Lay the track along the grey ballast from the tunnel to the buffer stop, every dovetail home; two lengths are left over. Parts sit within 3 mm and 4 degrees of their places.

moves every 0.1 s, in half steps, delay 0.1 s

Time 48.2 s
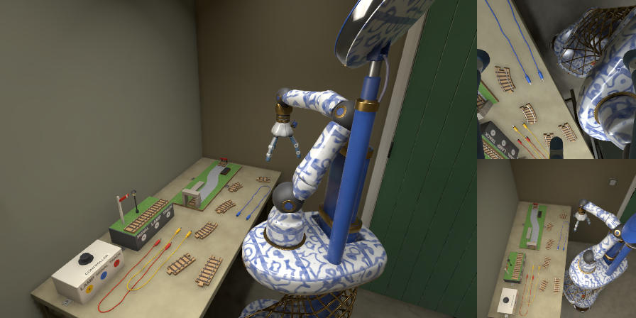C525 R548624526500600500525500403142t500418647i571541647m429541647e588560455

hold
R507500501e513506503
R521500503e521512503
R543500505e516510492
R561500505e507504478
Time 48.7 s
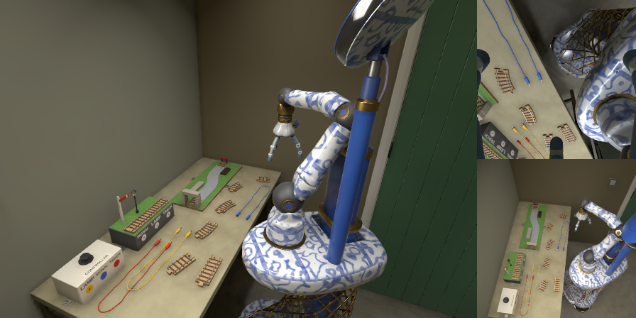C525 R552624526500600500525500403142t500418647i571541647m429541647e590561455

R580500500e508506467
R578500494e511508470
R544500493
hold
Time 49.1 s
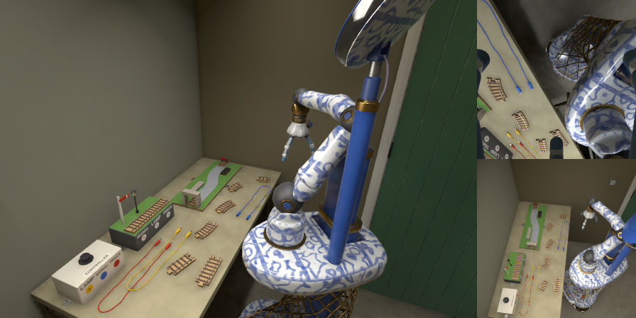C525 R567624526500600500525500403142t500418647i571541647m429541647e593563450

hold
hold
R498500501
R485502501500498500500t500506500i495497500m505497500
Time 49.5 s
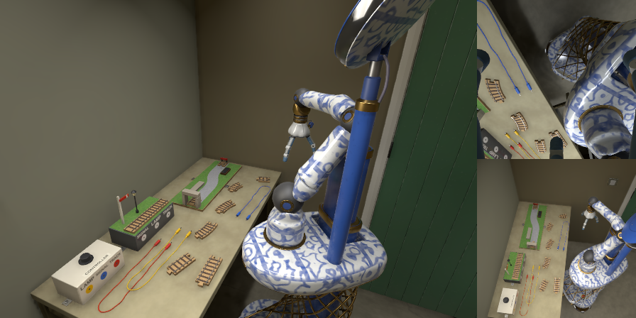C525 R567624526500600500525500403142t500418647i571541647m429541647e593563449

R469508500500496500500t500512500i490494500m510494500
R448516499500492500500t500511500i490494500m510494500
R433524500500490500500t500509499i491495499m509495499e493496526
R413532497500486500500t500506500i491495500m509495500e495498538
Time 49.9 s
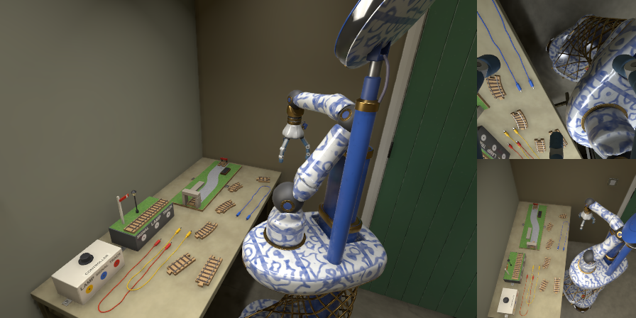C525 R559626526501600500529499404124t500430647i561535647m439535647e591562451

R398536493500482500500t500505500i490495500m510495500e493498548
R389542489501480502500t500506500i490494500m510494500e491498558
R389544485501480502500t500507500i490494500m510494500e490502564
R392546477501480502500t500508500i491494500m509494500e484504566
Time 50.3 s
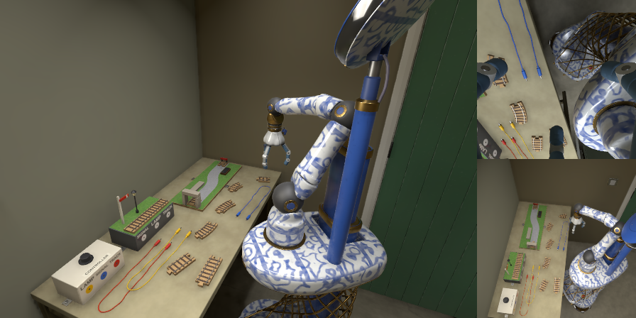C525 R538635524501600500541499409102t500437647i549529647m451529647e589561461

R393546471499480503500t500508500i496498500m504498500e466496557
R394548464499478503500t500508500i496498500m504498500
R400550457499478503500t500508500
R404552448501476502500t500501500i493496499m507496499
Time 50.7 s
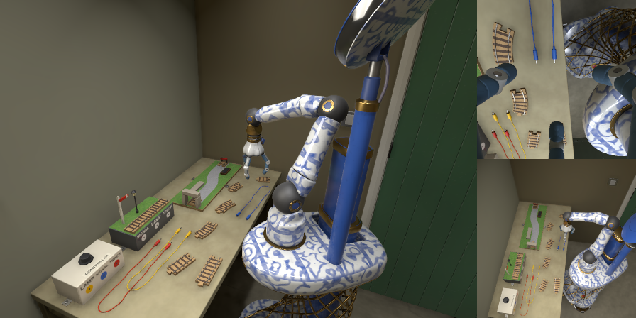C525 R516645517501600500554499416086t500447647i543525647m457525647e581559473

R411552440502476504500t500513499i479488496m521488496
R416552433499476503500t500503500i501500500m499500500
R424554426499476503500
R432554420499476503500
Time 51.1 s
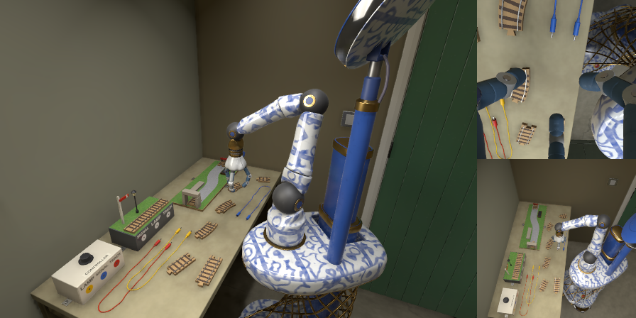C525 R498656504501600500568499427065t500455647i533519646m467519646e565555477

R440554412499476503500t500498500i505503500m495503500
R448554406499478503500
R455554402499478503500
R464552397498478501500
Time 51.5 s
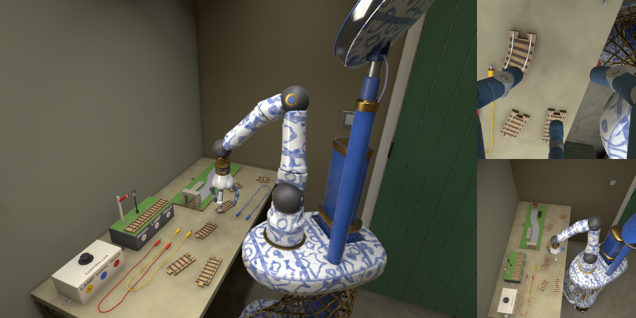C525 R486667486501600500579500439080t500452647i541524646m459524646e549553475

R469550395498478501500
R475548394498480501500
R483548392498480501500
R489548391498480501500
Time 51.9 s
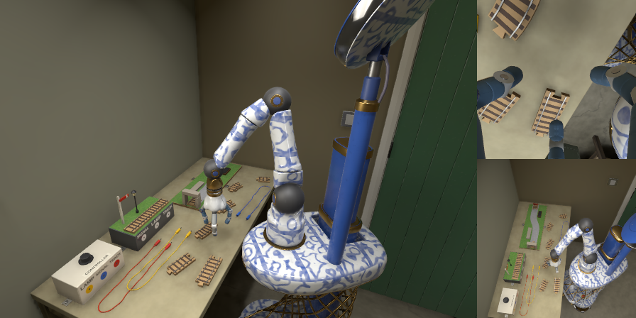C525 R480678464501600500588499452080t500452647i542524646m458524646e534554477

R495546393500482500500e417516482
R499538402501484502500e425516471
R501530419499486503500e438514471
R502522443498490501500e455512478
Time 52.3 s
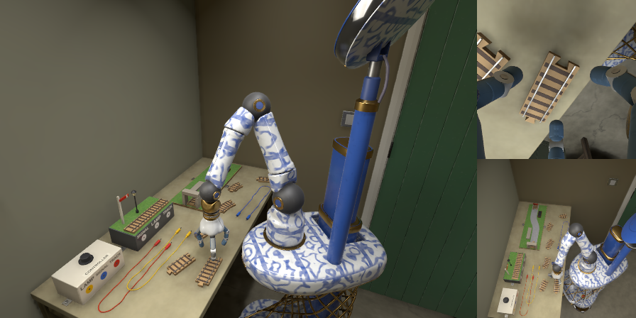C525 R479687443500600501593500463080t500452647i542524646m458524646e517558474

R502516461
R503508479500498500500
R501502493
hold
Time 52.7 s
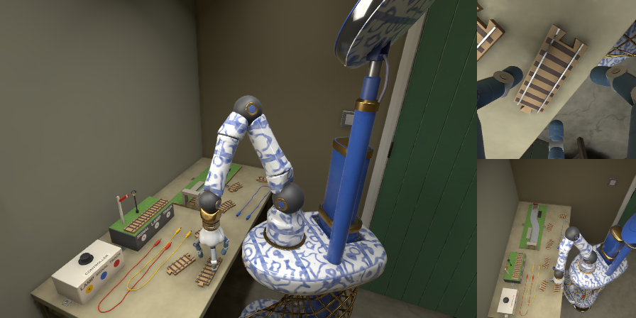C525 R480689435500600501594500467080t500452647i542524646m458524646e510560470

hold
R499522503498500501500
R500546504e454528512
R502550504e449534515
R503542501e456532511
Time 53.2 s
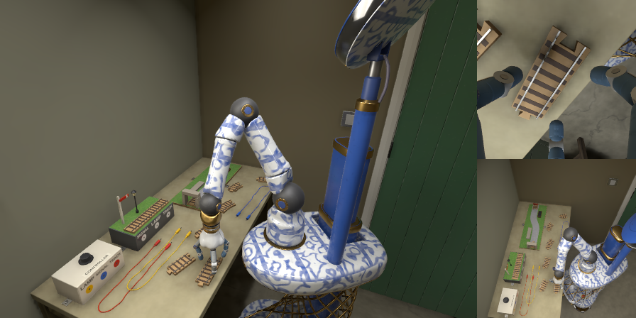C525 R480694436500600500594500467080t500452647i542524646m458524646e505563471

R502528499e470524506
R500518500e479516506
R498510501e488510508
R500506500e491510509
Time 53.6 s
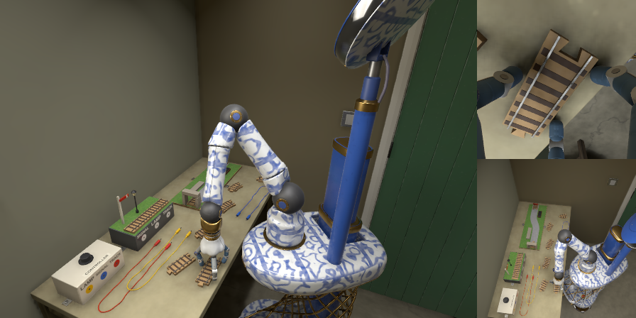C525 R480701436500600500594500467080t500452647i542524646m458524646e498568473

hold
Rt500506500i495497501m505497501
Rt500511500i490495501m510495501
Rt500503499i496498500m504498500
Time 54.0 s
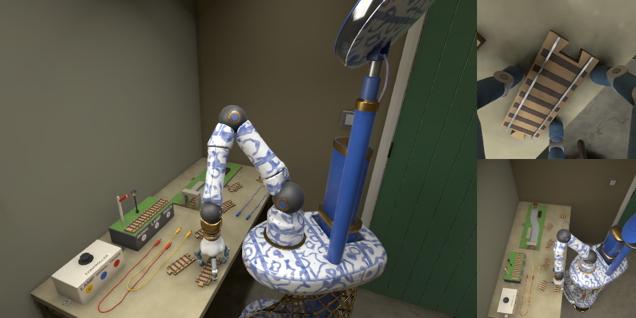C525 R480701436500600500594500467079t500452647i542524646m459524646e497569475

Rt500505499i490495499m509495499
Rt500507498i487493497m513493497
Ri488493498m511493498
R498502501t500510499i491493499m510493499
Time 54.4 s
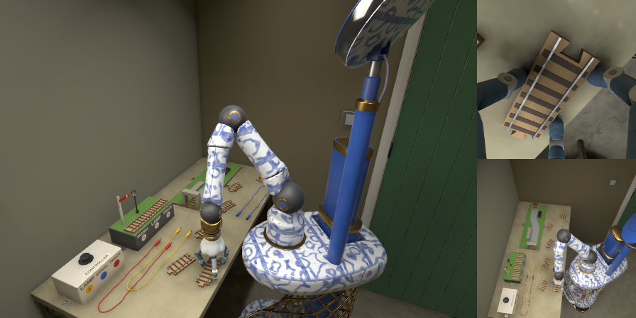C525 R480701436500600500594500467069t500457646i536522646m464522646e497569475

R498498501i495493500m506492499e500504509
R498492501i496492499m505492499e504504516
R500484500t500511498m504492499e512498519
R502478499e517492516
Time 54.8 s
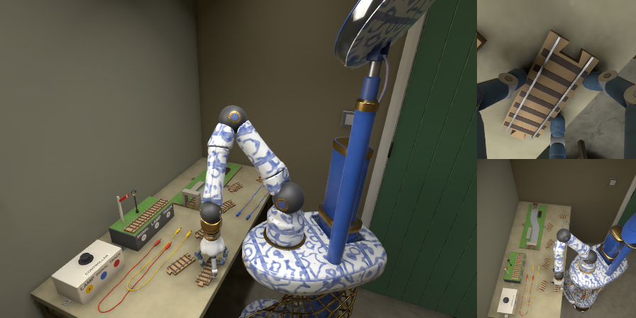C525 R480701436500600500594500467064t500457647i533520646m468520646e497570476

R500476500t500511498i497492499m503491499e520490512
R498472501e524486508
R500464500e533480508
R500462500i498491499m502491499e535482507
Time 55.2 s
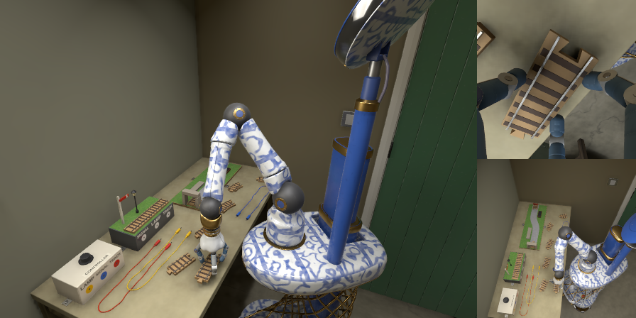C525 R480696436500600500594500467064t500457647i533520646m467520646e502568479

R500472500
R500484500
R500492500
hold
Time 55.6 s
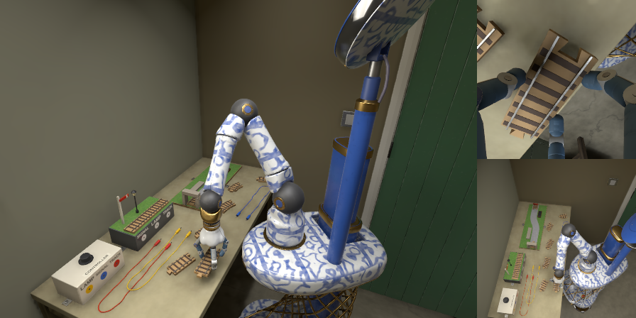C525 R480690436500600500594500467064t500456647i533519646m467519646e507565480

hold
hold
R498496510500508500500
R497490521500516500500
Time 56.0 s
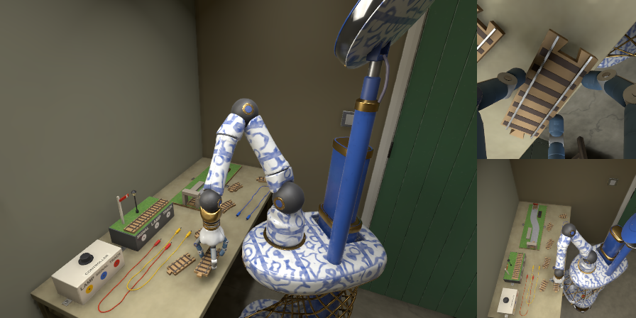C525 R480690436500600500594500466064t500456647i533519646m467519646e507565480

R494486537500526500500
R491482549500536500500
R490478564500546500500
R487476576500556500500e556480508
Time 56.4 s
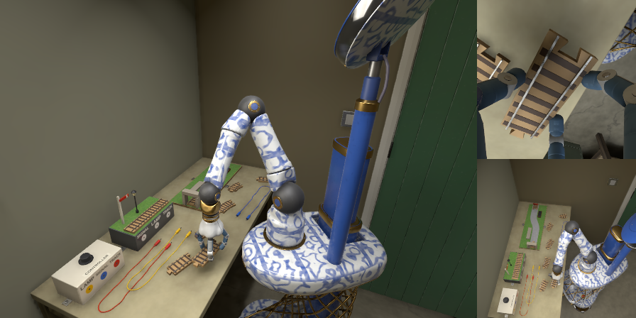C525 R478687445500600500585500447064t500456647i533519646m467519646e513563483

R487474581500560500500
R487474581503560501500
R487474581503560501500
R485476581500560500500
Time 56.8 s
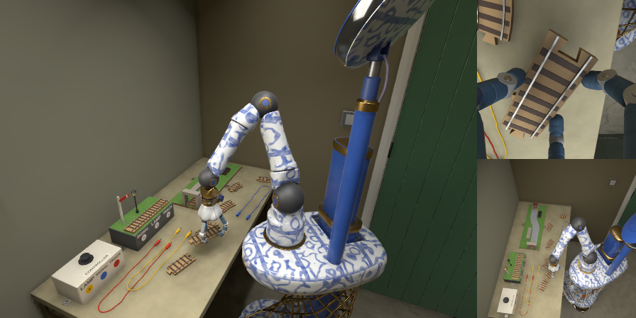C525 R476681461500600500554501416064t500456647i533519646m467519646e525559484

R485478581500560500500
R488478582502560499500e518494495
R487478581502560499500e512494494
R486480579503560501500
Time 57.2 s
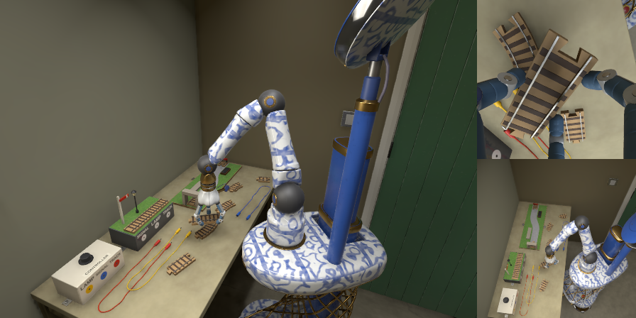C525 R473676479500600500513500401064t500456647i533519646m467519646e531558485

R487482581502560499500i499492499
R487482581502560499500
R488482582502560499500
R487484581503560501500
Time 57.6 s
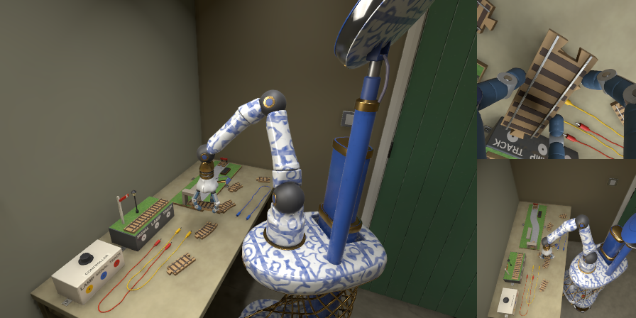C525 R470673496500600500469500405064t500456647i533519646m467519646e532558488

R487486581503558501500e500516531
R487488581503558501500e504524543
R487490581503560501500e501526542
R487492581503560501500e499528543
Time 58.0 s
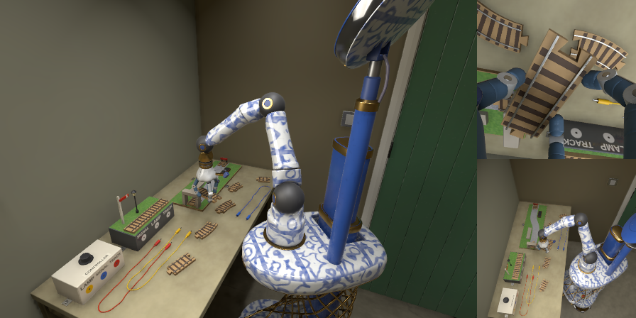C525 R467670513500600501431501427064t500456647i533519646m467519646e532562494

R486496579500560500500e498532546
R487498581500560500500e498536548
R487502581503560501500e498540548
R487506581503560501500e496544549
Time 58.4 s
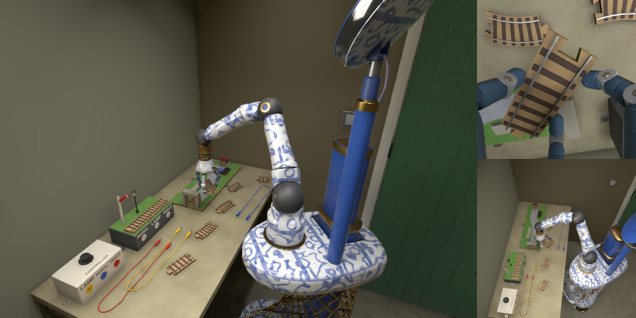C525 R464669530501600501407501464064t500456647i533519646m467519646e532569504

R487514581503560501500e492548547
R487522581503560501500e490554547
R487538581503560501500e487564549
R487554576503556501500e487574554
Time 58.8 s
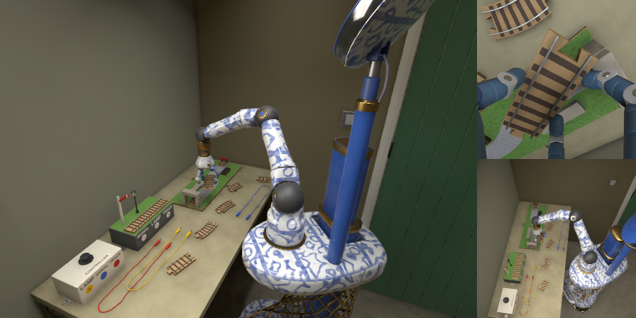C525 R461672547501600501400501507064t500456647i533519646m467519646e531580515

R490568559503544501500e488572547
R492570538501530502500e487558531
R496560518503514501500
R498542505503506501500
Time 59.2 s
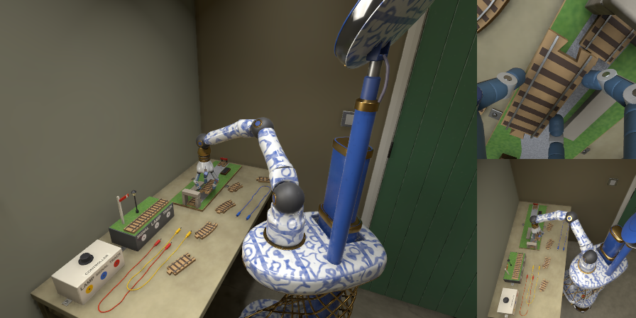C525 R459686558501600501406501535064t500456647i533519646m467519646e528594524

R500520500
hold
hold
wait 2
R488498506
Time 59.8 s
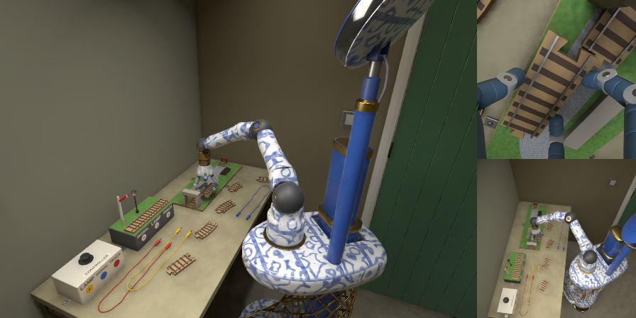C525 R459690558501600502407500537064t500456647i533519646m467519646e527597525

R473498514498500501500
R460504518
R458510519
R471512513
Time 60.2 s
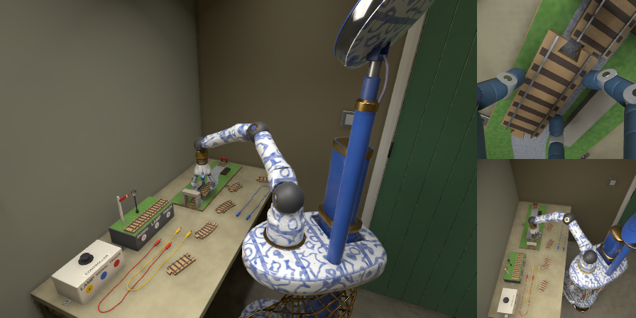C525 R454690561500600501407500537064t500456647i533519646m467519646e522601526

R488514506
R498516501
R497516499
R499514498
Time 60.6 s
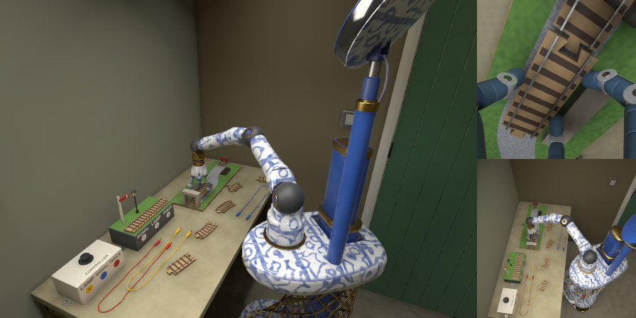C525 R450694563500600501407500536064t500456647i533519646m467519646e518605526

R499512498
R499512498
R499514498
hold
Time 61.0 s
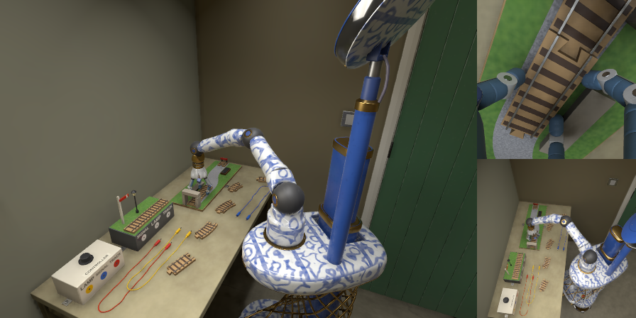C525 R450697562500600501407500536064t500456647i533519646m467519646e518607527

hold
R506472499
R515446495
R537446484
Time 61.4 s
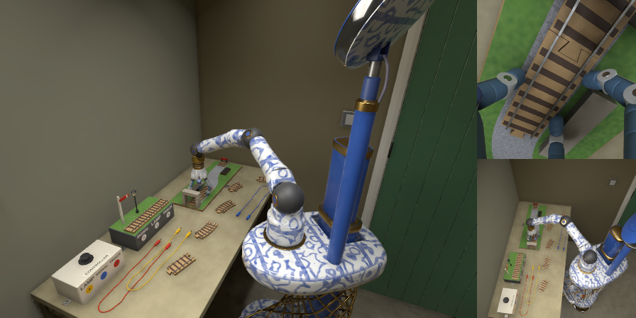C525 R450696562500600501407500537064t500456647i533519646m467519646e518606527

R557468476
R580484468
R595492461498500501500
R603498456
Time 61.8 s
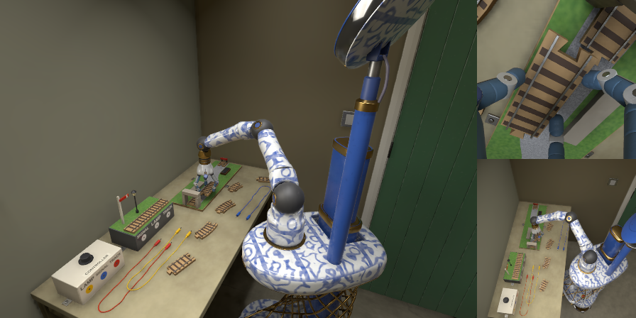C525 R462688558500600502407499537064t500456647i533519646m467519646e530595525

R606502457
R606504457e571450468
R605504456
R605506456
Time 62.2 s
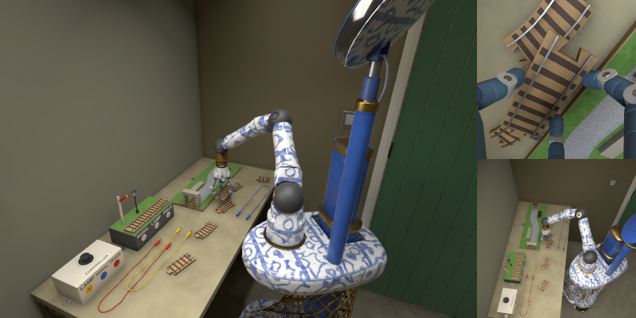C525 R484689549499600502407499537064t500456647i533519646m467519646e547583520

R602506457
R589504464
R577500470
R556500478
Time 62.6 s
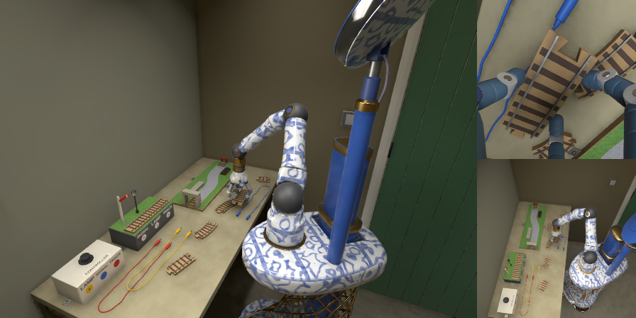C525 R505690540499600501407499537064t500456647i533519646m467519646e560575511

R537500484
R519498493
hold
R500500500
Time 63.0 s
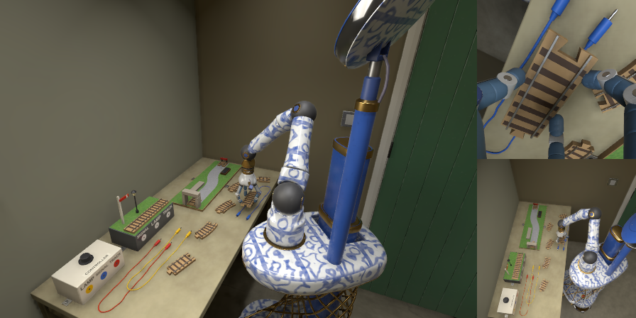C525 R513690537500600501407499537064t500456647i533519646m467519646e565572507

hold
hold
B498496495
B495489487
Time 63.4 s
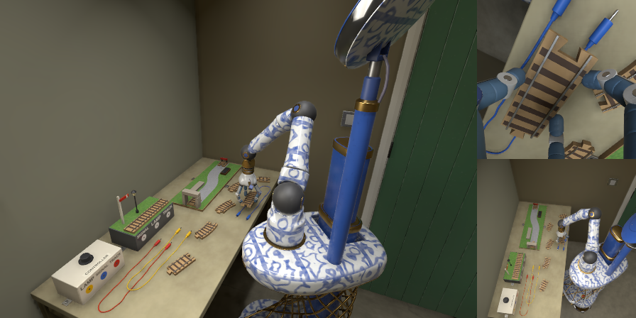C525 R513690537500600501407500537064t500456647i533519646m467519646e565572507

B492481477
B489475468
B486469461
B483465457
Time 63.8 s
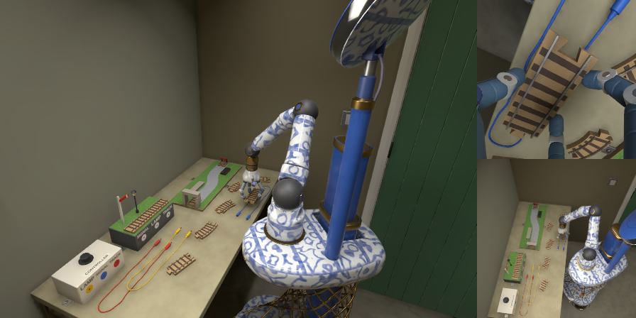C525 R520690547500600501409500542064t500456647i533519646m467519646e570572514

B482463454
B482463454
B483465455
B485467459
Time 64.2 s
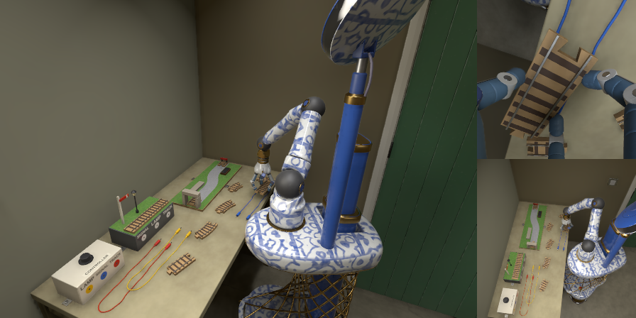C525 R536690568500600501416500554064t500456647i533519646m467519646e581572529

B487472464
R499498498 B490478472
B493485481
B497493491
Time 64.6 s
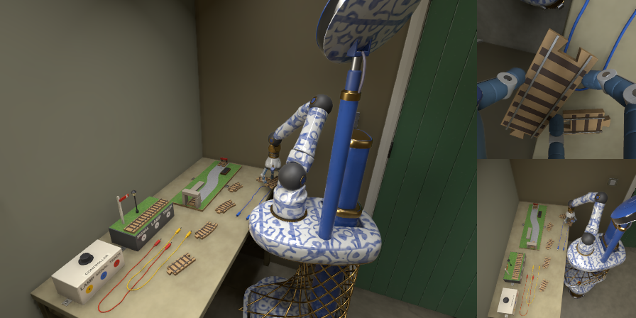C525 R551690583500600500422500562064t500456647i533519646m467519646e592572540

hold
B500499499
B499498498
B498497496
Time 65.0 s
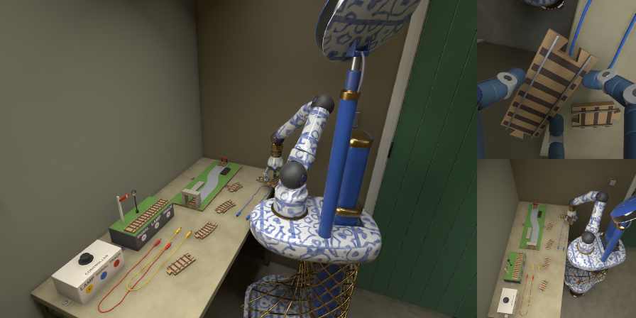C525 R553690585500600501423500564064t500456647i533519646m467519646e593572541

B498496495
B498495494
B498494493
B497493492
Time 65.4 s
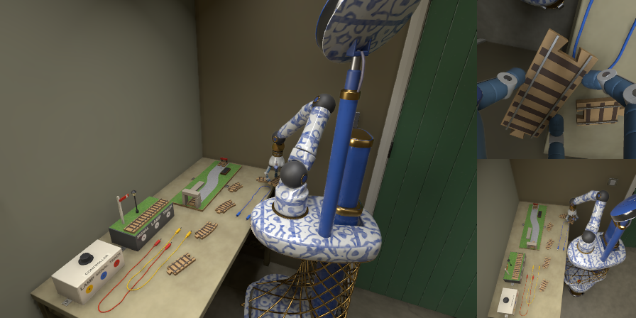C525 R555690587500600501424500565064t500456647i533519646m467519646e595572542

B497492491
B496492490
B496492489
B496491489
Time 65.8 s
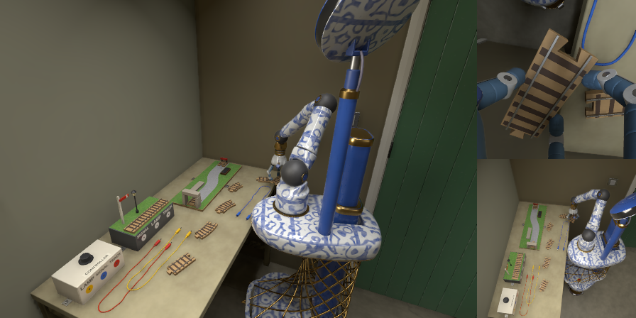C525 R559690591500600501425500567064t500456647i533519646m467519646e598572545

B496490488
B496490488
B496490488
B496490488
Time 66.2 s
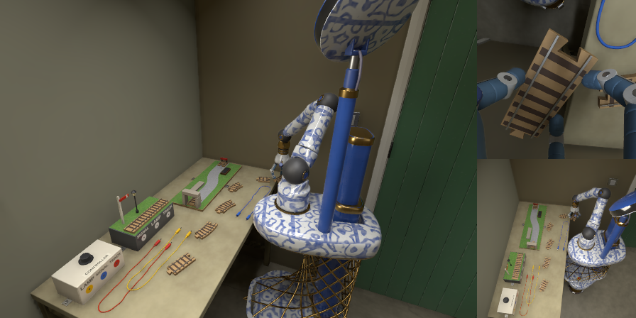C525 R565690595500600501428500569064t500456647i533519646m467519646e601572548

B495490487
B495490487
B496490488
B496490488
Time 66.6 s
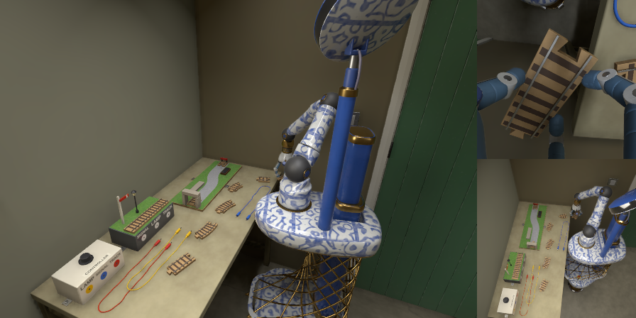C525 R571690599500600501430500572064t500456647i533519646m467519646e606572551

B496491488
B496492489
B496492490
B497492491
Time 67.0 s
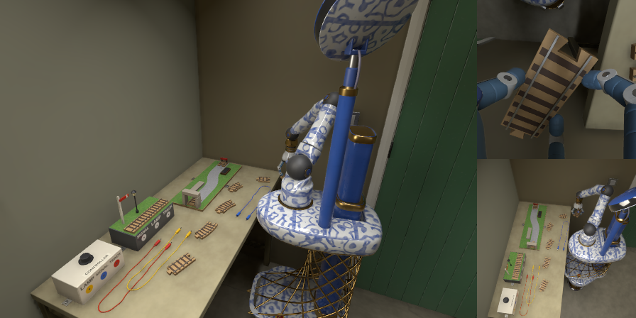C525 R576690603500600501433500574064t500456647i533519646m467519646e609572553

B497493491
B497494492
B497495494
B498495495
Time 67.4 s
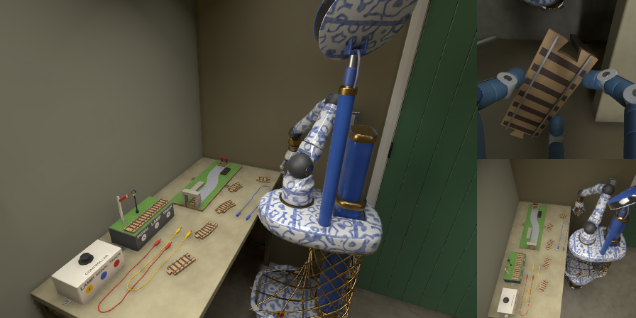C525 R580690606500600501435500576064t500456647i533519646m467519646e612572555

B499496496
B499497496
hold
hold
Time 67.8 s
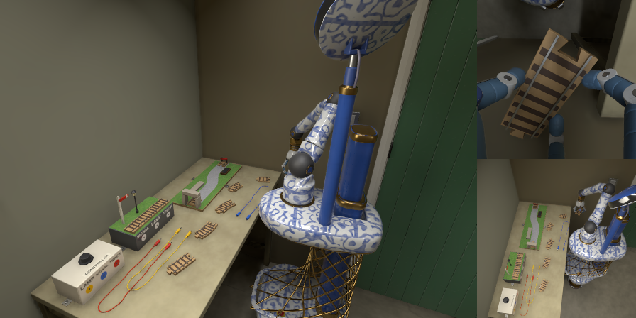C525 R583690608500600501436500577064t500456647i533519646m467519646e614572556

B500499499
hold
B499498497
B498497496
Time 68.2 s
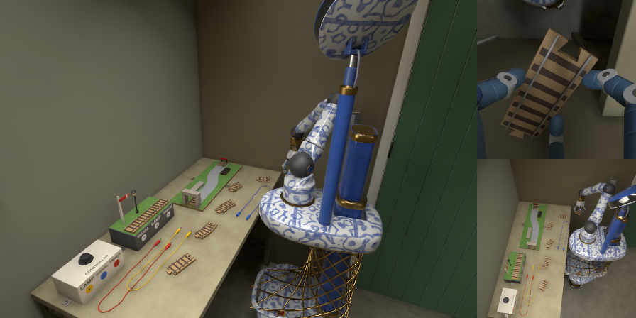C525 R583690608500600501436500577064t500456647i533519646m467519646e614572557

B498496495
B498496495
B498495495
B498495494
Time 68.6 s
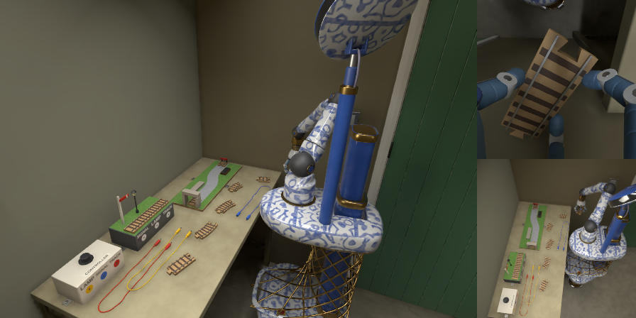C525 R586690609500600501437500578064t500456647i533519646m467519646e616572558

B498495494
B498496495
B499497496
B499497496
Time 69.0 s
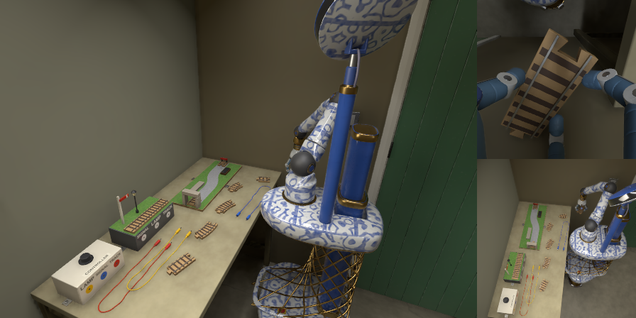C525 R589690611500600501438500579064t500456647i533519646m467519646e618572559

hold
B499499499
hold
hold
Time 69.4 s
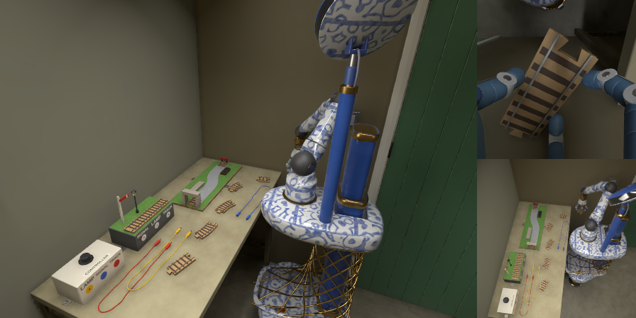C525 R590690611500600500439500579064t500455647i533519646m467518646e619572559

hold
R500500500
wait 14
R486498494500498500500
R470498489500496500500
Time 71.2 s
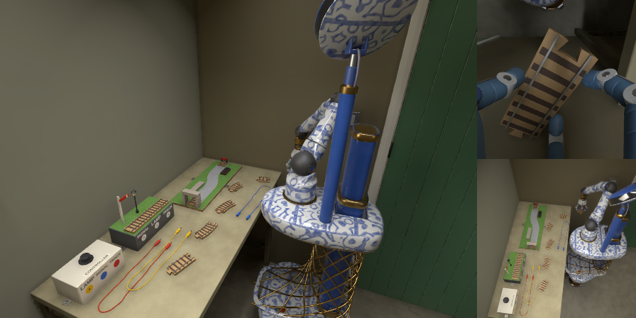C525 R590690611500600501439500579064t500455647i533519646m467518646e619572559

R448498482500494500500
R431498474500492500500
R410498465500488500500
R393498458500486500500
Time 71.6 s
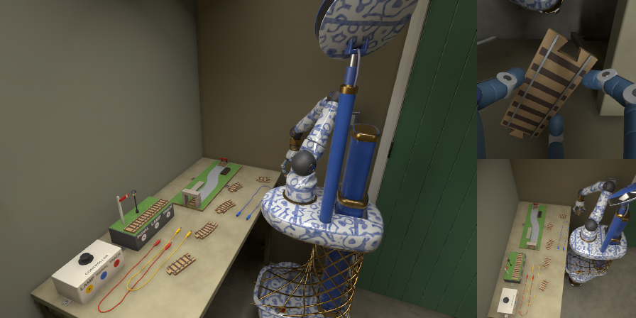C525 R580690607500600501436500577064t500455647i533518646m467518646e614570561

R385498455500486500500
R385500455498486501500
R385498455498486501500
R385498455499486503500
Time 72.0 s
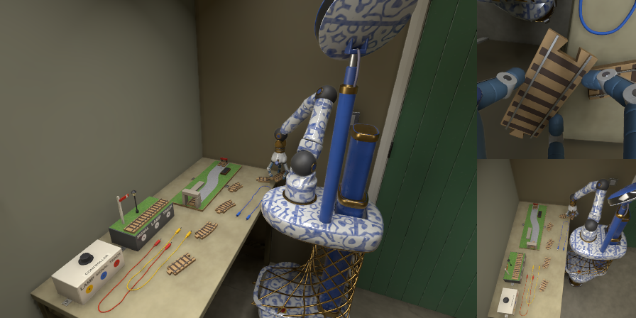C525 R557690598501600501429500570064t500455647i533518646m467518646e602567567

R385498455499486503500
R385500455498486501500
R386498457500486500500
R387498454501486502500
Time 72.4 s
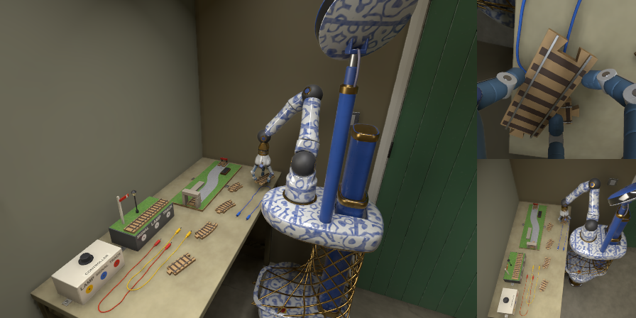C525 R533690589501600501422500563064t500455647i533518646m467518646e586568574

R385498455499486503500
R388500456498486501500
R386500457498488501500
R385498455501488502500
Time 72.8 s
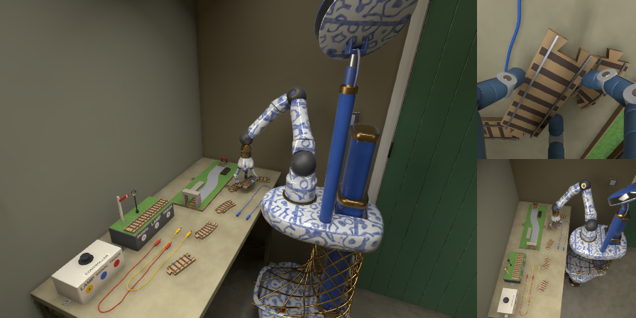C525 R509690579501600501416500554064t500455647i533518646m467518646e569573580

R385498455501486502500e408528504
R388500456501486502500e410532499
R388500456499486503500e412538495
R391498457499486503500
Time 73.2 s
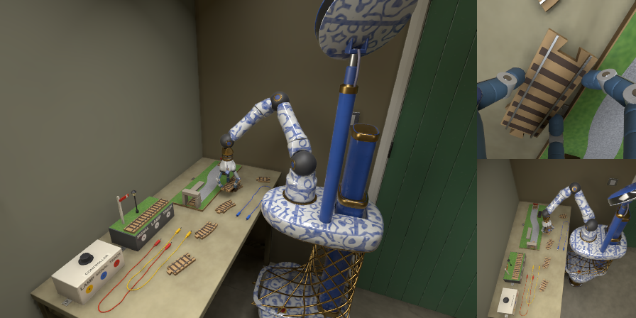C525 R485690569501600501411500546064t500455647i533518646m467518646e549580581

R404498461500488500500
R418500467500490500500
R441500476501494502500
R461498484501496502500
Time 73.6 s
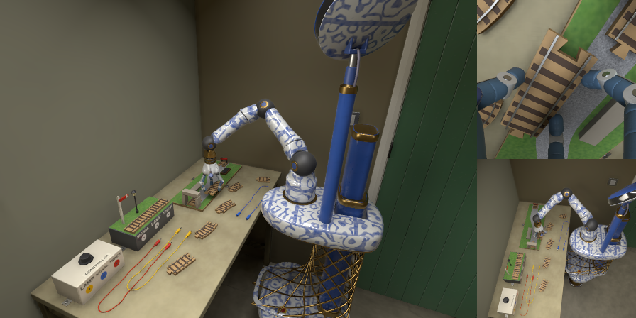C525 R464690561501600500408501538064t500455647i533518646m467518646e533588579

R480498492
R493498499
hold
hold
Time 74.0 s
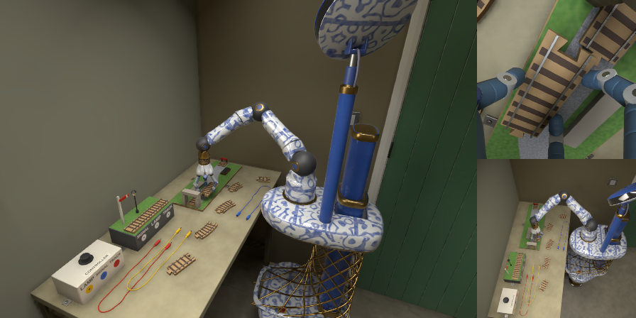C525 R459690559500600501407500536064t500455647i533518646m467518646e528590577

R488498506501500502500
R473500514
R463508516
R462514517
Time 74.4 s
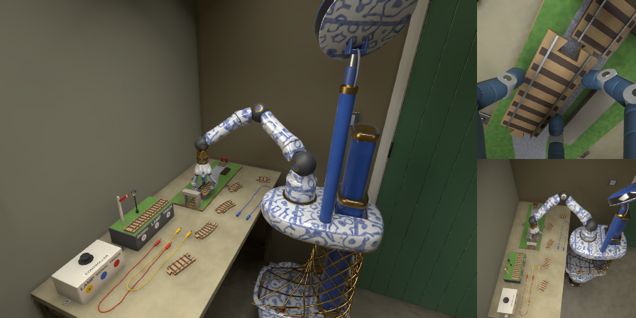C525 R455690561500600501407499536064t500455647i533518646m467518646e527592577

R472516512
R488514506e493522508
R498514501e500520513
R500516500499500503500e502518513
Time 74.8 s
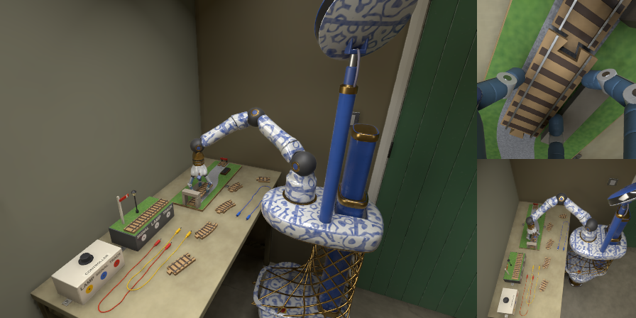C525 R450693563500600501407499536064t500455647i533518646m467518646e523598578

R499514498e499512507
R501510497
R501512497
R500514500
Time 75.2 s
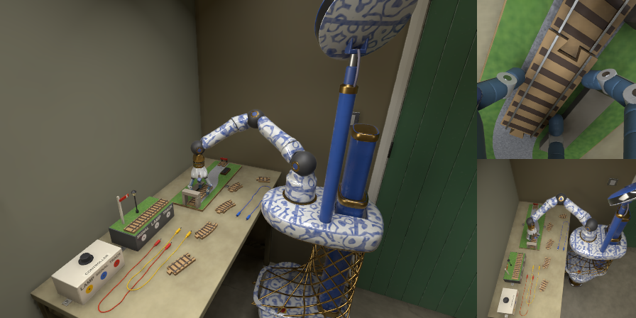C525 R450696562499600500407499536064t500455647i533518646m467518646e523600579

R498510501
hold
hold
Rt500510498i499496499m501495499
Rt500503500i500498500m500498500
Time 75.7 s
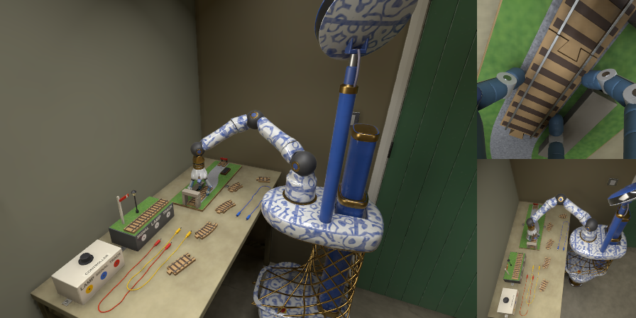C525 R450698562499600500407499536065t500455647i533519646m467519646e522602580

Rt500499500i501500500m499500500
Rt500499500i501500500m499500500
Rt500498500i502501500m498501500
Rt500498500i503501500m497501500
Rt500498500i503501500m497502500
Rt500498500m496502500
hold
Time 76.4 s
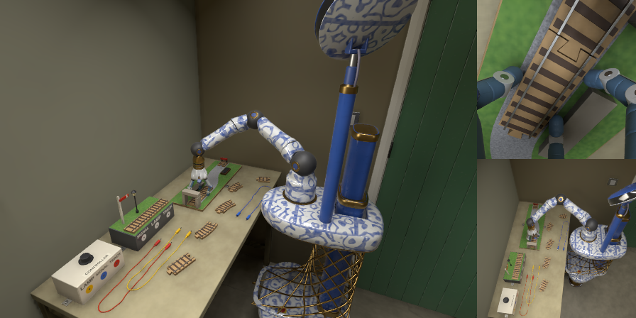C525 R450698562499600500407499536070t500452647i536520646m465519646e522602580

R500496500
R500490500
R500480500t500501500m498502500
R500472500500498500500t500499500i505503500m496503500
R504466498500492500500t500498500i507504500m493504500
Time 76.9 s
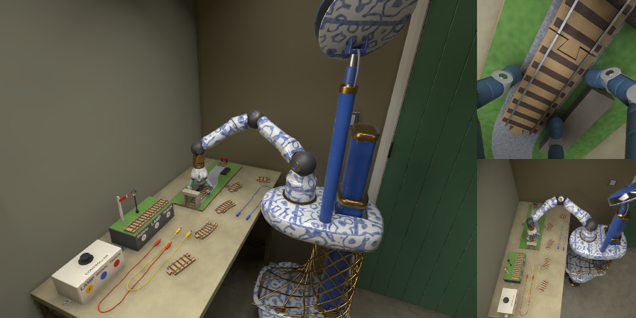C525 R450696562499600500407499536073t500451647i536520646m463521646e523600579

R508466494500482500500t500498500i506504500m494504500
R515470490502470499500t500499500
R520476486502460499500
R525484483499450498500
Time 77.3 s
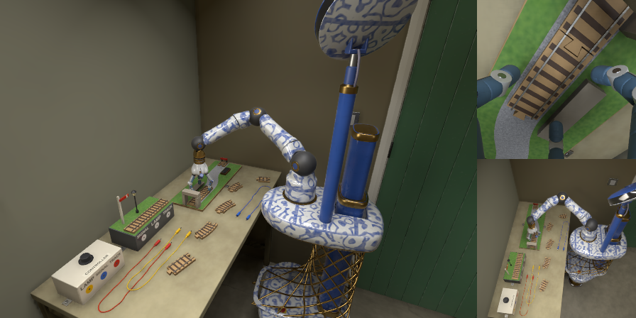C525 R452689561498600501403498524084t500449647i543524646m457525646e526597580

R526488480499444498500
R526490480499442498500
R526492480500440500500
R528496479500440500500
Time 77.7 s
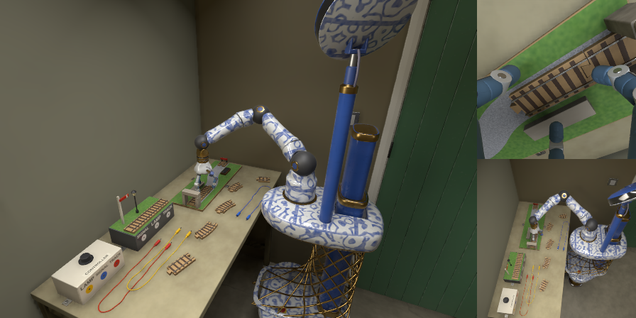C525 R457686557499600501401499485084t500449647i543525646m456525646e530595582

R527498477500442500500
R528500479501442497500
R528500479501442497500
R528500479499442498500
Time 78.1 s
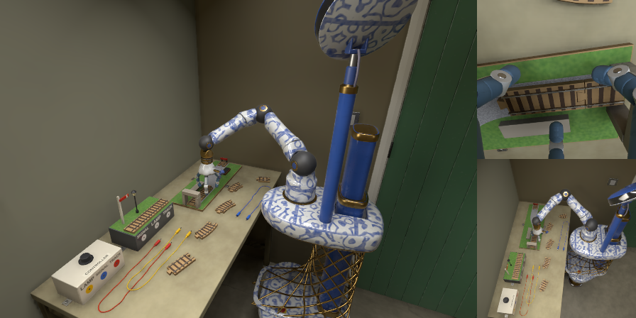C525 R463686553499600501417500445084t500449647i543525646m456525646e533595584

R528502479500442500500
R528502479500442500500
R528502479499442498500
R528504479499442498500
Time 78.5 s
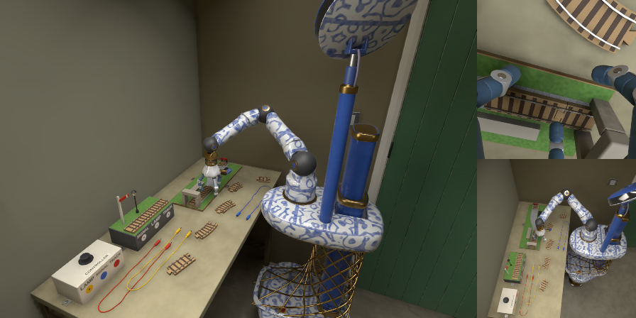C525 R469686549499600501447500415084t500449647i543525646m456525646e536596586

R526504480500442500500
R528504479500442500500
R528504479500442500500
R528506479500442500500
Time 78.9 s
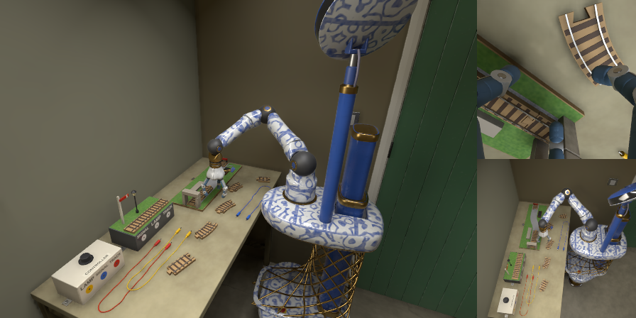C525 R474687544499600501487500401084t500449647i543525646m456525646e538597588

R528506479500442500500
R528506479499440498500e505516511
R528506479501442497500e503518510
R528506479500442500500
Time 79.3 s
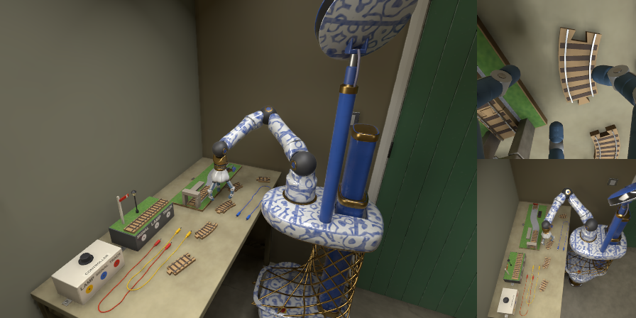C525 R480688540499600500530500405084t500449647i543525646m456525646e539599590

R528508479500442500500
R525506483500448500500
R518504486500458500500
R512504489500470500500
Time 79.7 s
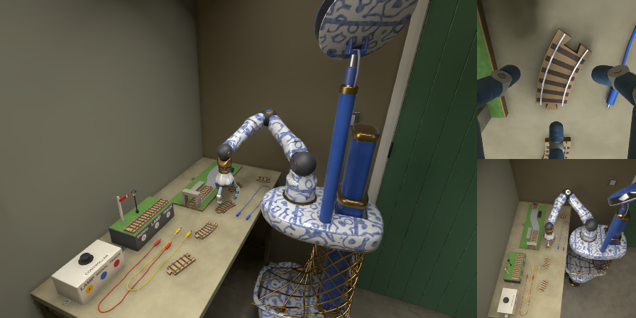C525 R486690536499600501566501425084t500449647i543525646m456525646e540601591

R510504493500480500500
hold
R502500499
hold
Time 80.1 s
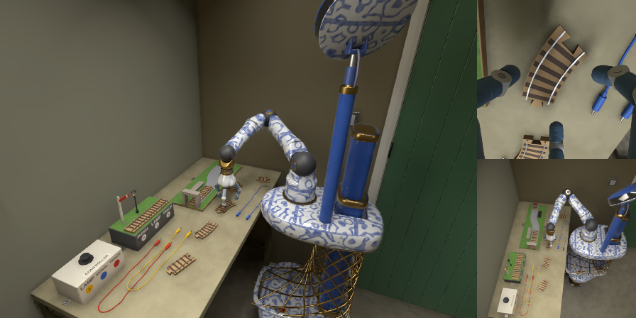C525 R488691534499600500577501437084t500449647i543525646m456525646e540602592

hold
R503518501499500498500
R504538500501498497500e485506497
R502546499e481496489
R500540500500500500500e484498490
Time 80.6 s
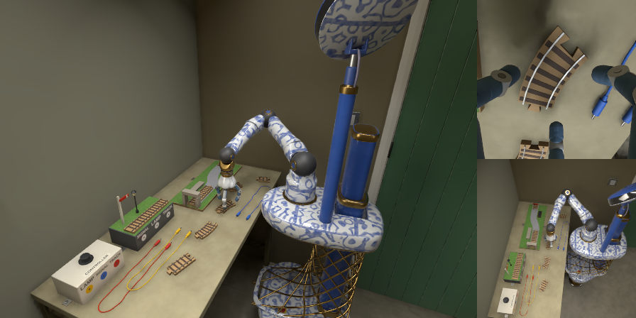C525 R489695534500600500578500437084t500449647i543525646m456525646e539603592

R501528502
R501518502
R500510500
R499506498
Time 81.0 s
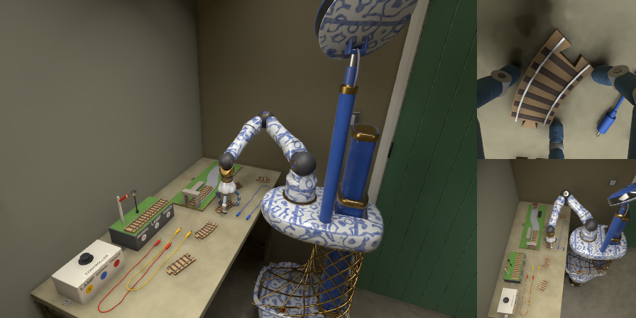C525 R489701535500600500578500437084t500449647i543525646m456525646e536604590

Ri501501501
Rt500506500i495497501m505497501
Rt500511500i490495501m510494501
Rt500512500m511494501
R501506502t500501500i496499500m503498500
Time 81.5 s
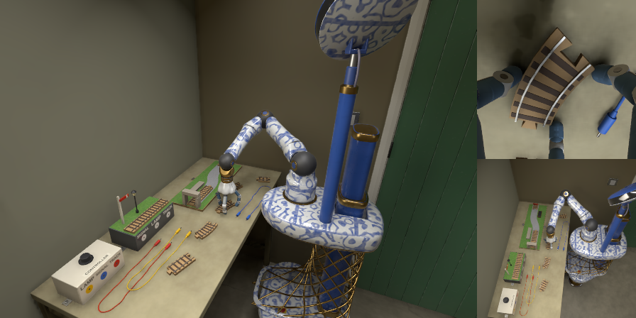C525 R489701534501600500578500437081t500453647i543524647m457524646e536604590

Rt500503499i496498499m504497499
Rt500507498i493495498m508495498
Rt500510498i490494498m511493498
hold
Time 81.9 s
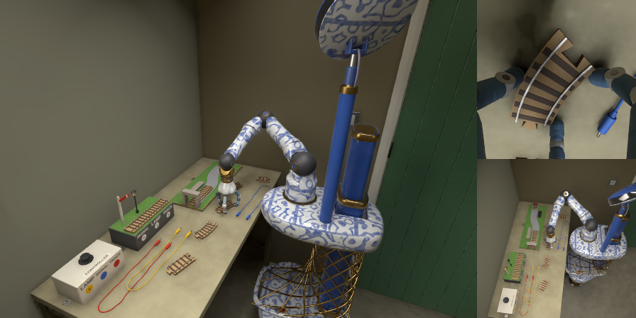C525 R489701534500600500578500437074t500454646i538523646m462523646e536604590

R500502500t500512499i491493499m510493499
R502500499t500513498i492493499m508493499
R502494499
R500486500
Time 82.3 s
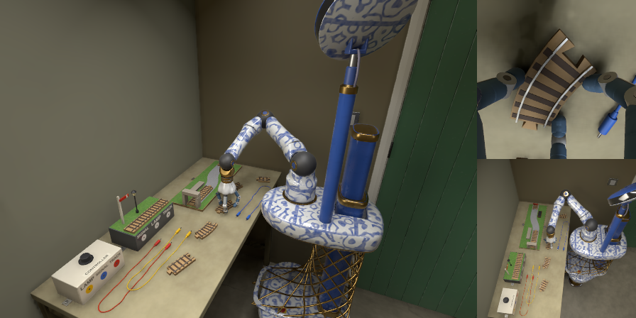C525 R489701534500600500578500437063t500455646i530521645m469521645e536604590

R500472500
R500458500
R501460502
hold
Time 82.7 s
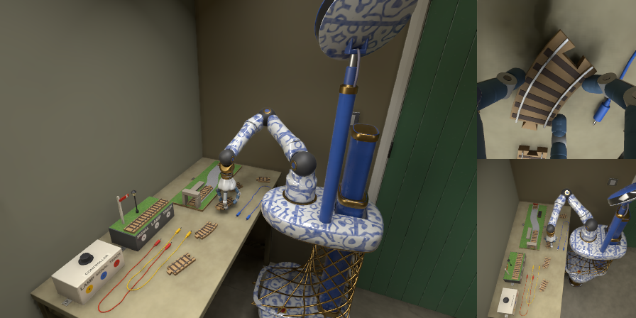C525 R489695534500600500578500437062t500456646i530522645m470521645e538601590

R500494500
hold
hold
R498496505500506500500
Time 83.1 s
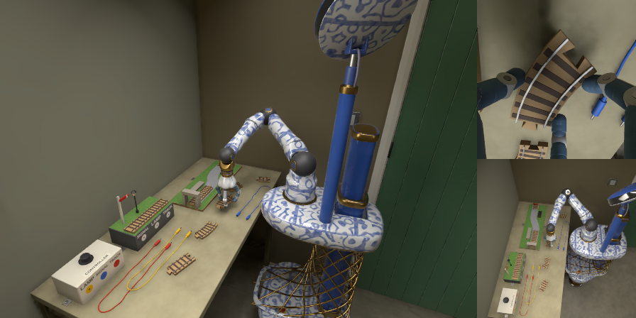C525 R489693534500600500578500437062t500456646i530522645m470521645e539599590

R495492512500516500500
R494488519500526500500
R490488525500534500500
R488490533500546500500
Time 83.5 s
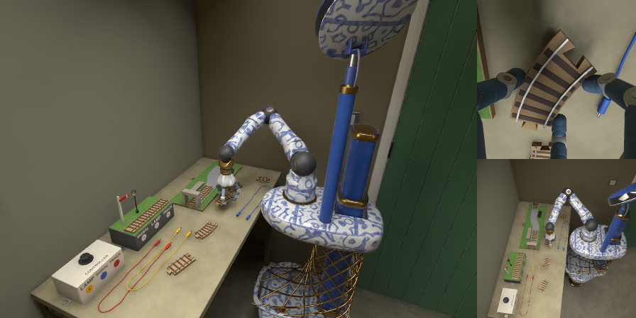C525 R488692537500600500568500427062t500456646i530522645m470521645e541598590

R486490539500554500500
R486492543500558500500
R486494543500560500500
R485496541502558499500
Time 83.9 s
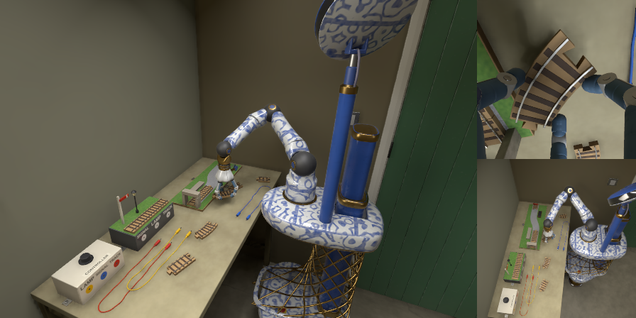C525 R485690545500600500535500406062t500456646i530522645m470521645e544595590

R483498542502558499500
R484498544500558500500
R486498543500558500500e512500505
R485498541501558502500e508500503
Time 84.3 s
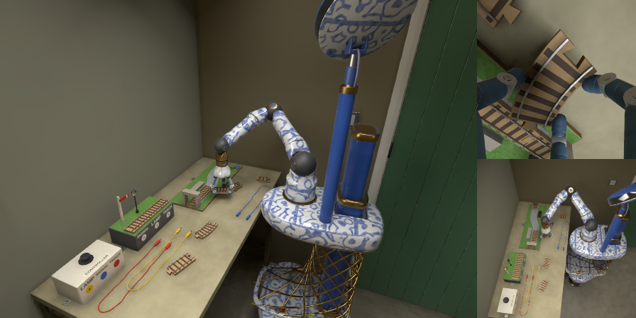C525 R481689554501600500493500400062t500456646i530522645m470521645e546594590

R485500541501558502500e504496498
R485500541500558500500
R485500541500558500500
R485502541500556500500
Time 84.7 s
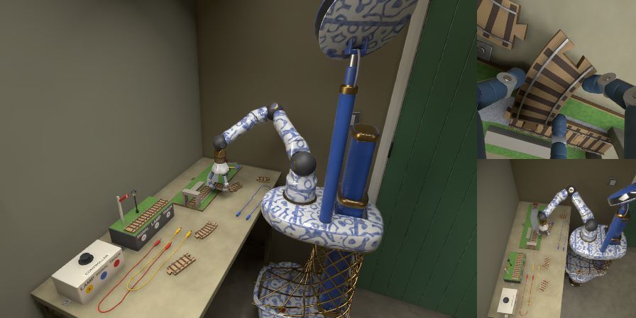C525 R478689563500600499452500412062t500456646i530522645m470521645e547593590

R485500541500558500500
R486500543500558500500
R485500541503558501500
R485502541503558501500
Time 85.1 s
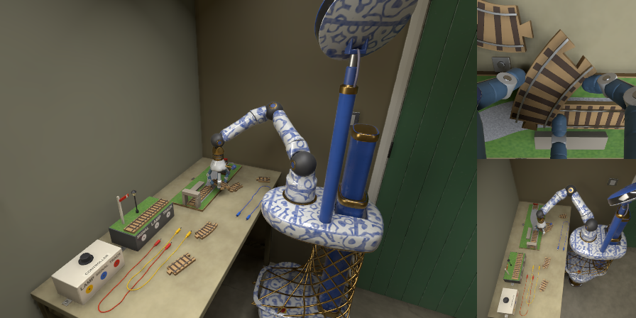C525 R475690572500600499420499440062t500456646i530522645m470521645e547593590

R485502541500558500500
R486502543500558500500
R487500540501556502500
R487498536501548502500
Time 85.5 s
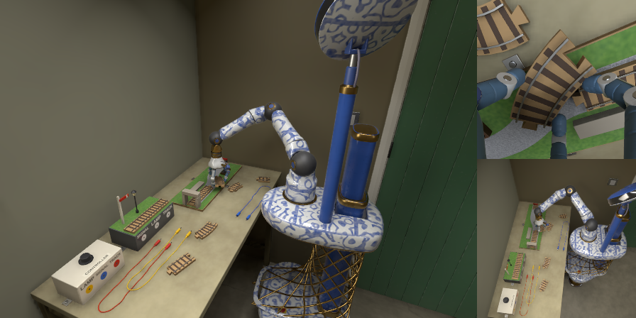C525 R472690581500600500402500479062t500456646i530522645m470521645e545593589

R489500532500542500500
R493500522500530500500
R496498513500520500500
R497498508501510502500
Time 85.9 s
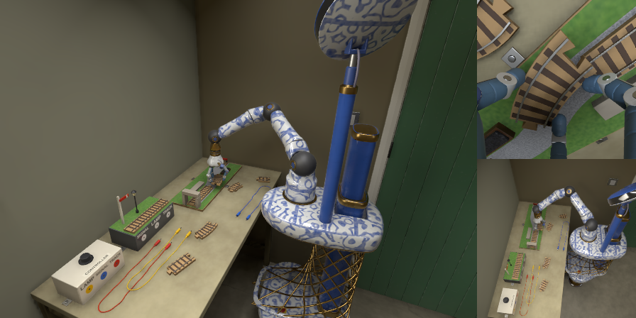C525 R469690587499600500400499506062t500456646i530522645m470521645e544594589

hold
hold
hold
R488498506499500498500
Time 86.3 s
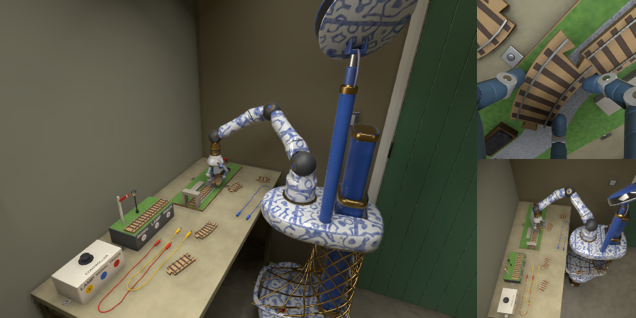C525 R469690587498600500400498509062t500456646i530522645m470521645e544593589

R474500515
R462508522501500497500
R460514523
R471516514
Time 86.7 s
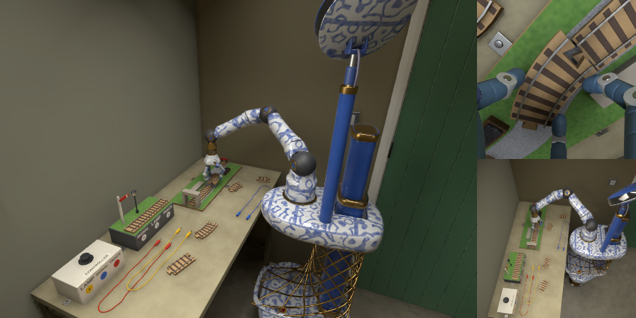C525 R463691591500600500400500509062t500456646i530522645m470521645e540597589

R488516506
R498516501
R499516498
R499514498
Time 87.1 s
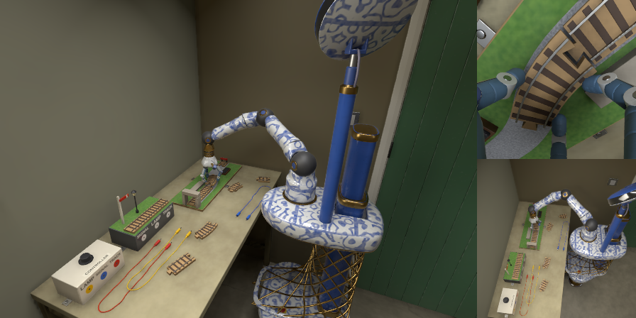C525 R461694592500600500400500509062t500456646i530522645m470521645e536601589

R499510498
R496512497
R496514497
R497510499
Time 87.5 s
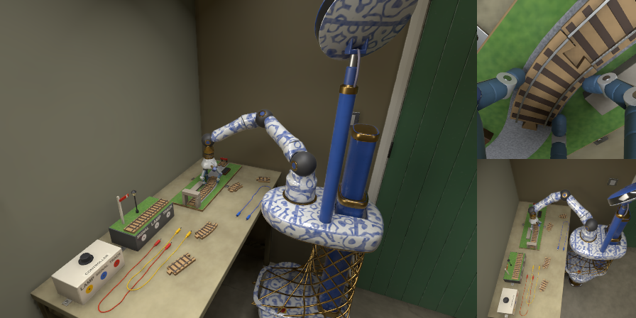C525 R460697591500600500400500509062t500456646i530522645m470521645e535603589

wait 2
Rt500510498i498495499m502495499
Rt500503500i505499501m495499501
Rt500496500i512503501m488503501
Rt500494500i514504501m486504501
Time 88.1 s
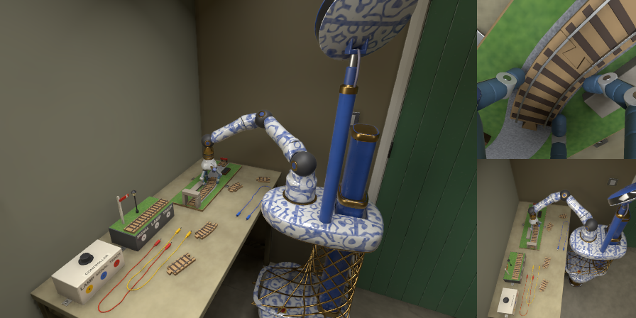C525 R460698591500600500400500509064t500455647i530522645m469521645e534603589

Rt500494500i515504501m485504501
Rt500496500i512503501m488504501
Rt500498500i510503500m490504500
Ri507502500m493503500
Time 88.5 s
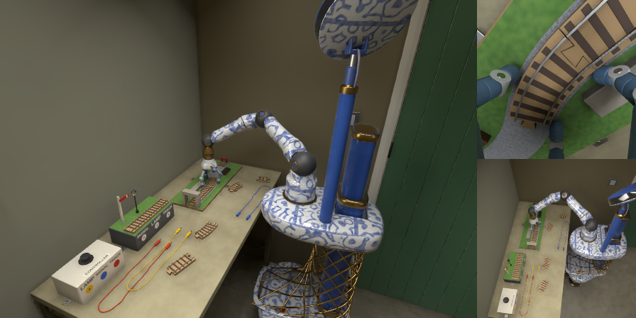C525 R460698591500600500400500509086t500449647i544525647m456525646e535603589

R500500500t500501500
R500496500
R500486500i500500501m499501500
R502476499i496499500m504499500
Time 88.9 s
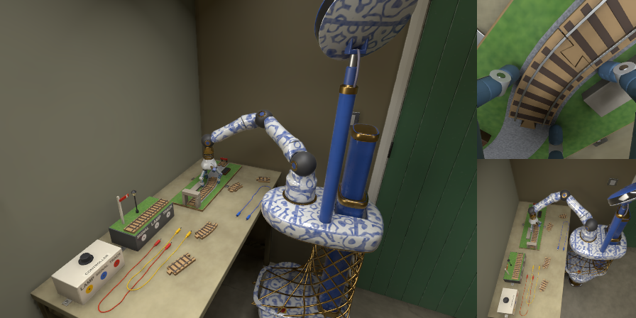C525 R460697591500600500400500509093t500449647i550527646m451527646e535603589

R506468495500496500500t500503500i495499500m505498500
R513462487500488500500i496499500m505498500
R524464472500478500500i495498500m505498500
R536470457499466498500t500502500i497498500
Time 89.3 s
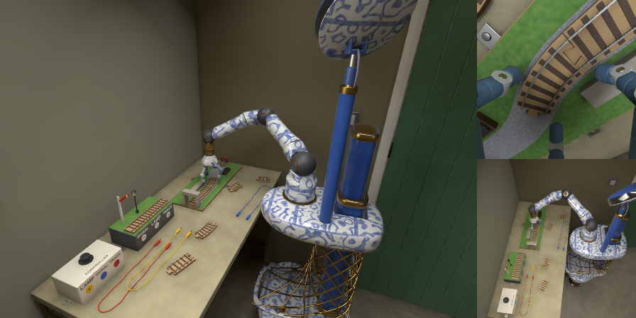C525 R462690589500600500400500503086t500451647i545526647m455526646e537599589

R546478441499454498500t500506500i492496500m507496500
R551484432499444498500t500501500i499499500m501499500
R550490425497440499500t500499500
R548496422497438499500t500497500i502501500e524474494
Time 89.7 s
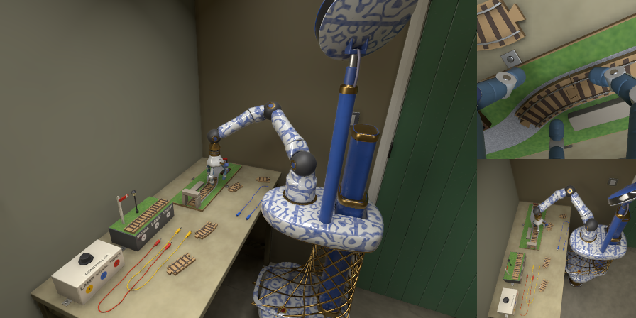C525 R472686577500600501405500469076t500455647i540523647m460523646e544592588

R542498423499440498500e514480493
R536500421500440500500e507490496
R530502422497440499500e501496497
R527504421497438499500e491498496
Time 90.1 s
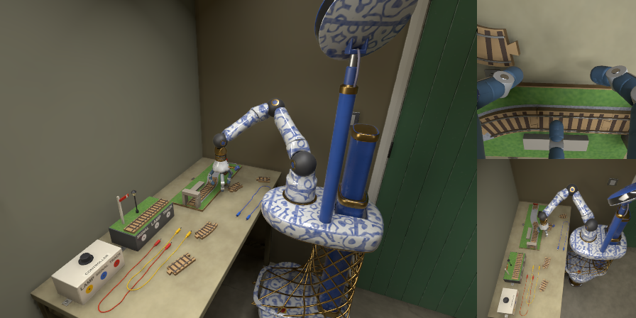C525 R480686560500600501428500431080t500453647i542524647m458524646e548588587

R520504420499440498500e481504494
R515504419499440498500
R510506419497440499500
R506506419498438501500
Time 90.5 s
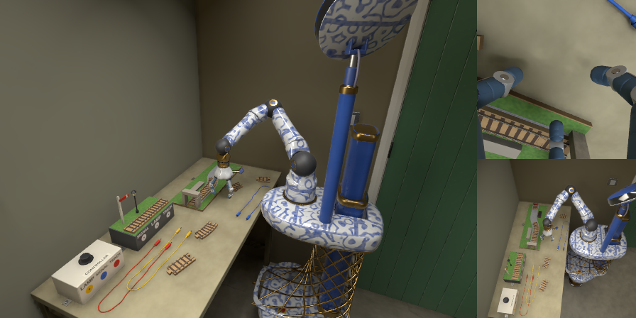C525 R484687544501600500464501407080t500452647i542524647m458524646e544588585

R500506420500440500500
R495506420500440500500
R490506418498440501500
R485506418497440499500
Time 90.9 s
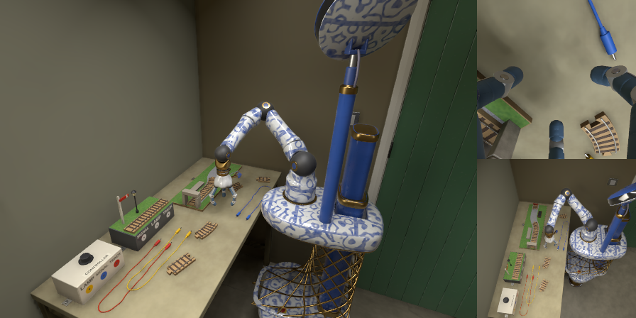C525 R484689527500600501509501400080t500452647i542524647m458524646e534591582

R478506417500440500500
R474506417500440500500
R471506416500440500500
R465506414498440501500
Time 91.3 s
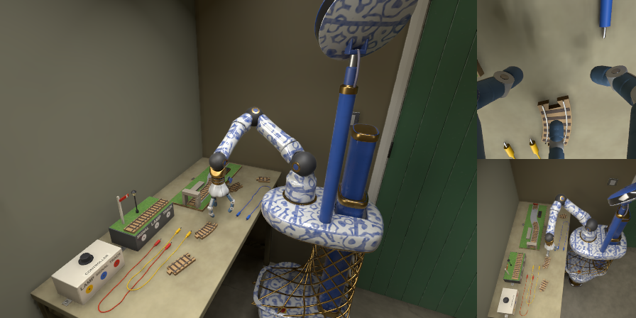C525 R480690509501600501551500414080t500452647i542524647m458524646e521596574

R463504422498444501500
R464502433498452501500
R471500447498462501500
R478498462499474503500
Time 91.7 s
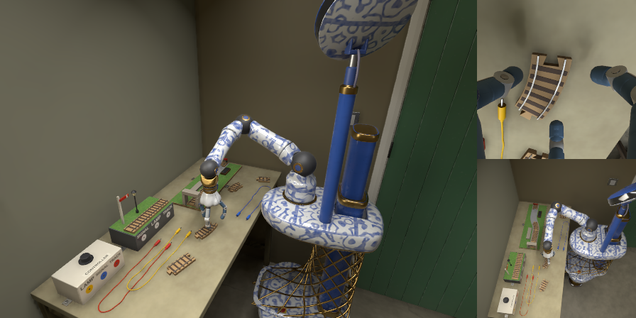C525 R472691493501600501579500439080t500452647i542524647m458524646e508602563

R486498478501484502500
R494500492
R499500498
hold
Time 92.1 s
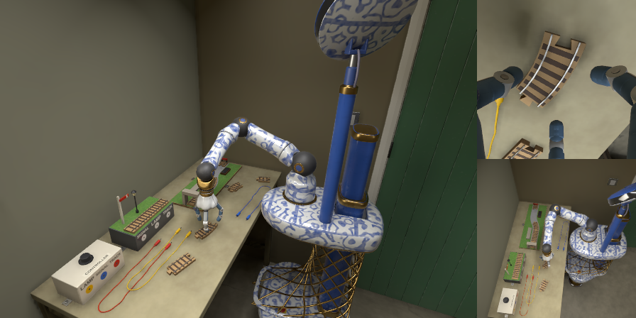C525 R470691489500600501585500448080t500452647i542524647m458524646e505604558

hold
R500518500498502501500
R500536500
R500544500
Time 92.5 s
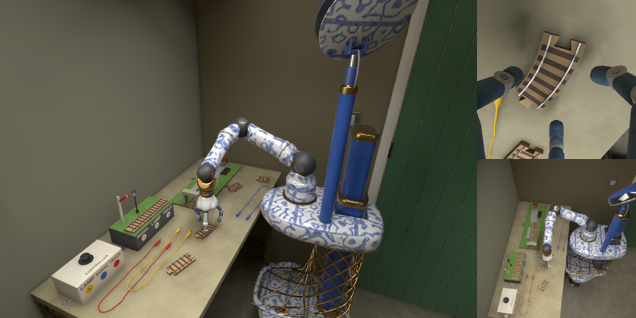C525 R470693489500600500585500447080t500452647i542524647m458524646e505605558

R501540502
R500530500
R500520500
R500510500
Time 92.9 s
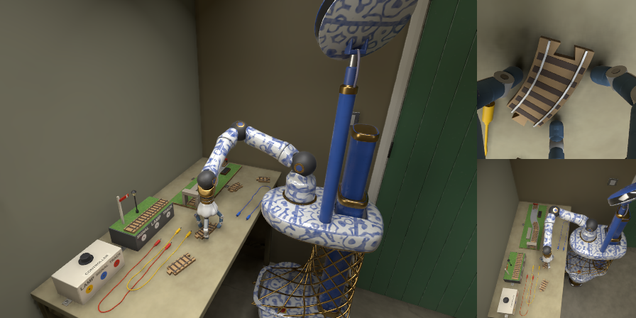C525 R470701489500600500585500447080t500452647i542524647m458524646e503609558

hold
R500506500t500503500i498499500m503499500
Rt500508500i493496500m508496500
Rt500501500i498499500m502499500
Rt500504500i493496500m507497500
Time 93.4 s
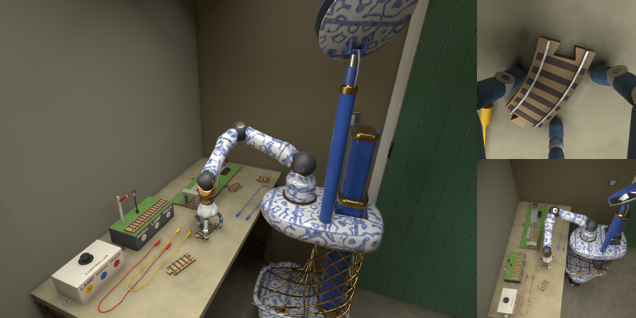C525 R470701489500600500585500447078t500455647i542524646m459523646e502610557

Rt500508499i488494499m511494499
Ri487493499
R499504503t500509498i488494498m510494498
R499502503t500510498i492494498m508494498
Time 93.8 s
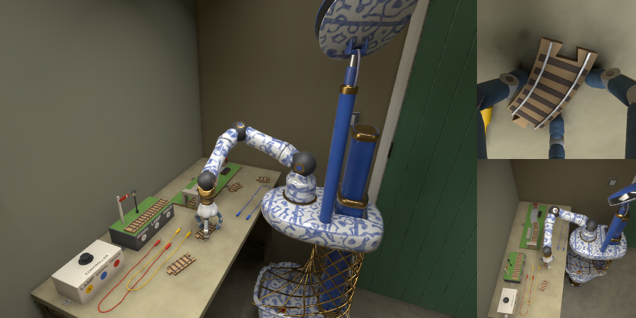C525 R470701489500600500585500447065t500458647i535521646m466520646e502609557

R498498501i493494499m507494499
R500490500i494493499
R500480500i495493499m505493499
R501464502
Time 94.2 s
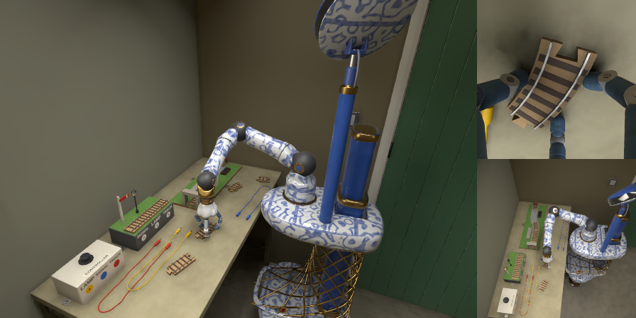C525 R470701489500600500585500447062t500459646i532520646m468520646e503609557

R500456500e509484509
R500468500i496492499
R500488500
Rm504492499
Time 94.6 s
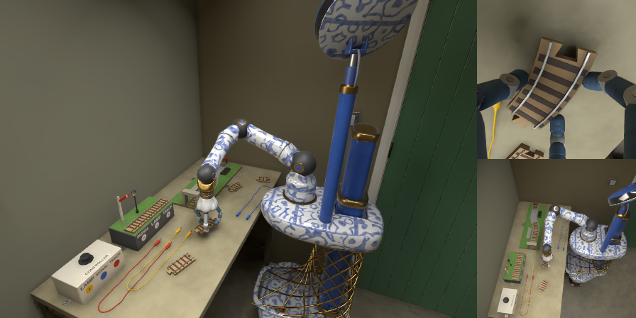C525 R470693489500600500585500447062t500459646i532520646m468520646e504606559

hold
R501498502500502500500
R508498512500508500500
R517498525500516500500i496492498m503493498
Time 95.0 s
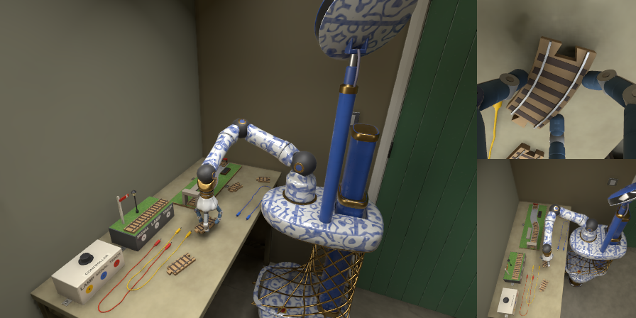C525 R470693490500600500584500446062t500458646i533519646m468519646e504606559

R526498543500526500500
R534496559500536500500
R542494578500548500500i497493499m502492499
R546494591500558500500
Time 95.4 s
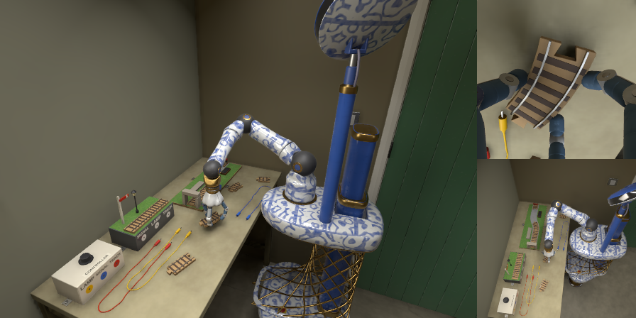C525 R476693500499600500570501429062t500458647i533519646m468519646e510602566

R543494597500562500500
R539494599500562500500
R534492597499560498500
R529492597499560498500
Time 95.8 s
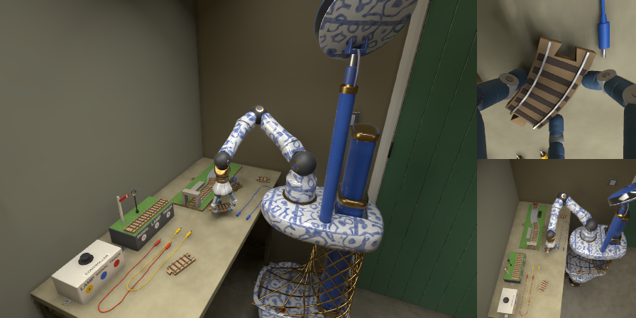C525 R485692520499600500532500405062t500458647i533519646m468518646e526595579

R523492598502562499500
R518494598502562499500
R510494600500562500500e569490526
R506494600500560500500e563496522
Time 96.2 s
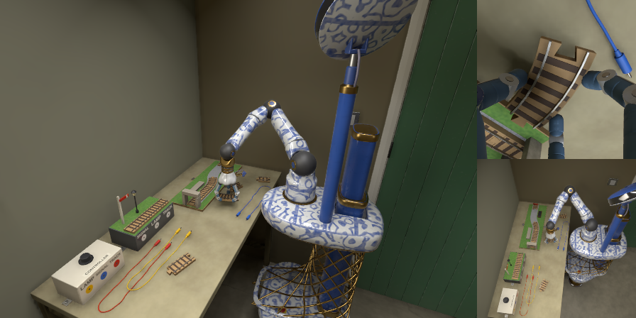C525 R489690541499600500488500401062t500458647i533519646m468518646e543590586

R502494600502560499500
R497494600502562499500
R492496598500562500500
R487496598500562500500
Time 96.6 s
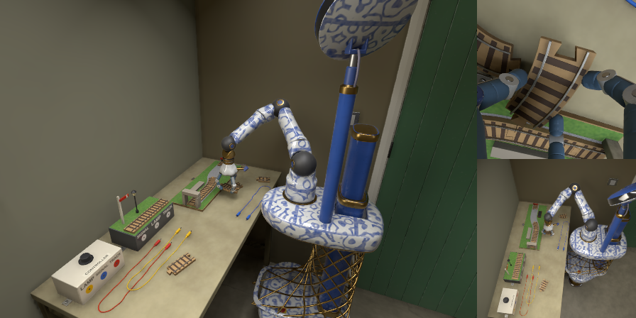C525 R489689562499600500446500416062t500458647i533519646m468518646e555589590

R480498598500560500500
R476498598500562500500
R469500599500562500500
R465500599503562501500
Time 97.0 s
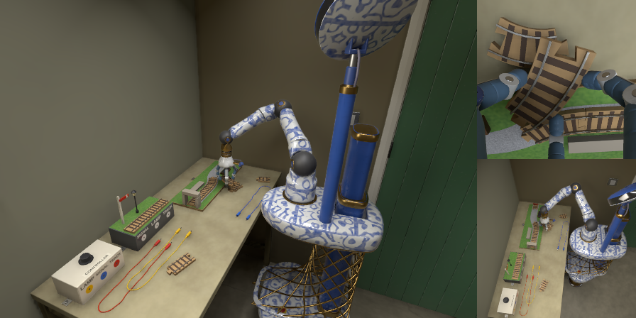C525 R484689583499600499414499448062t500458647i533519646m468518646e558591592

R460502599503562501500
R456502594503558501500
R458504584500552500500
R459504570501544502500
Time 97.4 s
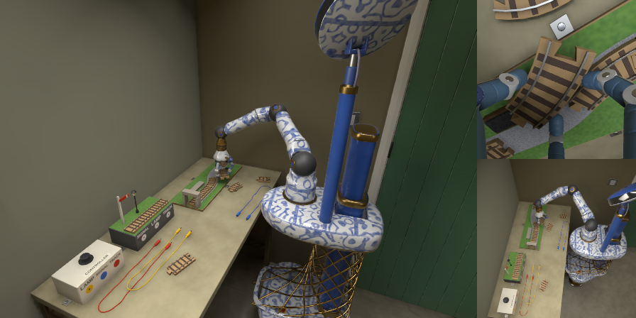C525 R476689603499600500401499490062t500458647i533519646m468518646e552596594

R469504549503532501500
R479504533503522501500
R487502518
hold
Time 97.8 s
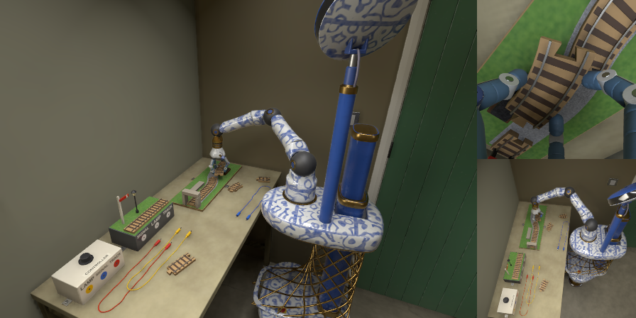C525 R470690613499600500401499512062t500458647i533519646m468518646e546602594

hold
hold
R488498506
R471500514500498500500
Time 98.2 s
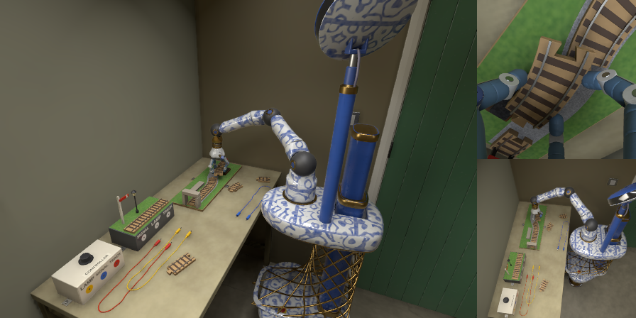C525 R469690613498600500401498512062t500458647i533519646m468518646e545602594

R458506519502496499500
R456512520502496499500
R471516513
R487518505
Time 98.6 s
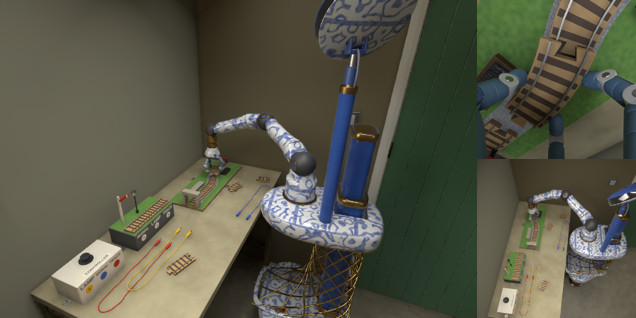C525 R461691617499600500400499510062t500458647i533519646m468518646e538608593

R496516502
R500516500
R501514497
R501510497
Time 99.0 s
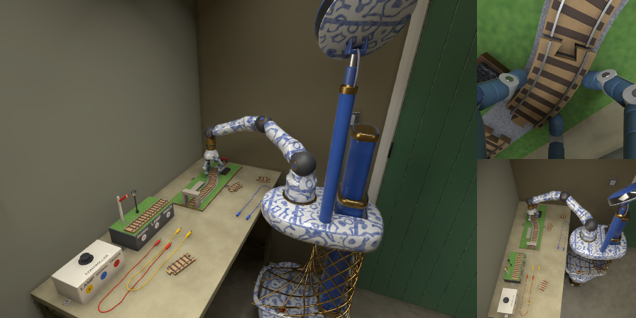C525 R460695618499600501400499510062t500458647i533519646m468518646e536611593

R499512498
R498514501500502500500
R498510501i498493498m504493498
hold
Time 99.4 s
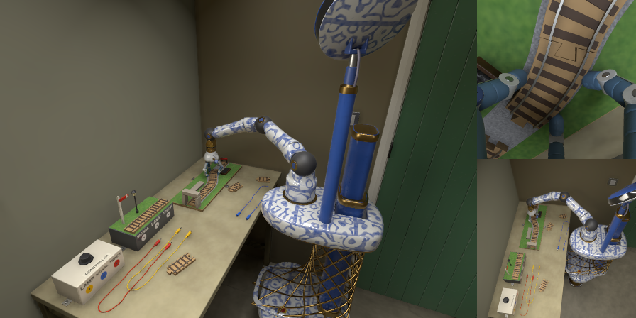C525 R460698617499600501401499510062t500458646i533519646m468518646e535613593

hold
Rt500505500i499496500m501497500
Rt500501500i500500501m499500500
Rt500499500i501501500m499500500
Rt500498500i501501500m498500500
Rt500498500i502501500m497501500
Rt500497500i503501500m497501500
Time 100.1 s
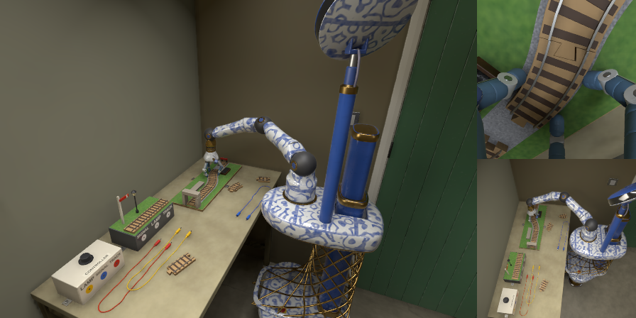C525 R460698617499600501401499510065t500456646i534520646m467520646e535613593

Rt500495500i505502500m495502500
Rt500495500i505502500m497501500
Rt500495500i505502500
Rt500496500
R500500500
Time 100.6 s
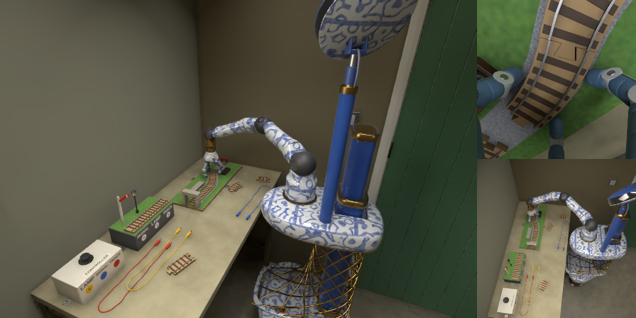C525 R460698617499600501401499510073t500452646i537521646m463521646e535613593

R500494500i502501501
R502484499t500500501
R502474499t500503500m497502500
R506468499500496500500t500497500i506504500m491505500
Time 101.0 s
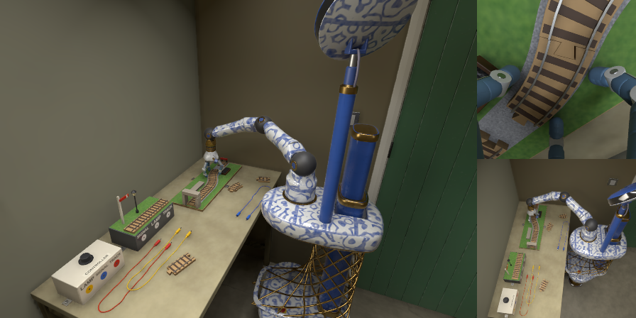C525 R460696617499600501401499510077t500449646i540523646m463521646e535612593

R517462498500490500500t500493500i509506500m488507501
R537462493498478501500i508505500
R563468486497464499500
R583478483497452499500
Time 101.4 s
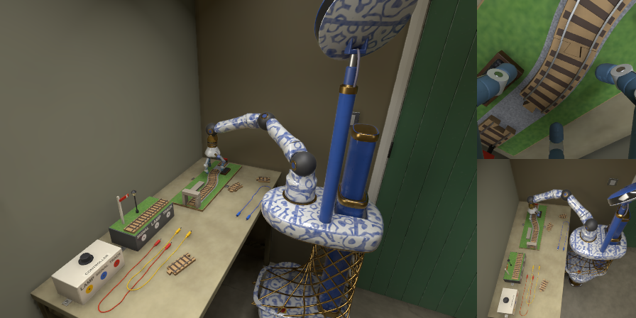C525 R464689617498600501400498502094t500445647i547527647m453527647e540607594

R598488482497444499500
R608494479497440499500
R610500478497438499500
R609504476497436499500
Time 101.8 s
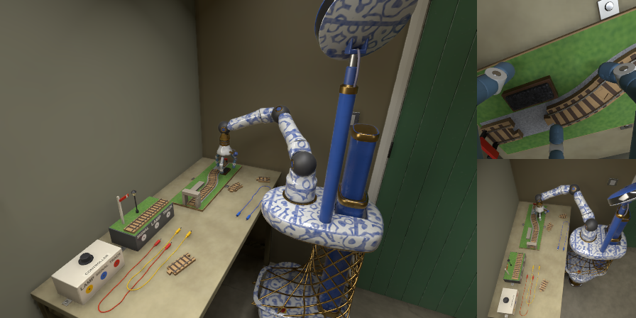C525 R484686613499600500406499465097t500443647i549528647m451528647e560598597

R610506478497436499500
R610508478496438500500
R610510478496438500500
R610510478497438499500
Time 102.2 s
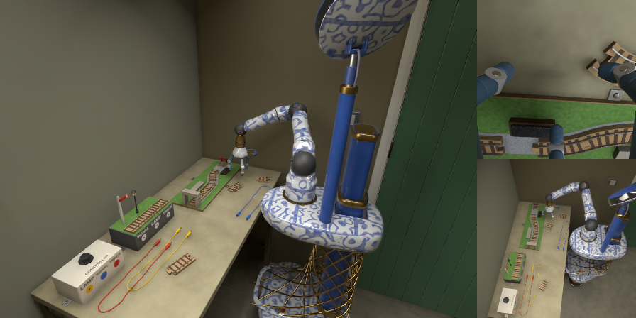C525 R507688608499600498432498427097t500443647i549528647m451528647e582595596

R608510479498438501500
R602510480496442502500
R588510482496450502500
R565506487497460499500
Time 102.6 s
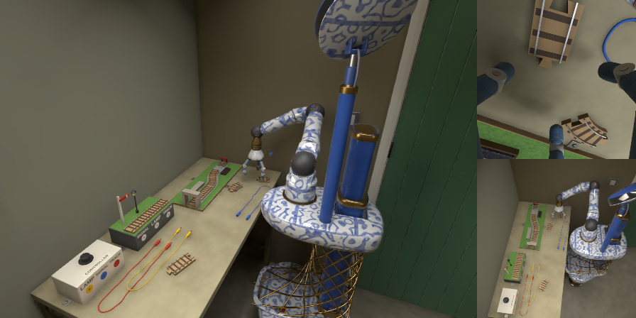C525 R529690604499600496470496405097t500443647i549528647m451528647e603595591

R546502490499472498500
R529500494500484500500
hold
R503500501
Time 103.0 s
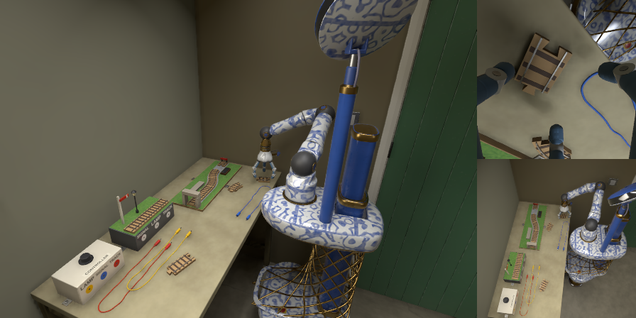C525 R540691601500600496491496400097t500443647i549528647m451528647e613595587

R500500500499500498500
R500500500
hold
R500512500
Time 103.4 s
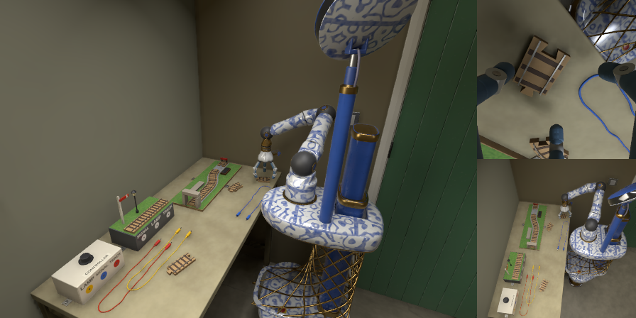C525 R541691601500600495492495400097t500443647i549528647m451528647e613596587

R500530500500502500500
R499542498
R500542500
R502534499
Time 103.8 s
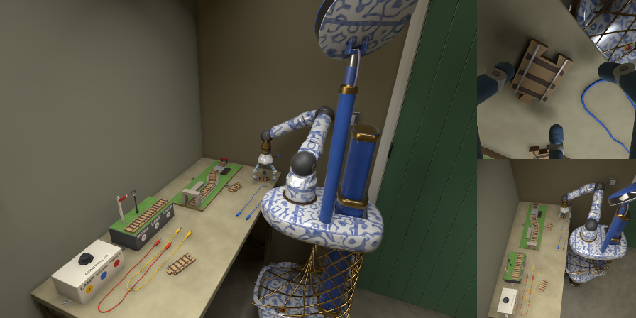C525 R540696601500600495492495400097t500443647i549528647m451528647e612598589

R500524500
R499514498
R499510498
R500510500t500507500i495497500m504498499
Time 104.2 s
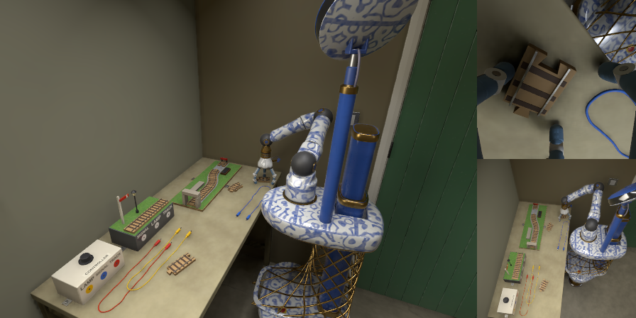C525 R541701601500600496491496400097t500443646i549528647m451528647e611600590

Rt500513500i490494500m509495499
Ri490494500m510495500
Rt500512500i490494500m511494500
Rt500512500i490494500m510494500
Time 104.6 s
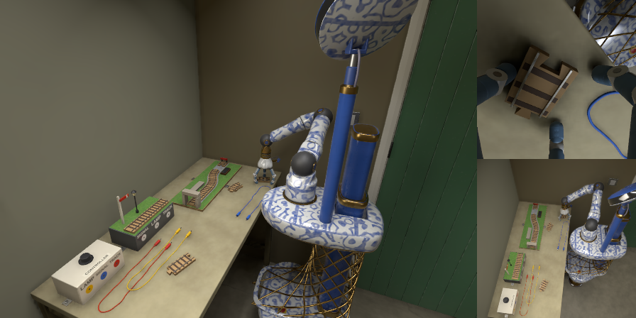C525 R541701602500600498491498400084t500446646i541524647m458524646e611600590

Rt500512500i489494500m510494500
Rt500512500i490494500m510494500
Rt500512500i495497500m504497500
Rt500508500i496498500m504497500
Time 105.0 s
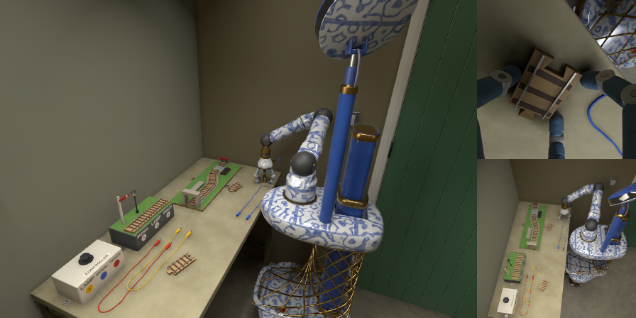C525 R541701602500600498491498400064t500451646i531518647m469518647e611600590

Rt500503500i497498499m503498499
Rt500506500i492495498m507496498
Ri493496498m506496498
R501508497497500499500t500508499i495496498
R500510496504500498500
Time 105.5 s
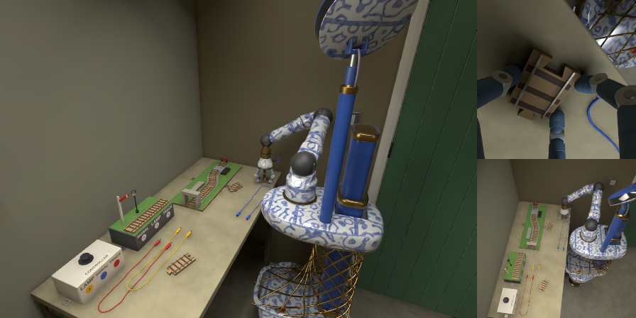C525 R541701602500600498491498400056t500451646i525516646m475515646e611600590

R500510496506500499500i499496499m501497499
Rt500508500m501497500
R500506500
R500502500
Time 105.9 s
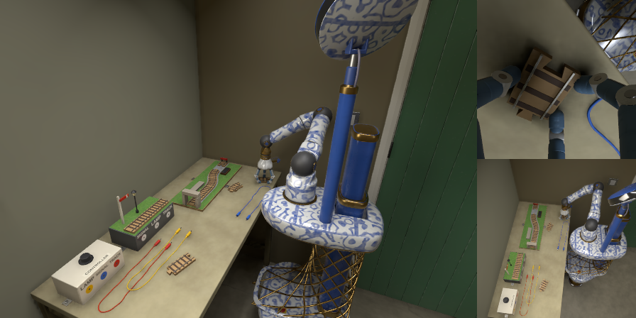C525 R541702602501600501492502400055t500451646i525515645m475515645e610599590

R499496498i500496500m500497500
R501488497
R502474499
R500458500
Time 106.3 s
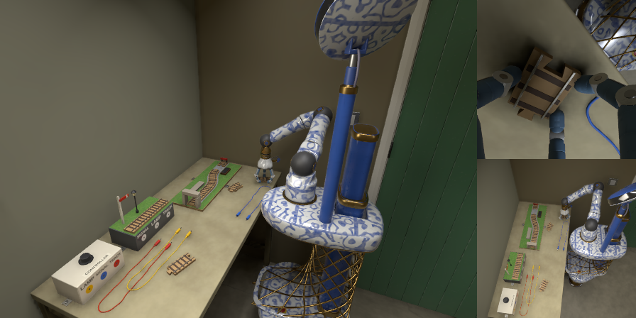C525 R541700601501600501492501400056t500451647i525515646m475515645e610598590

R500460500t500508499i500495500m499496500
hold
R500496500
hold
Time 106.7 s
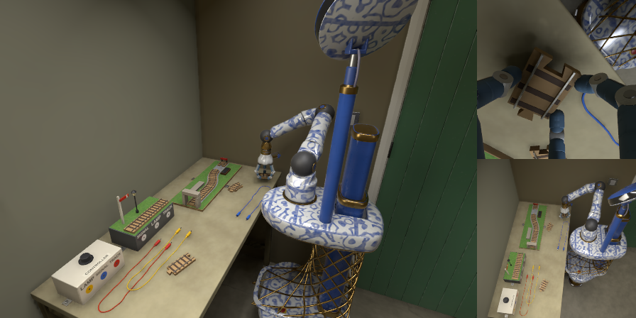C525 R541694601501600501492501400056t500451647i525515646m475515646e611594587

hold
R491498505500508500500
R479496508500516500500
R464494514500524500500
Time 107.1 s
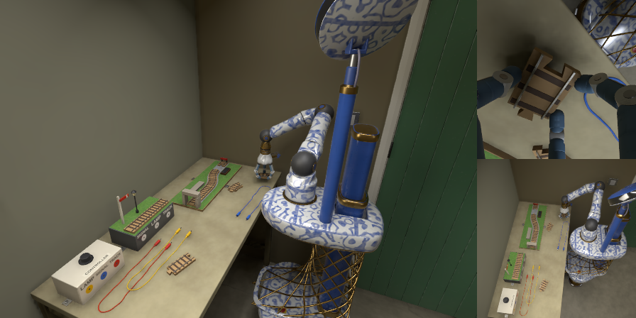C525 R539694602501600501488501401056t500451647i525515646m475515646e611594587

R454494519501534502500
R439492526501544502500
R428490530501552502500
R421490531500556500500
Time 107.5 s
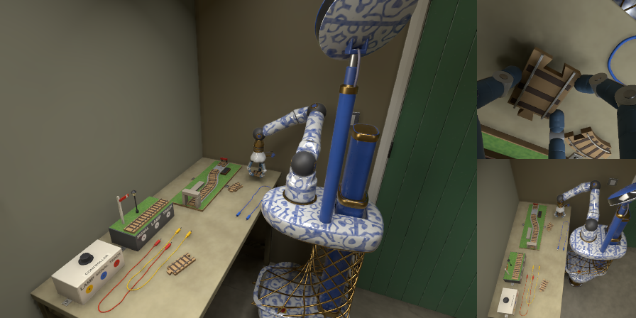C525 R529692606501600501462501408056t500451647i525515646m475515646e602594591

R421490531500558500500
R424492532501556502500
R424492532501556502500
R422492533501556502500
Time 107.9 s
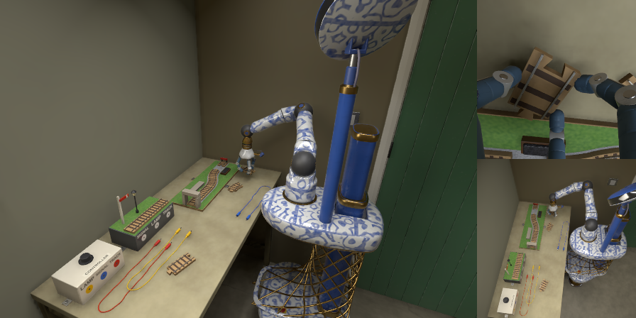C525 R512690613501600501428501431056t500451647i525515646m475515646e586595596

R422494533501556502500
R422496533501558502500
R422496533501558502500
R424496532501556502500
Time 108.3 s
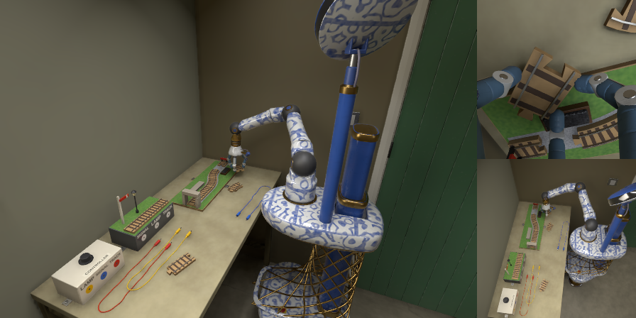C525 R495689620500600500406500467056t500451647i525515646m475515646e571598598

R423498530501556502500
R424500532501556502500
R424504532501556502500
R433504527501548502500
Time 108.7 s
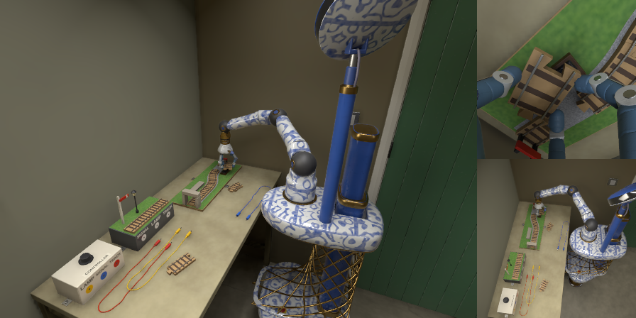C525 R479689626499600500400499507056t500451647i525515646m475515646e554604598

R445504524501540502500
R460504518503530501500
R474504511502520499500
R487502505500510500500
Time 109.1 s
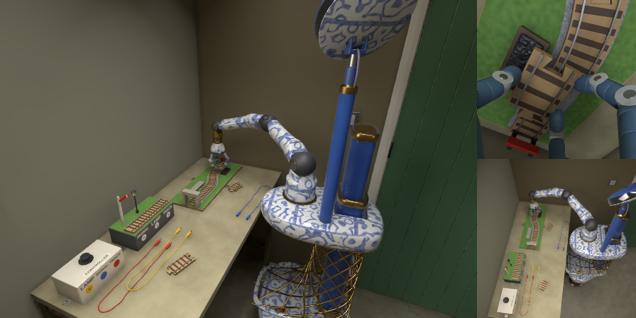C525 R468690631499600500406499534056t500451647i525515646m475515646e541611595

R496500502501504502500
hold
hold
R496498513504500498500
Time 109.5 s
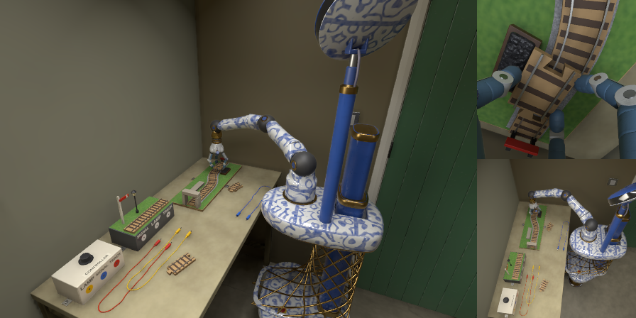C525 R467690631499600500407499537056t500451647i525515646m475515646e539612595

R493498526505500497500
R489506535507500496500
R490514539508500498500
R491516527506500499500
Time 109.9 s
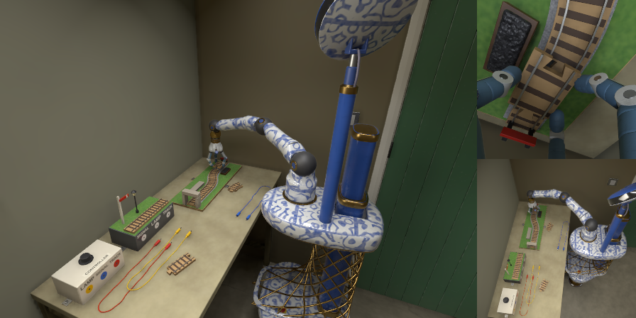C525 R466690637500600504407499537056t500451647i525515646m475515646e535615594

R496514511
R499512503
R501512502
R500508500
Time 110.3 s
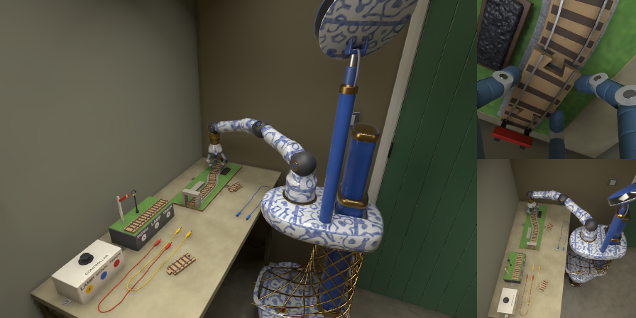C525 R465694639501600505407499537056t500451647i525515646m475515646e532619593

R500504500
R501504502498500501500
R501508502496500502500
R501508502495500503500
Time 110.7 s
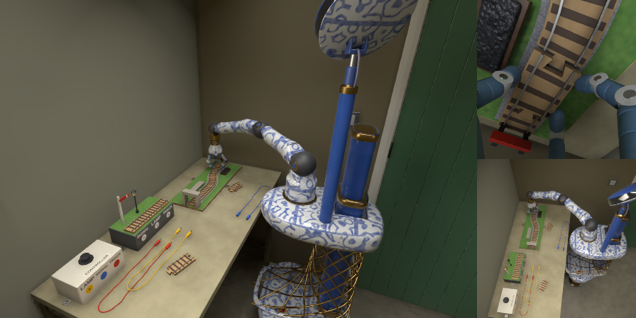C525 R465695640500600505407498537056t500451647i525515646m475515646e532620593

R502506504493500504500
R502510504
R501514502496500500500
hold
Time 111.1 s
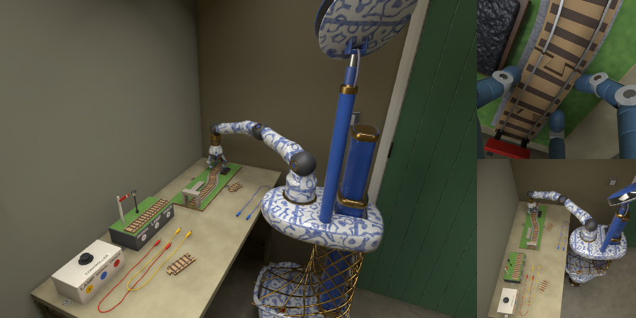C525 R465697640498600501407498537056t500451647i526515646m475515646e532622593

R502504499
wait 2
Rt500506499i499496499m499497500
Rt500502500i500499500m500499500
Rt500499500i501500500m499500500
Rt500499500i501501500m499501500
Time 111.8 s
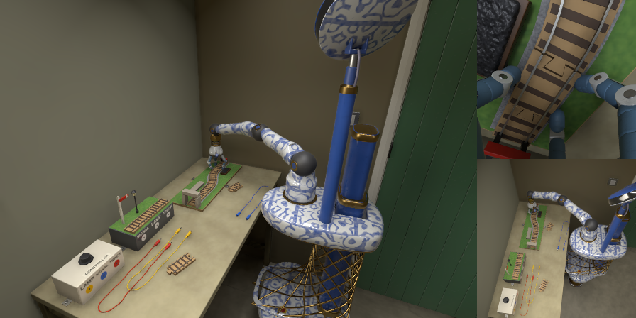C525 R465698640499600500407499537057t500450646i526515646m475516646e531624593

Rt500498500i502501500m497501500
Rt500498500i503502500m496501500
Rt500494500i508504500m491504500
Rt500487500i520511500m479511501
Rt500483500i526514500m474514500
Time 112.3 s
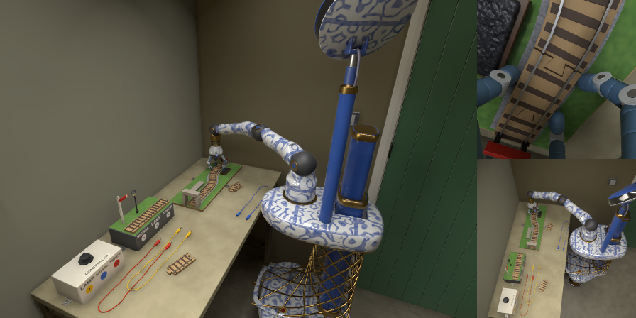C525 R465698640499600500407499537064t500449646i530518646m470518645e531624593

Rt500481499i525513498m475514499
Rt500480498i510505499m480511498
R504504498t500479498i498499500m496502500
Rt500478497m506497501
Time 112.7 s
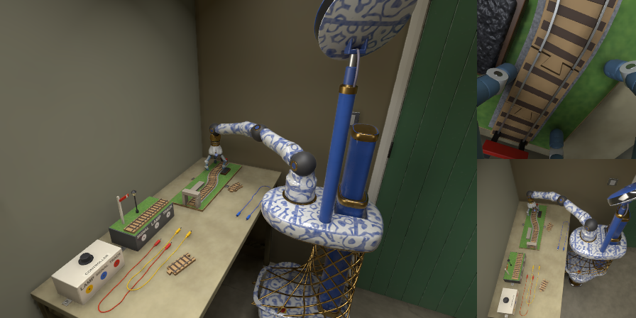C525 R464697640499600500407499537105t500446647i554530645m444533645e531624593

Rt500477497i495497501m509495502
Rt500476496m507496501
Rt500475496
Rt500495499
Rt500499499
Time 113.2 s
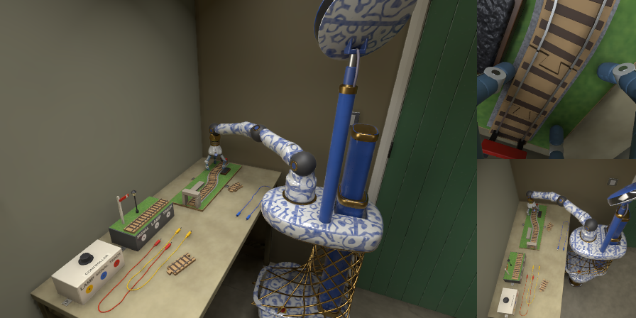C525 R464697640499600500407499537096t500444647i548527646m451528646e530624593

Rt500501499
Rt500498500i496498500m504496500
Rt500501500i491495500m509493500
Rt500502500i492496500
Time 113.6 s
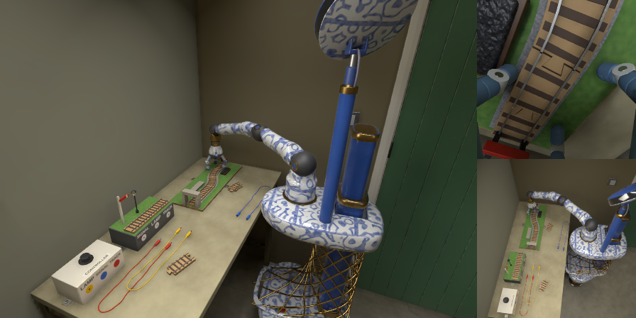C525 R465698640499600500407499537093t500448646i547527646m452529646e531624593

Rt500502500i496498500m505496500
R502498499t500501500i501501500m501499500
R501490497t500499500m499500500
R499480498i504502500m498501500
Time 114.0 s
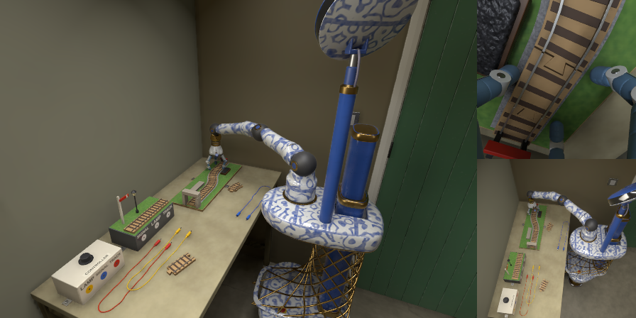C525 R465697640499600500407499537082t500449646i541524646m458525646e531623593

R500472500i503502500m497502500
R502466499t500493500i507504500m493504500
R507458496
R519448493t500495500i505503500
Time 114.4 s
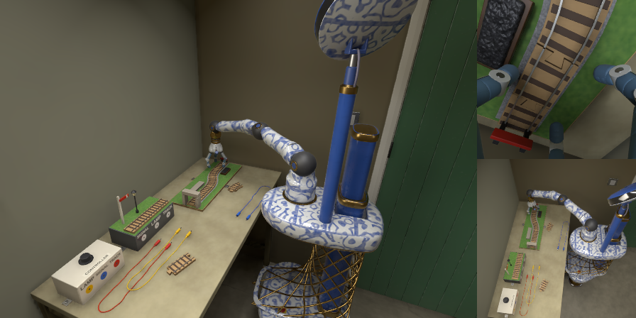C525 R465692640499600500407499537089t500447646i545526646m455526646e532621593

R530440489
R545432482
R555432476
R554440477
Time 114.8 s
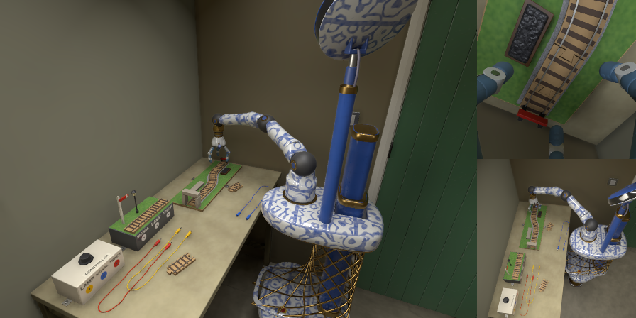C525 R471680637499600500407499537099t500442646i550529646m450529646e541609595

R545448482499500498500
R528460488
R515470495
R505484497
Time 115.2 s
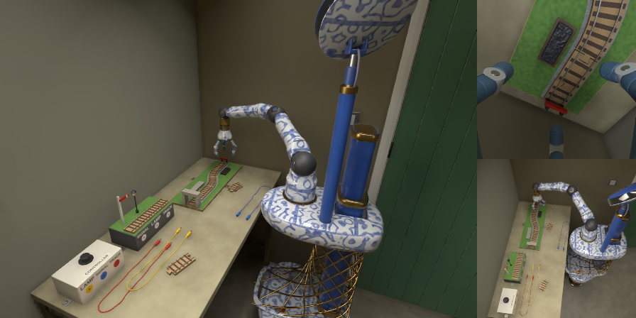C525 R480669634499600501407499537099t500442646i550529646m450529646e552598595

R502494499
hold
hold
hold
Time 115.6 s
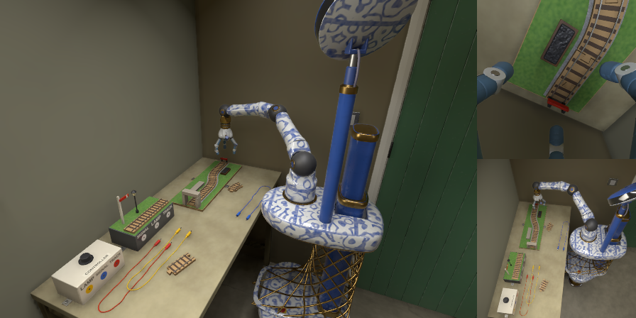C525 R481667633499600500407499537099t500442646i550529646m450529646e553597594

hold
hold
hold
hold
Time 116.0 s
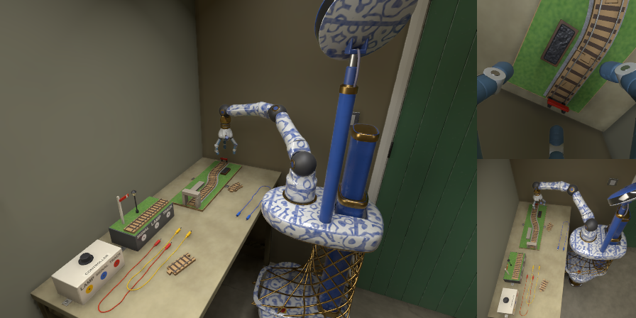C525 R481667633499600500407499537099t500442646i550529646m450529646e552597594

hold
hold
hold
hold
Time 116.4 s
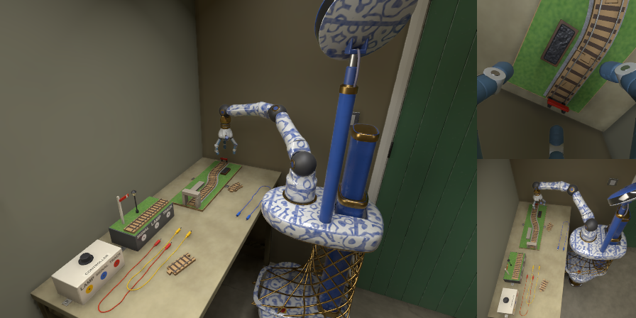C525 R481667633499600500407499537099t500442646i550529646m450529646e552597594

done
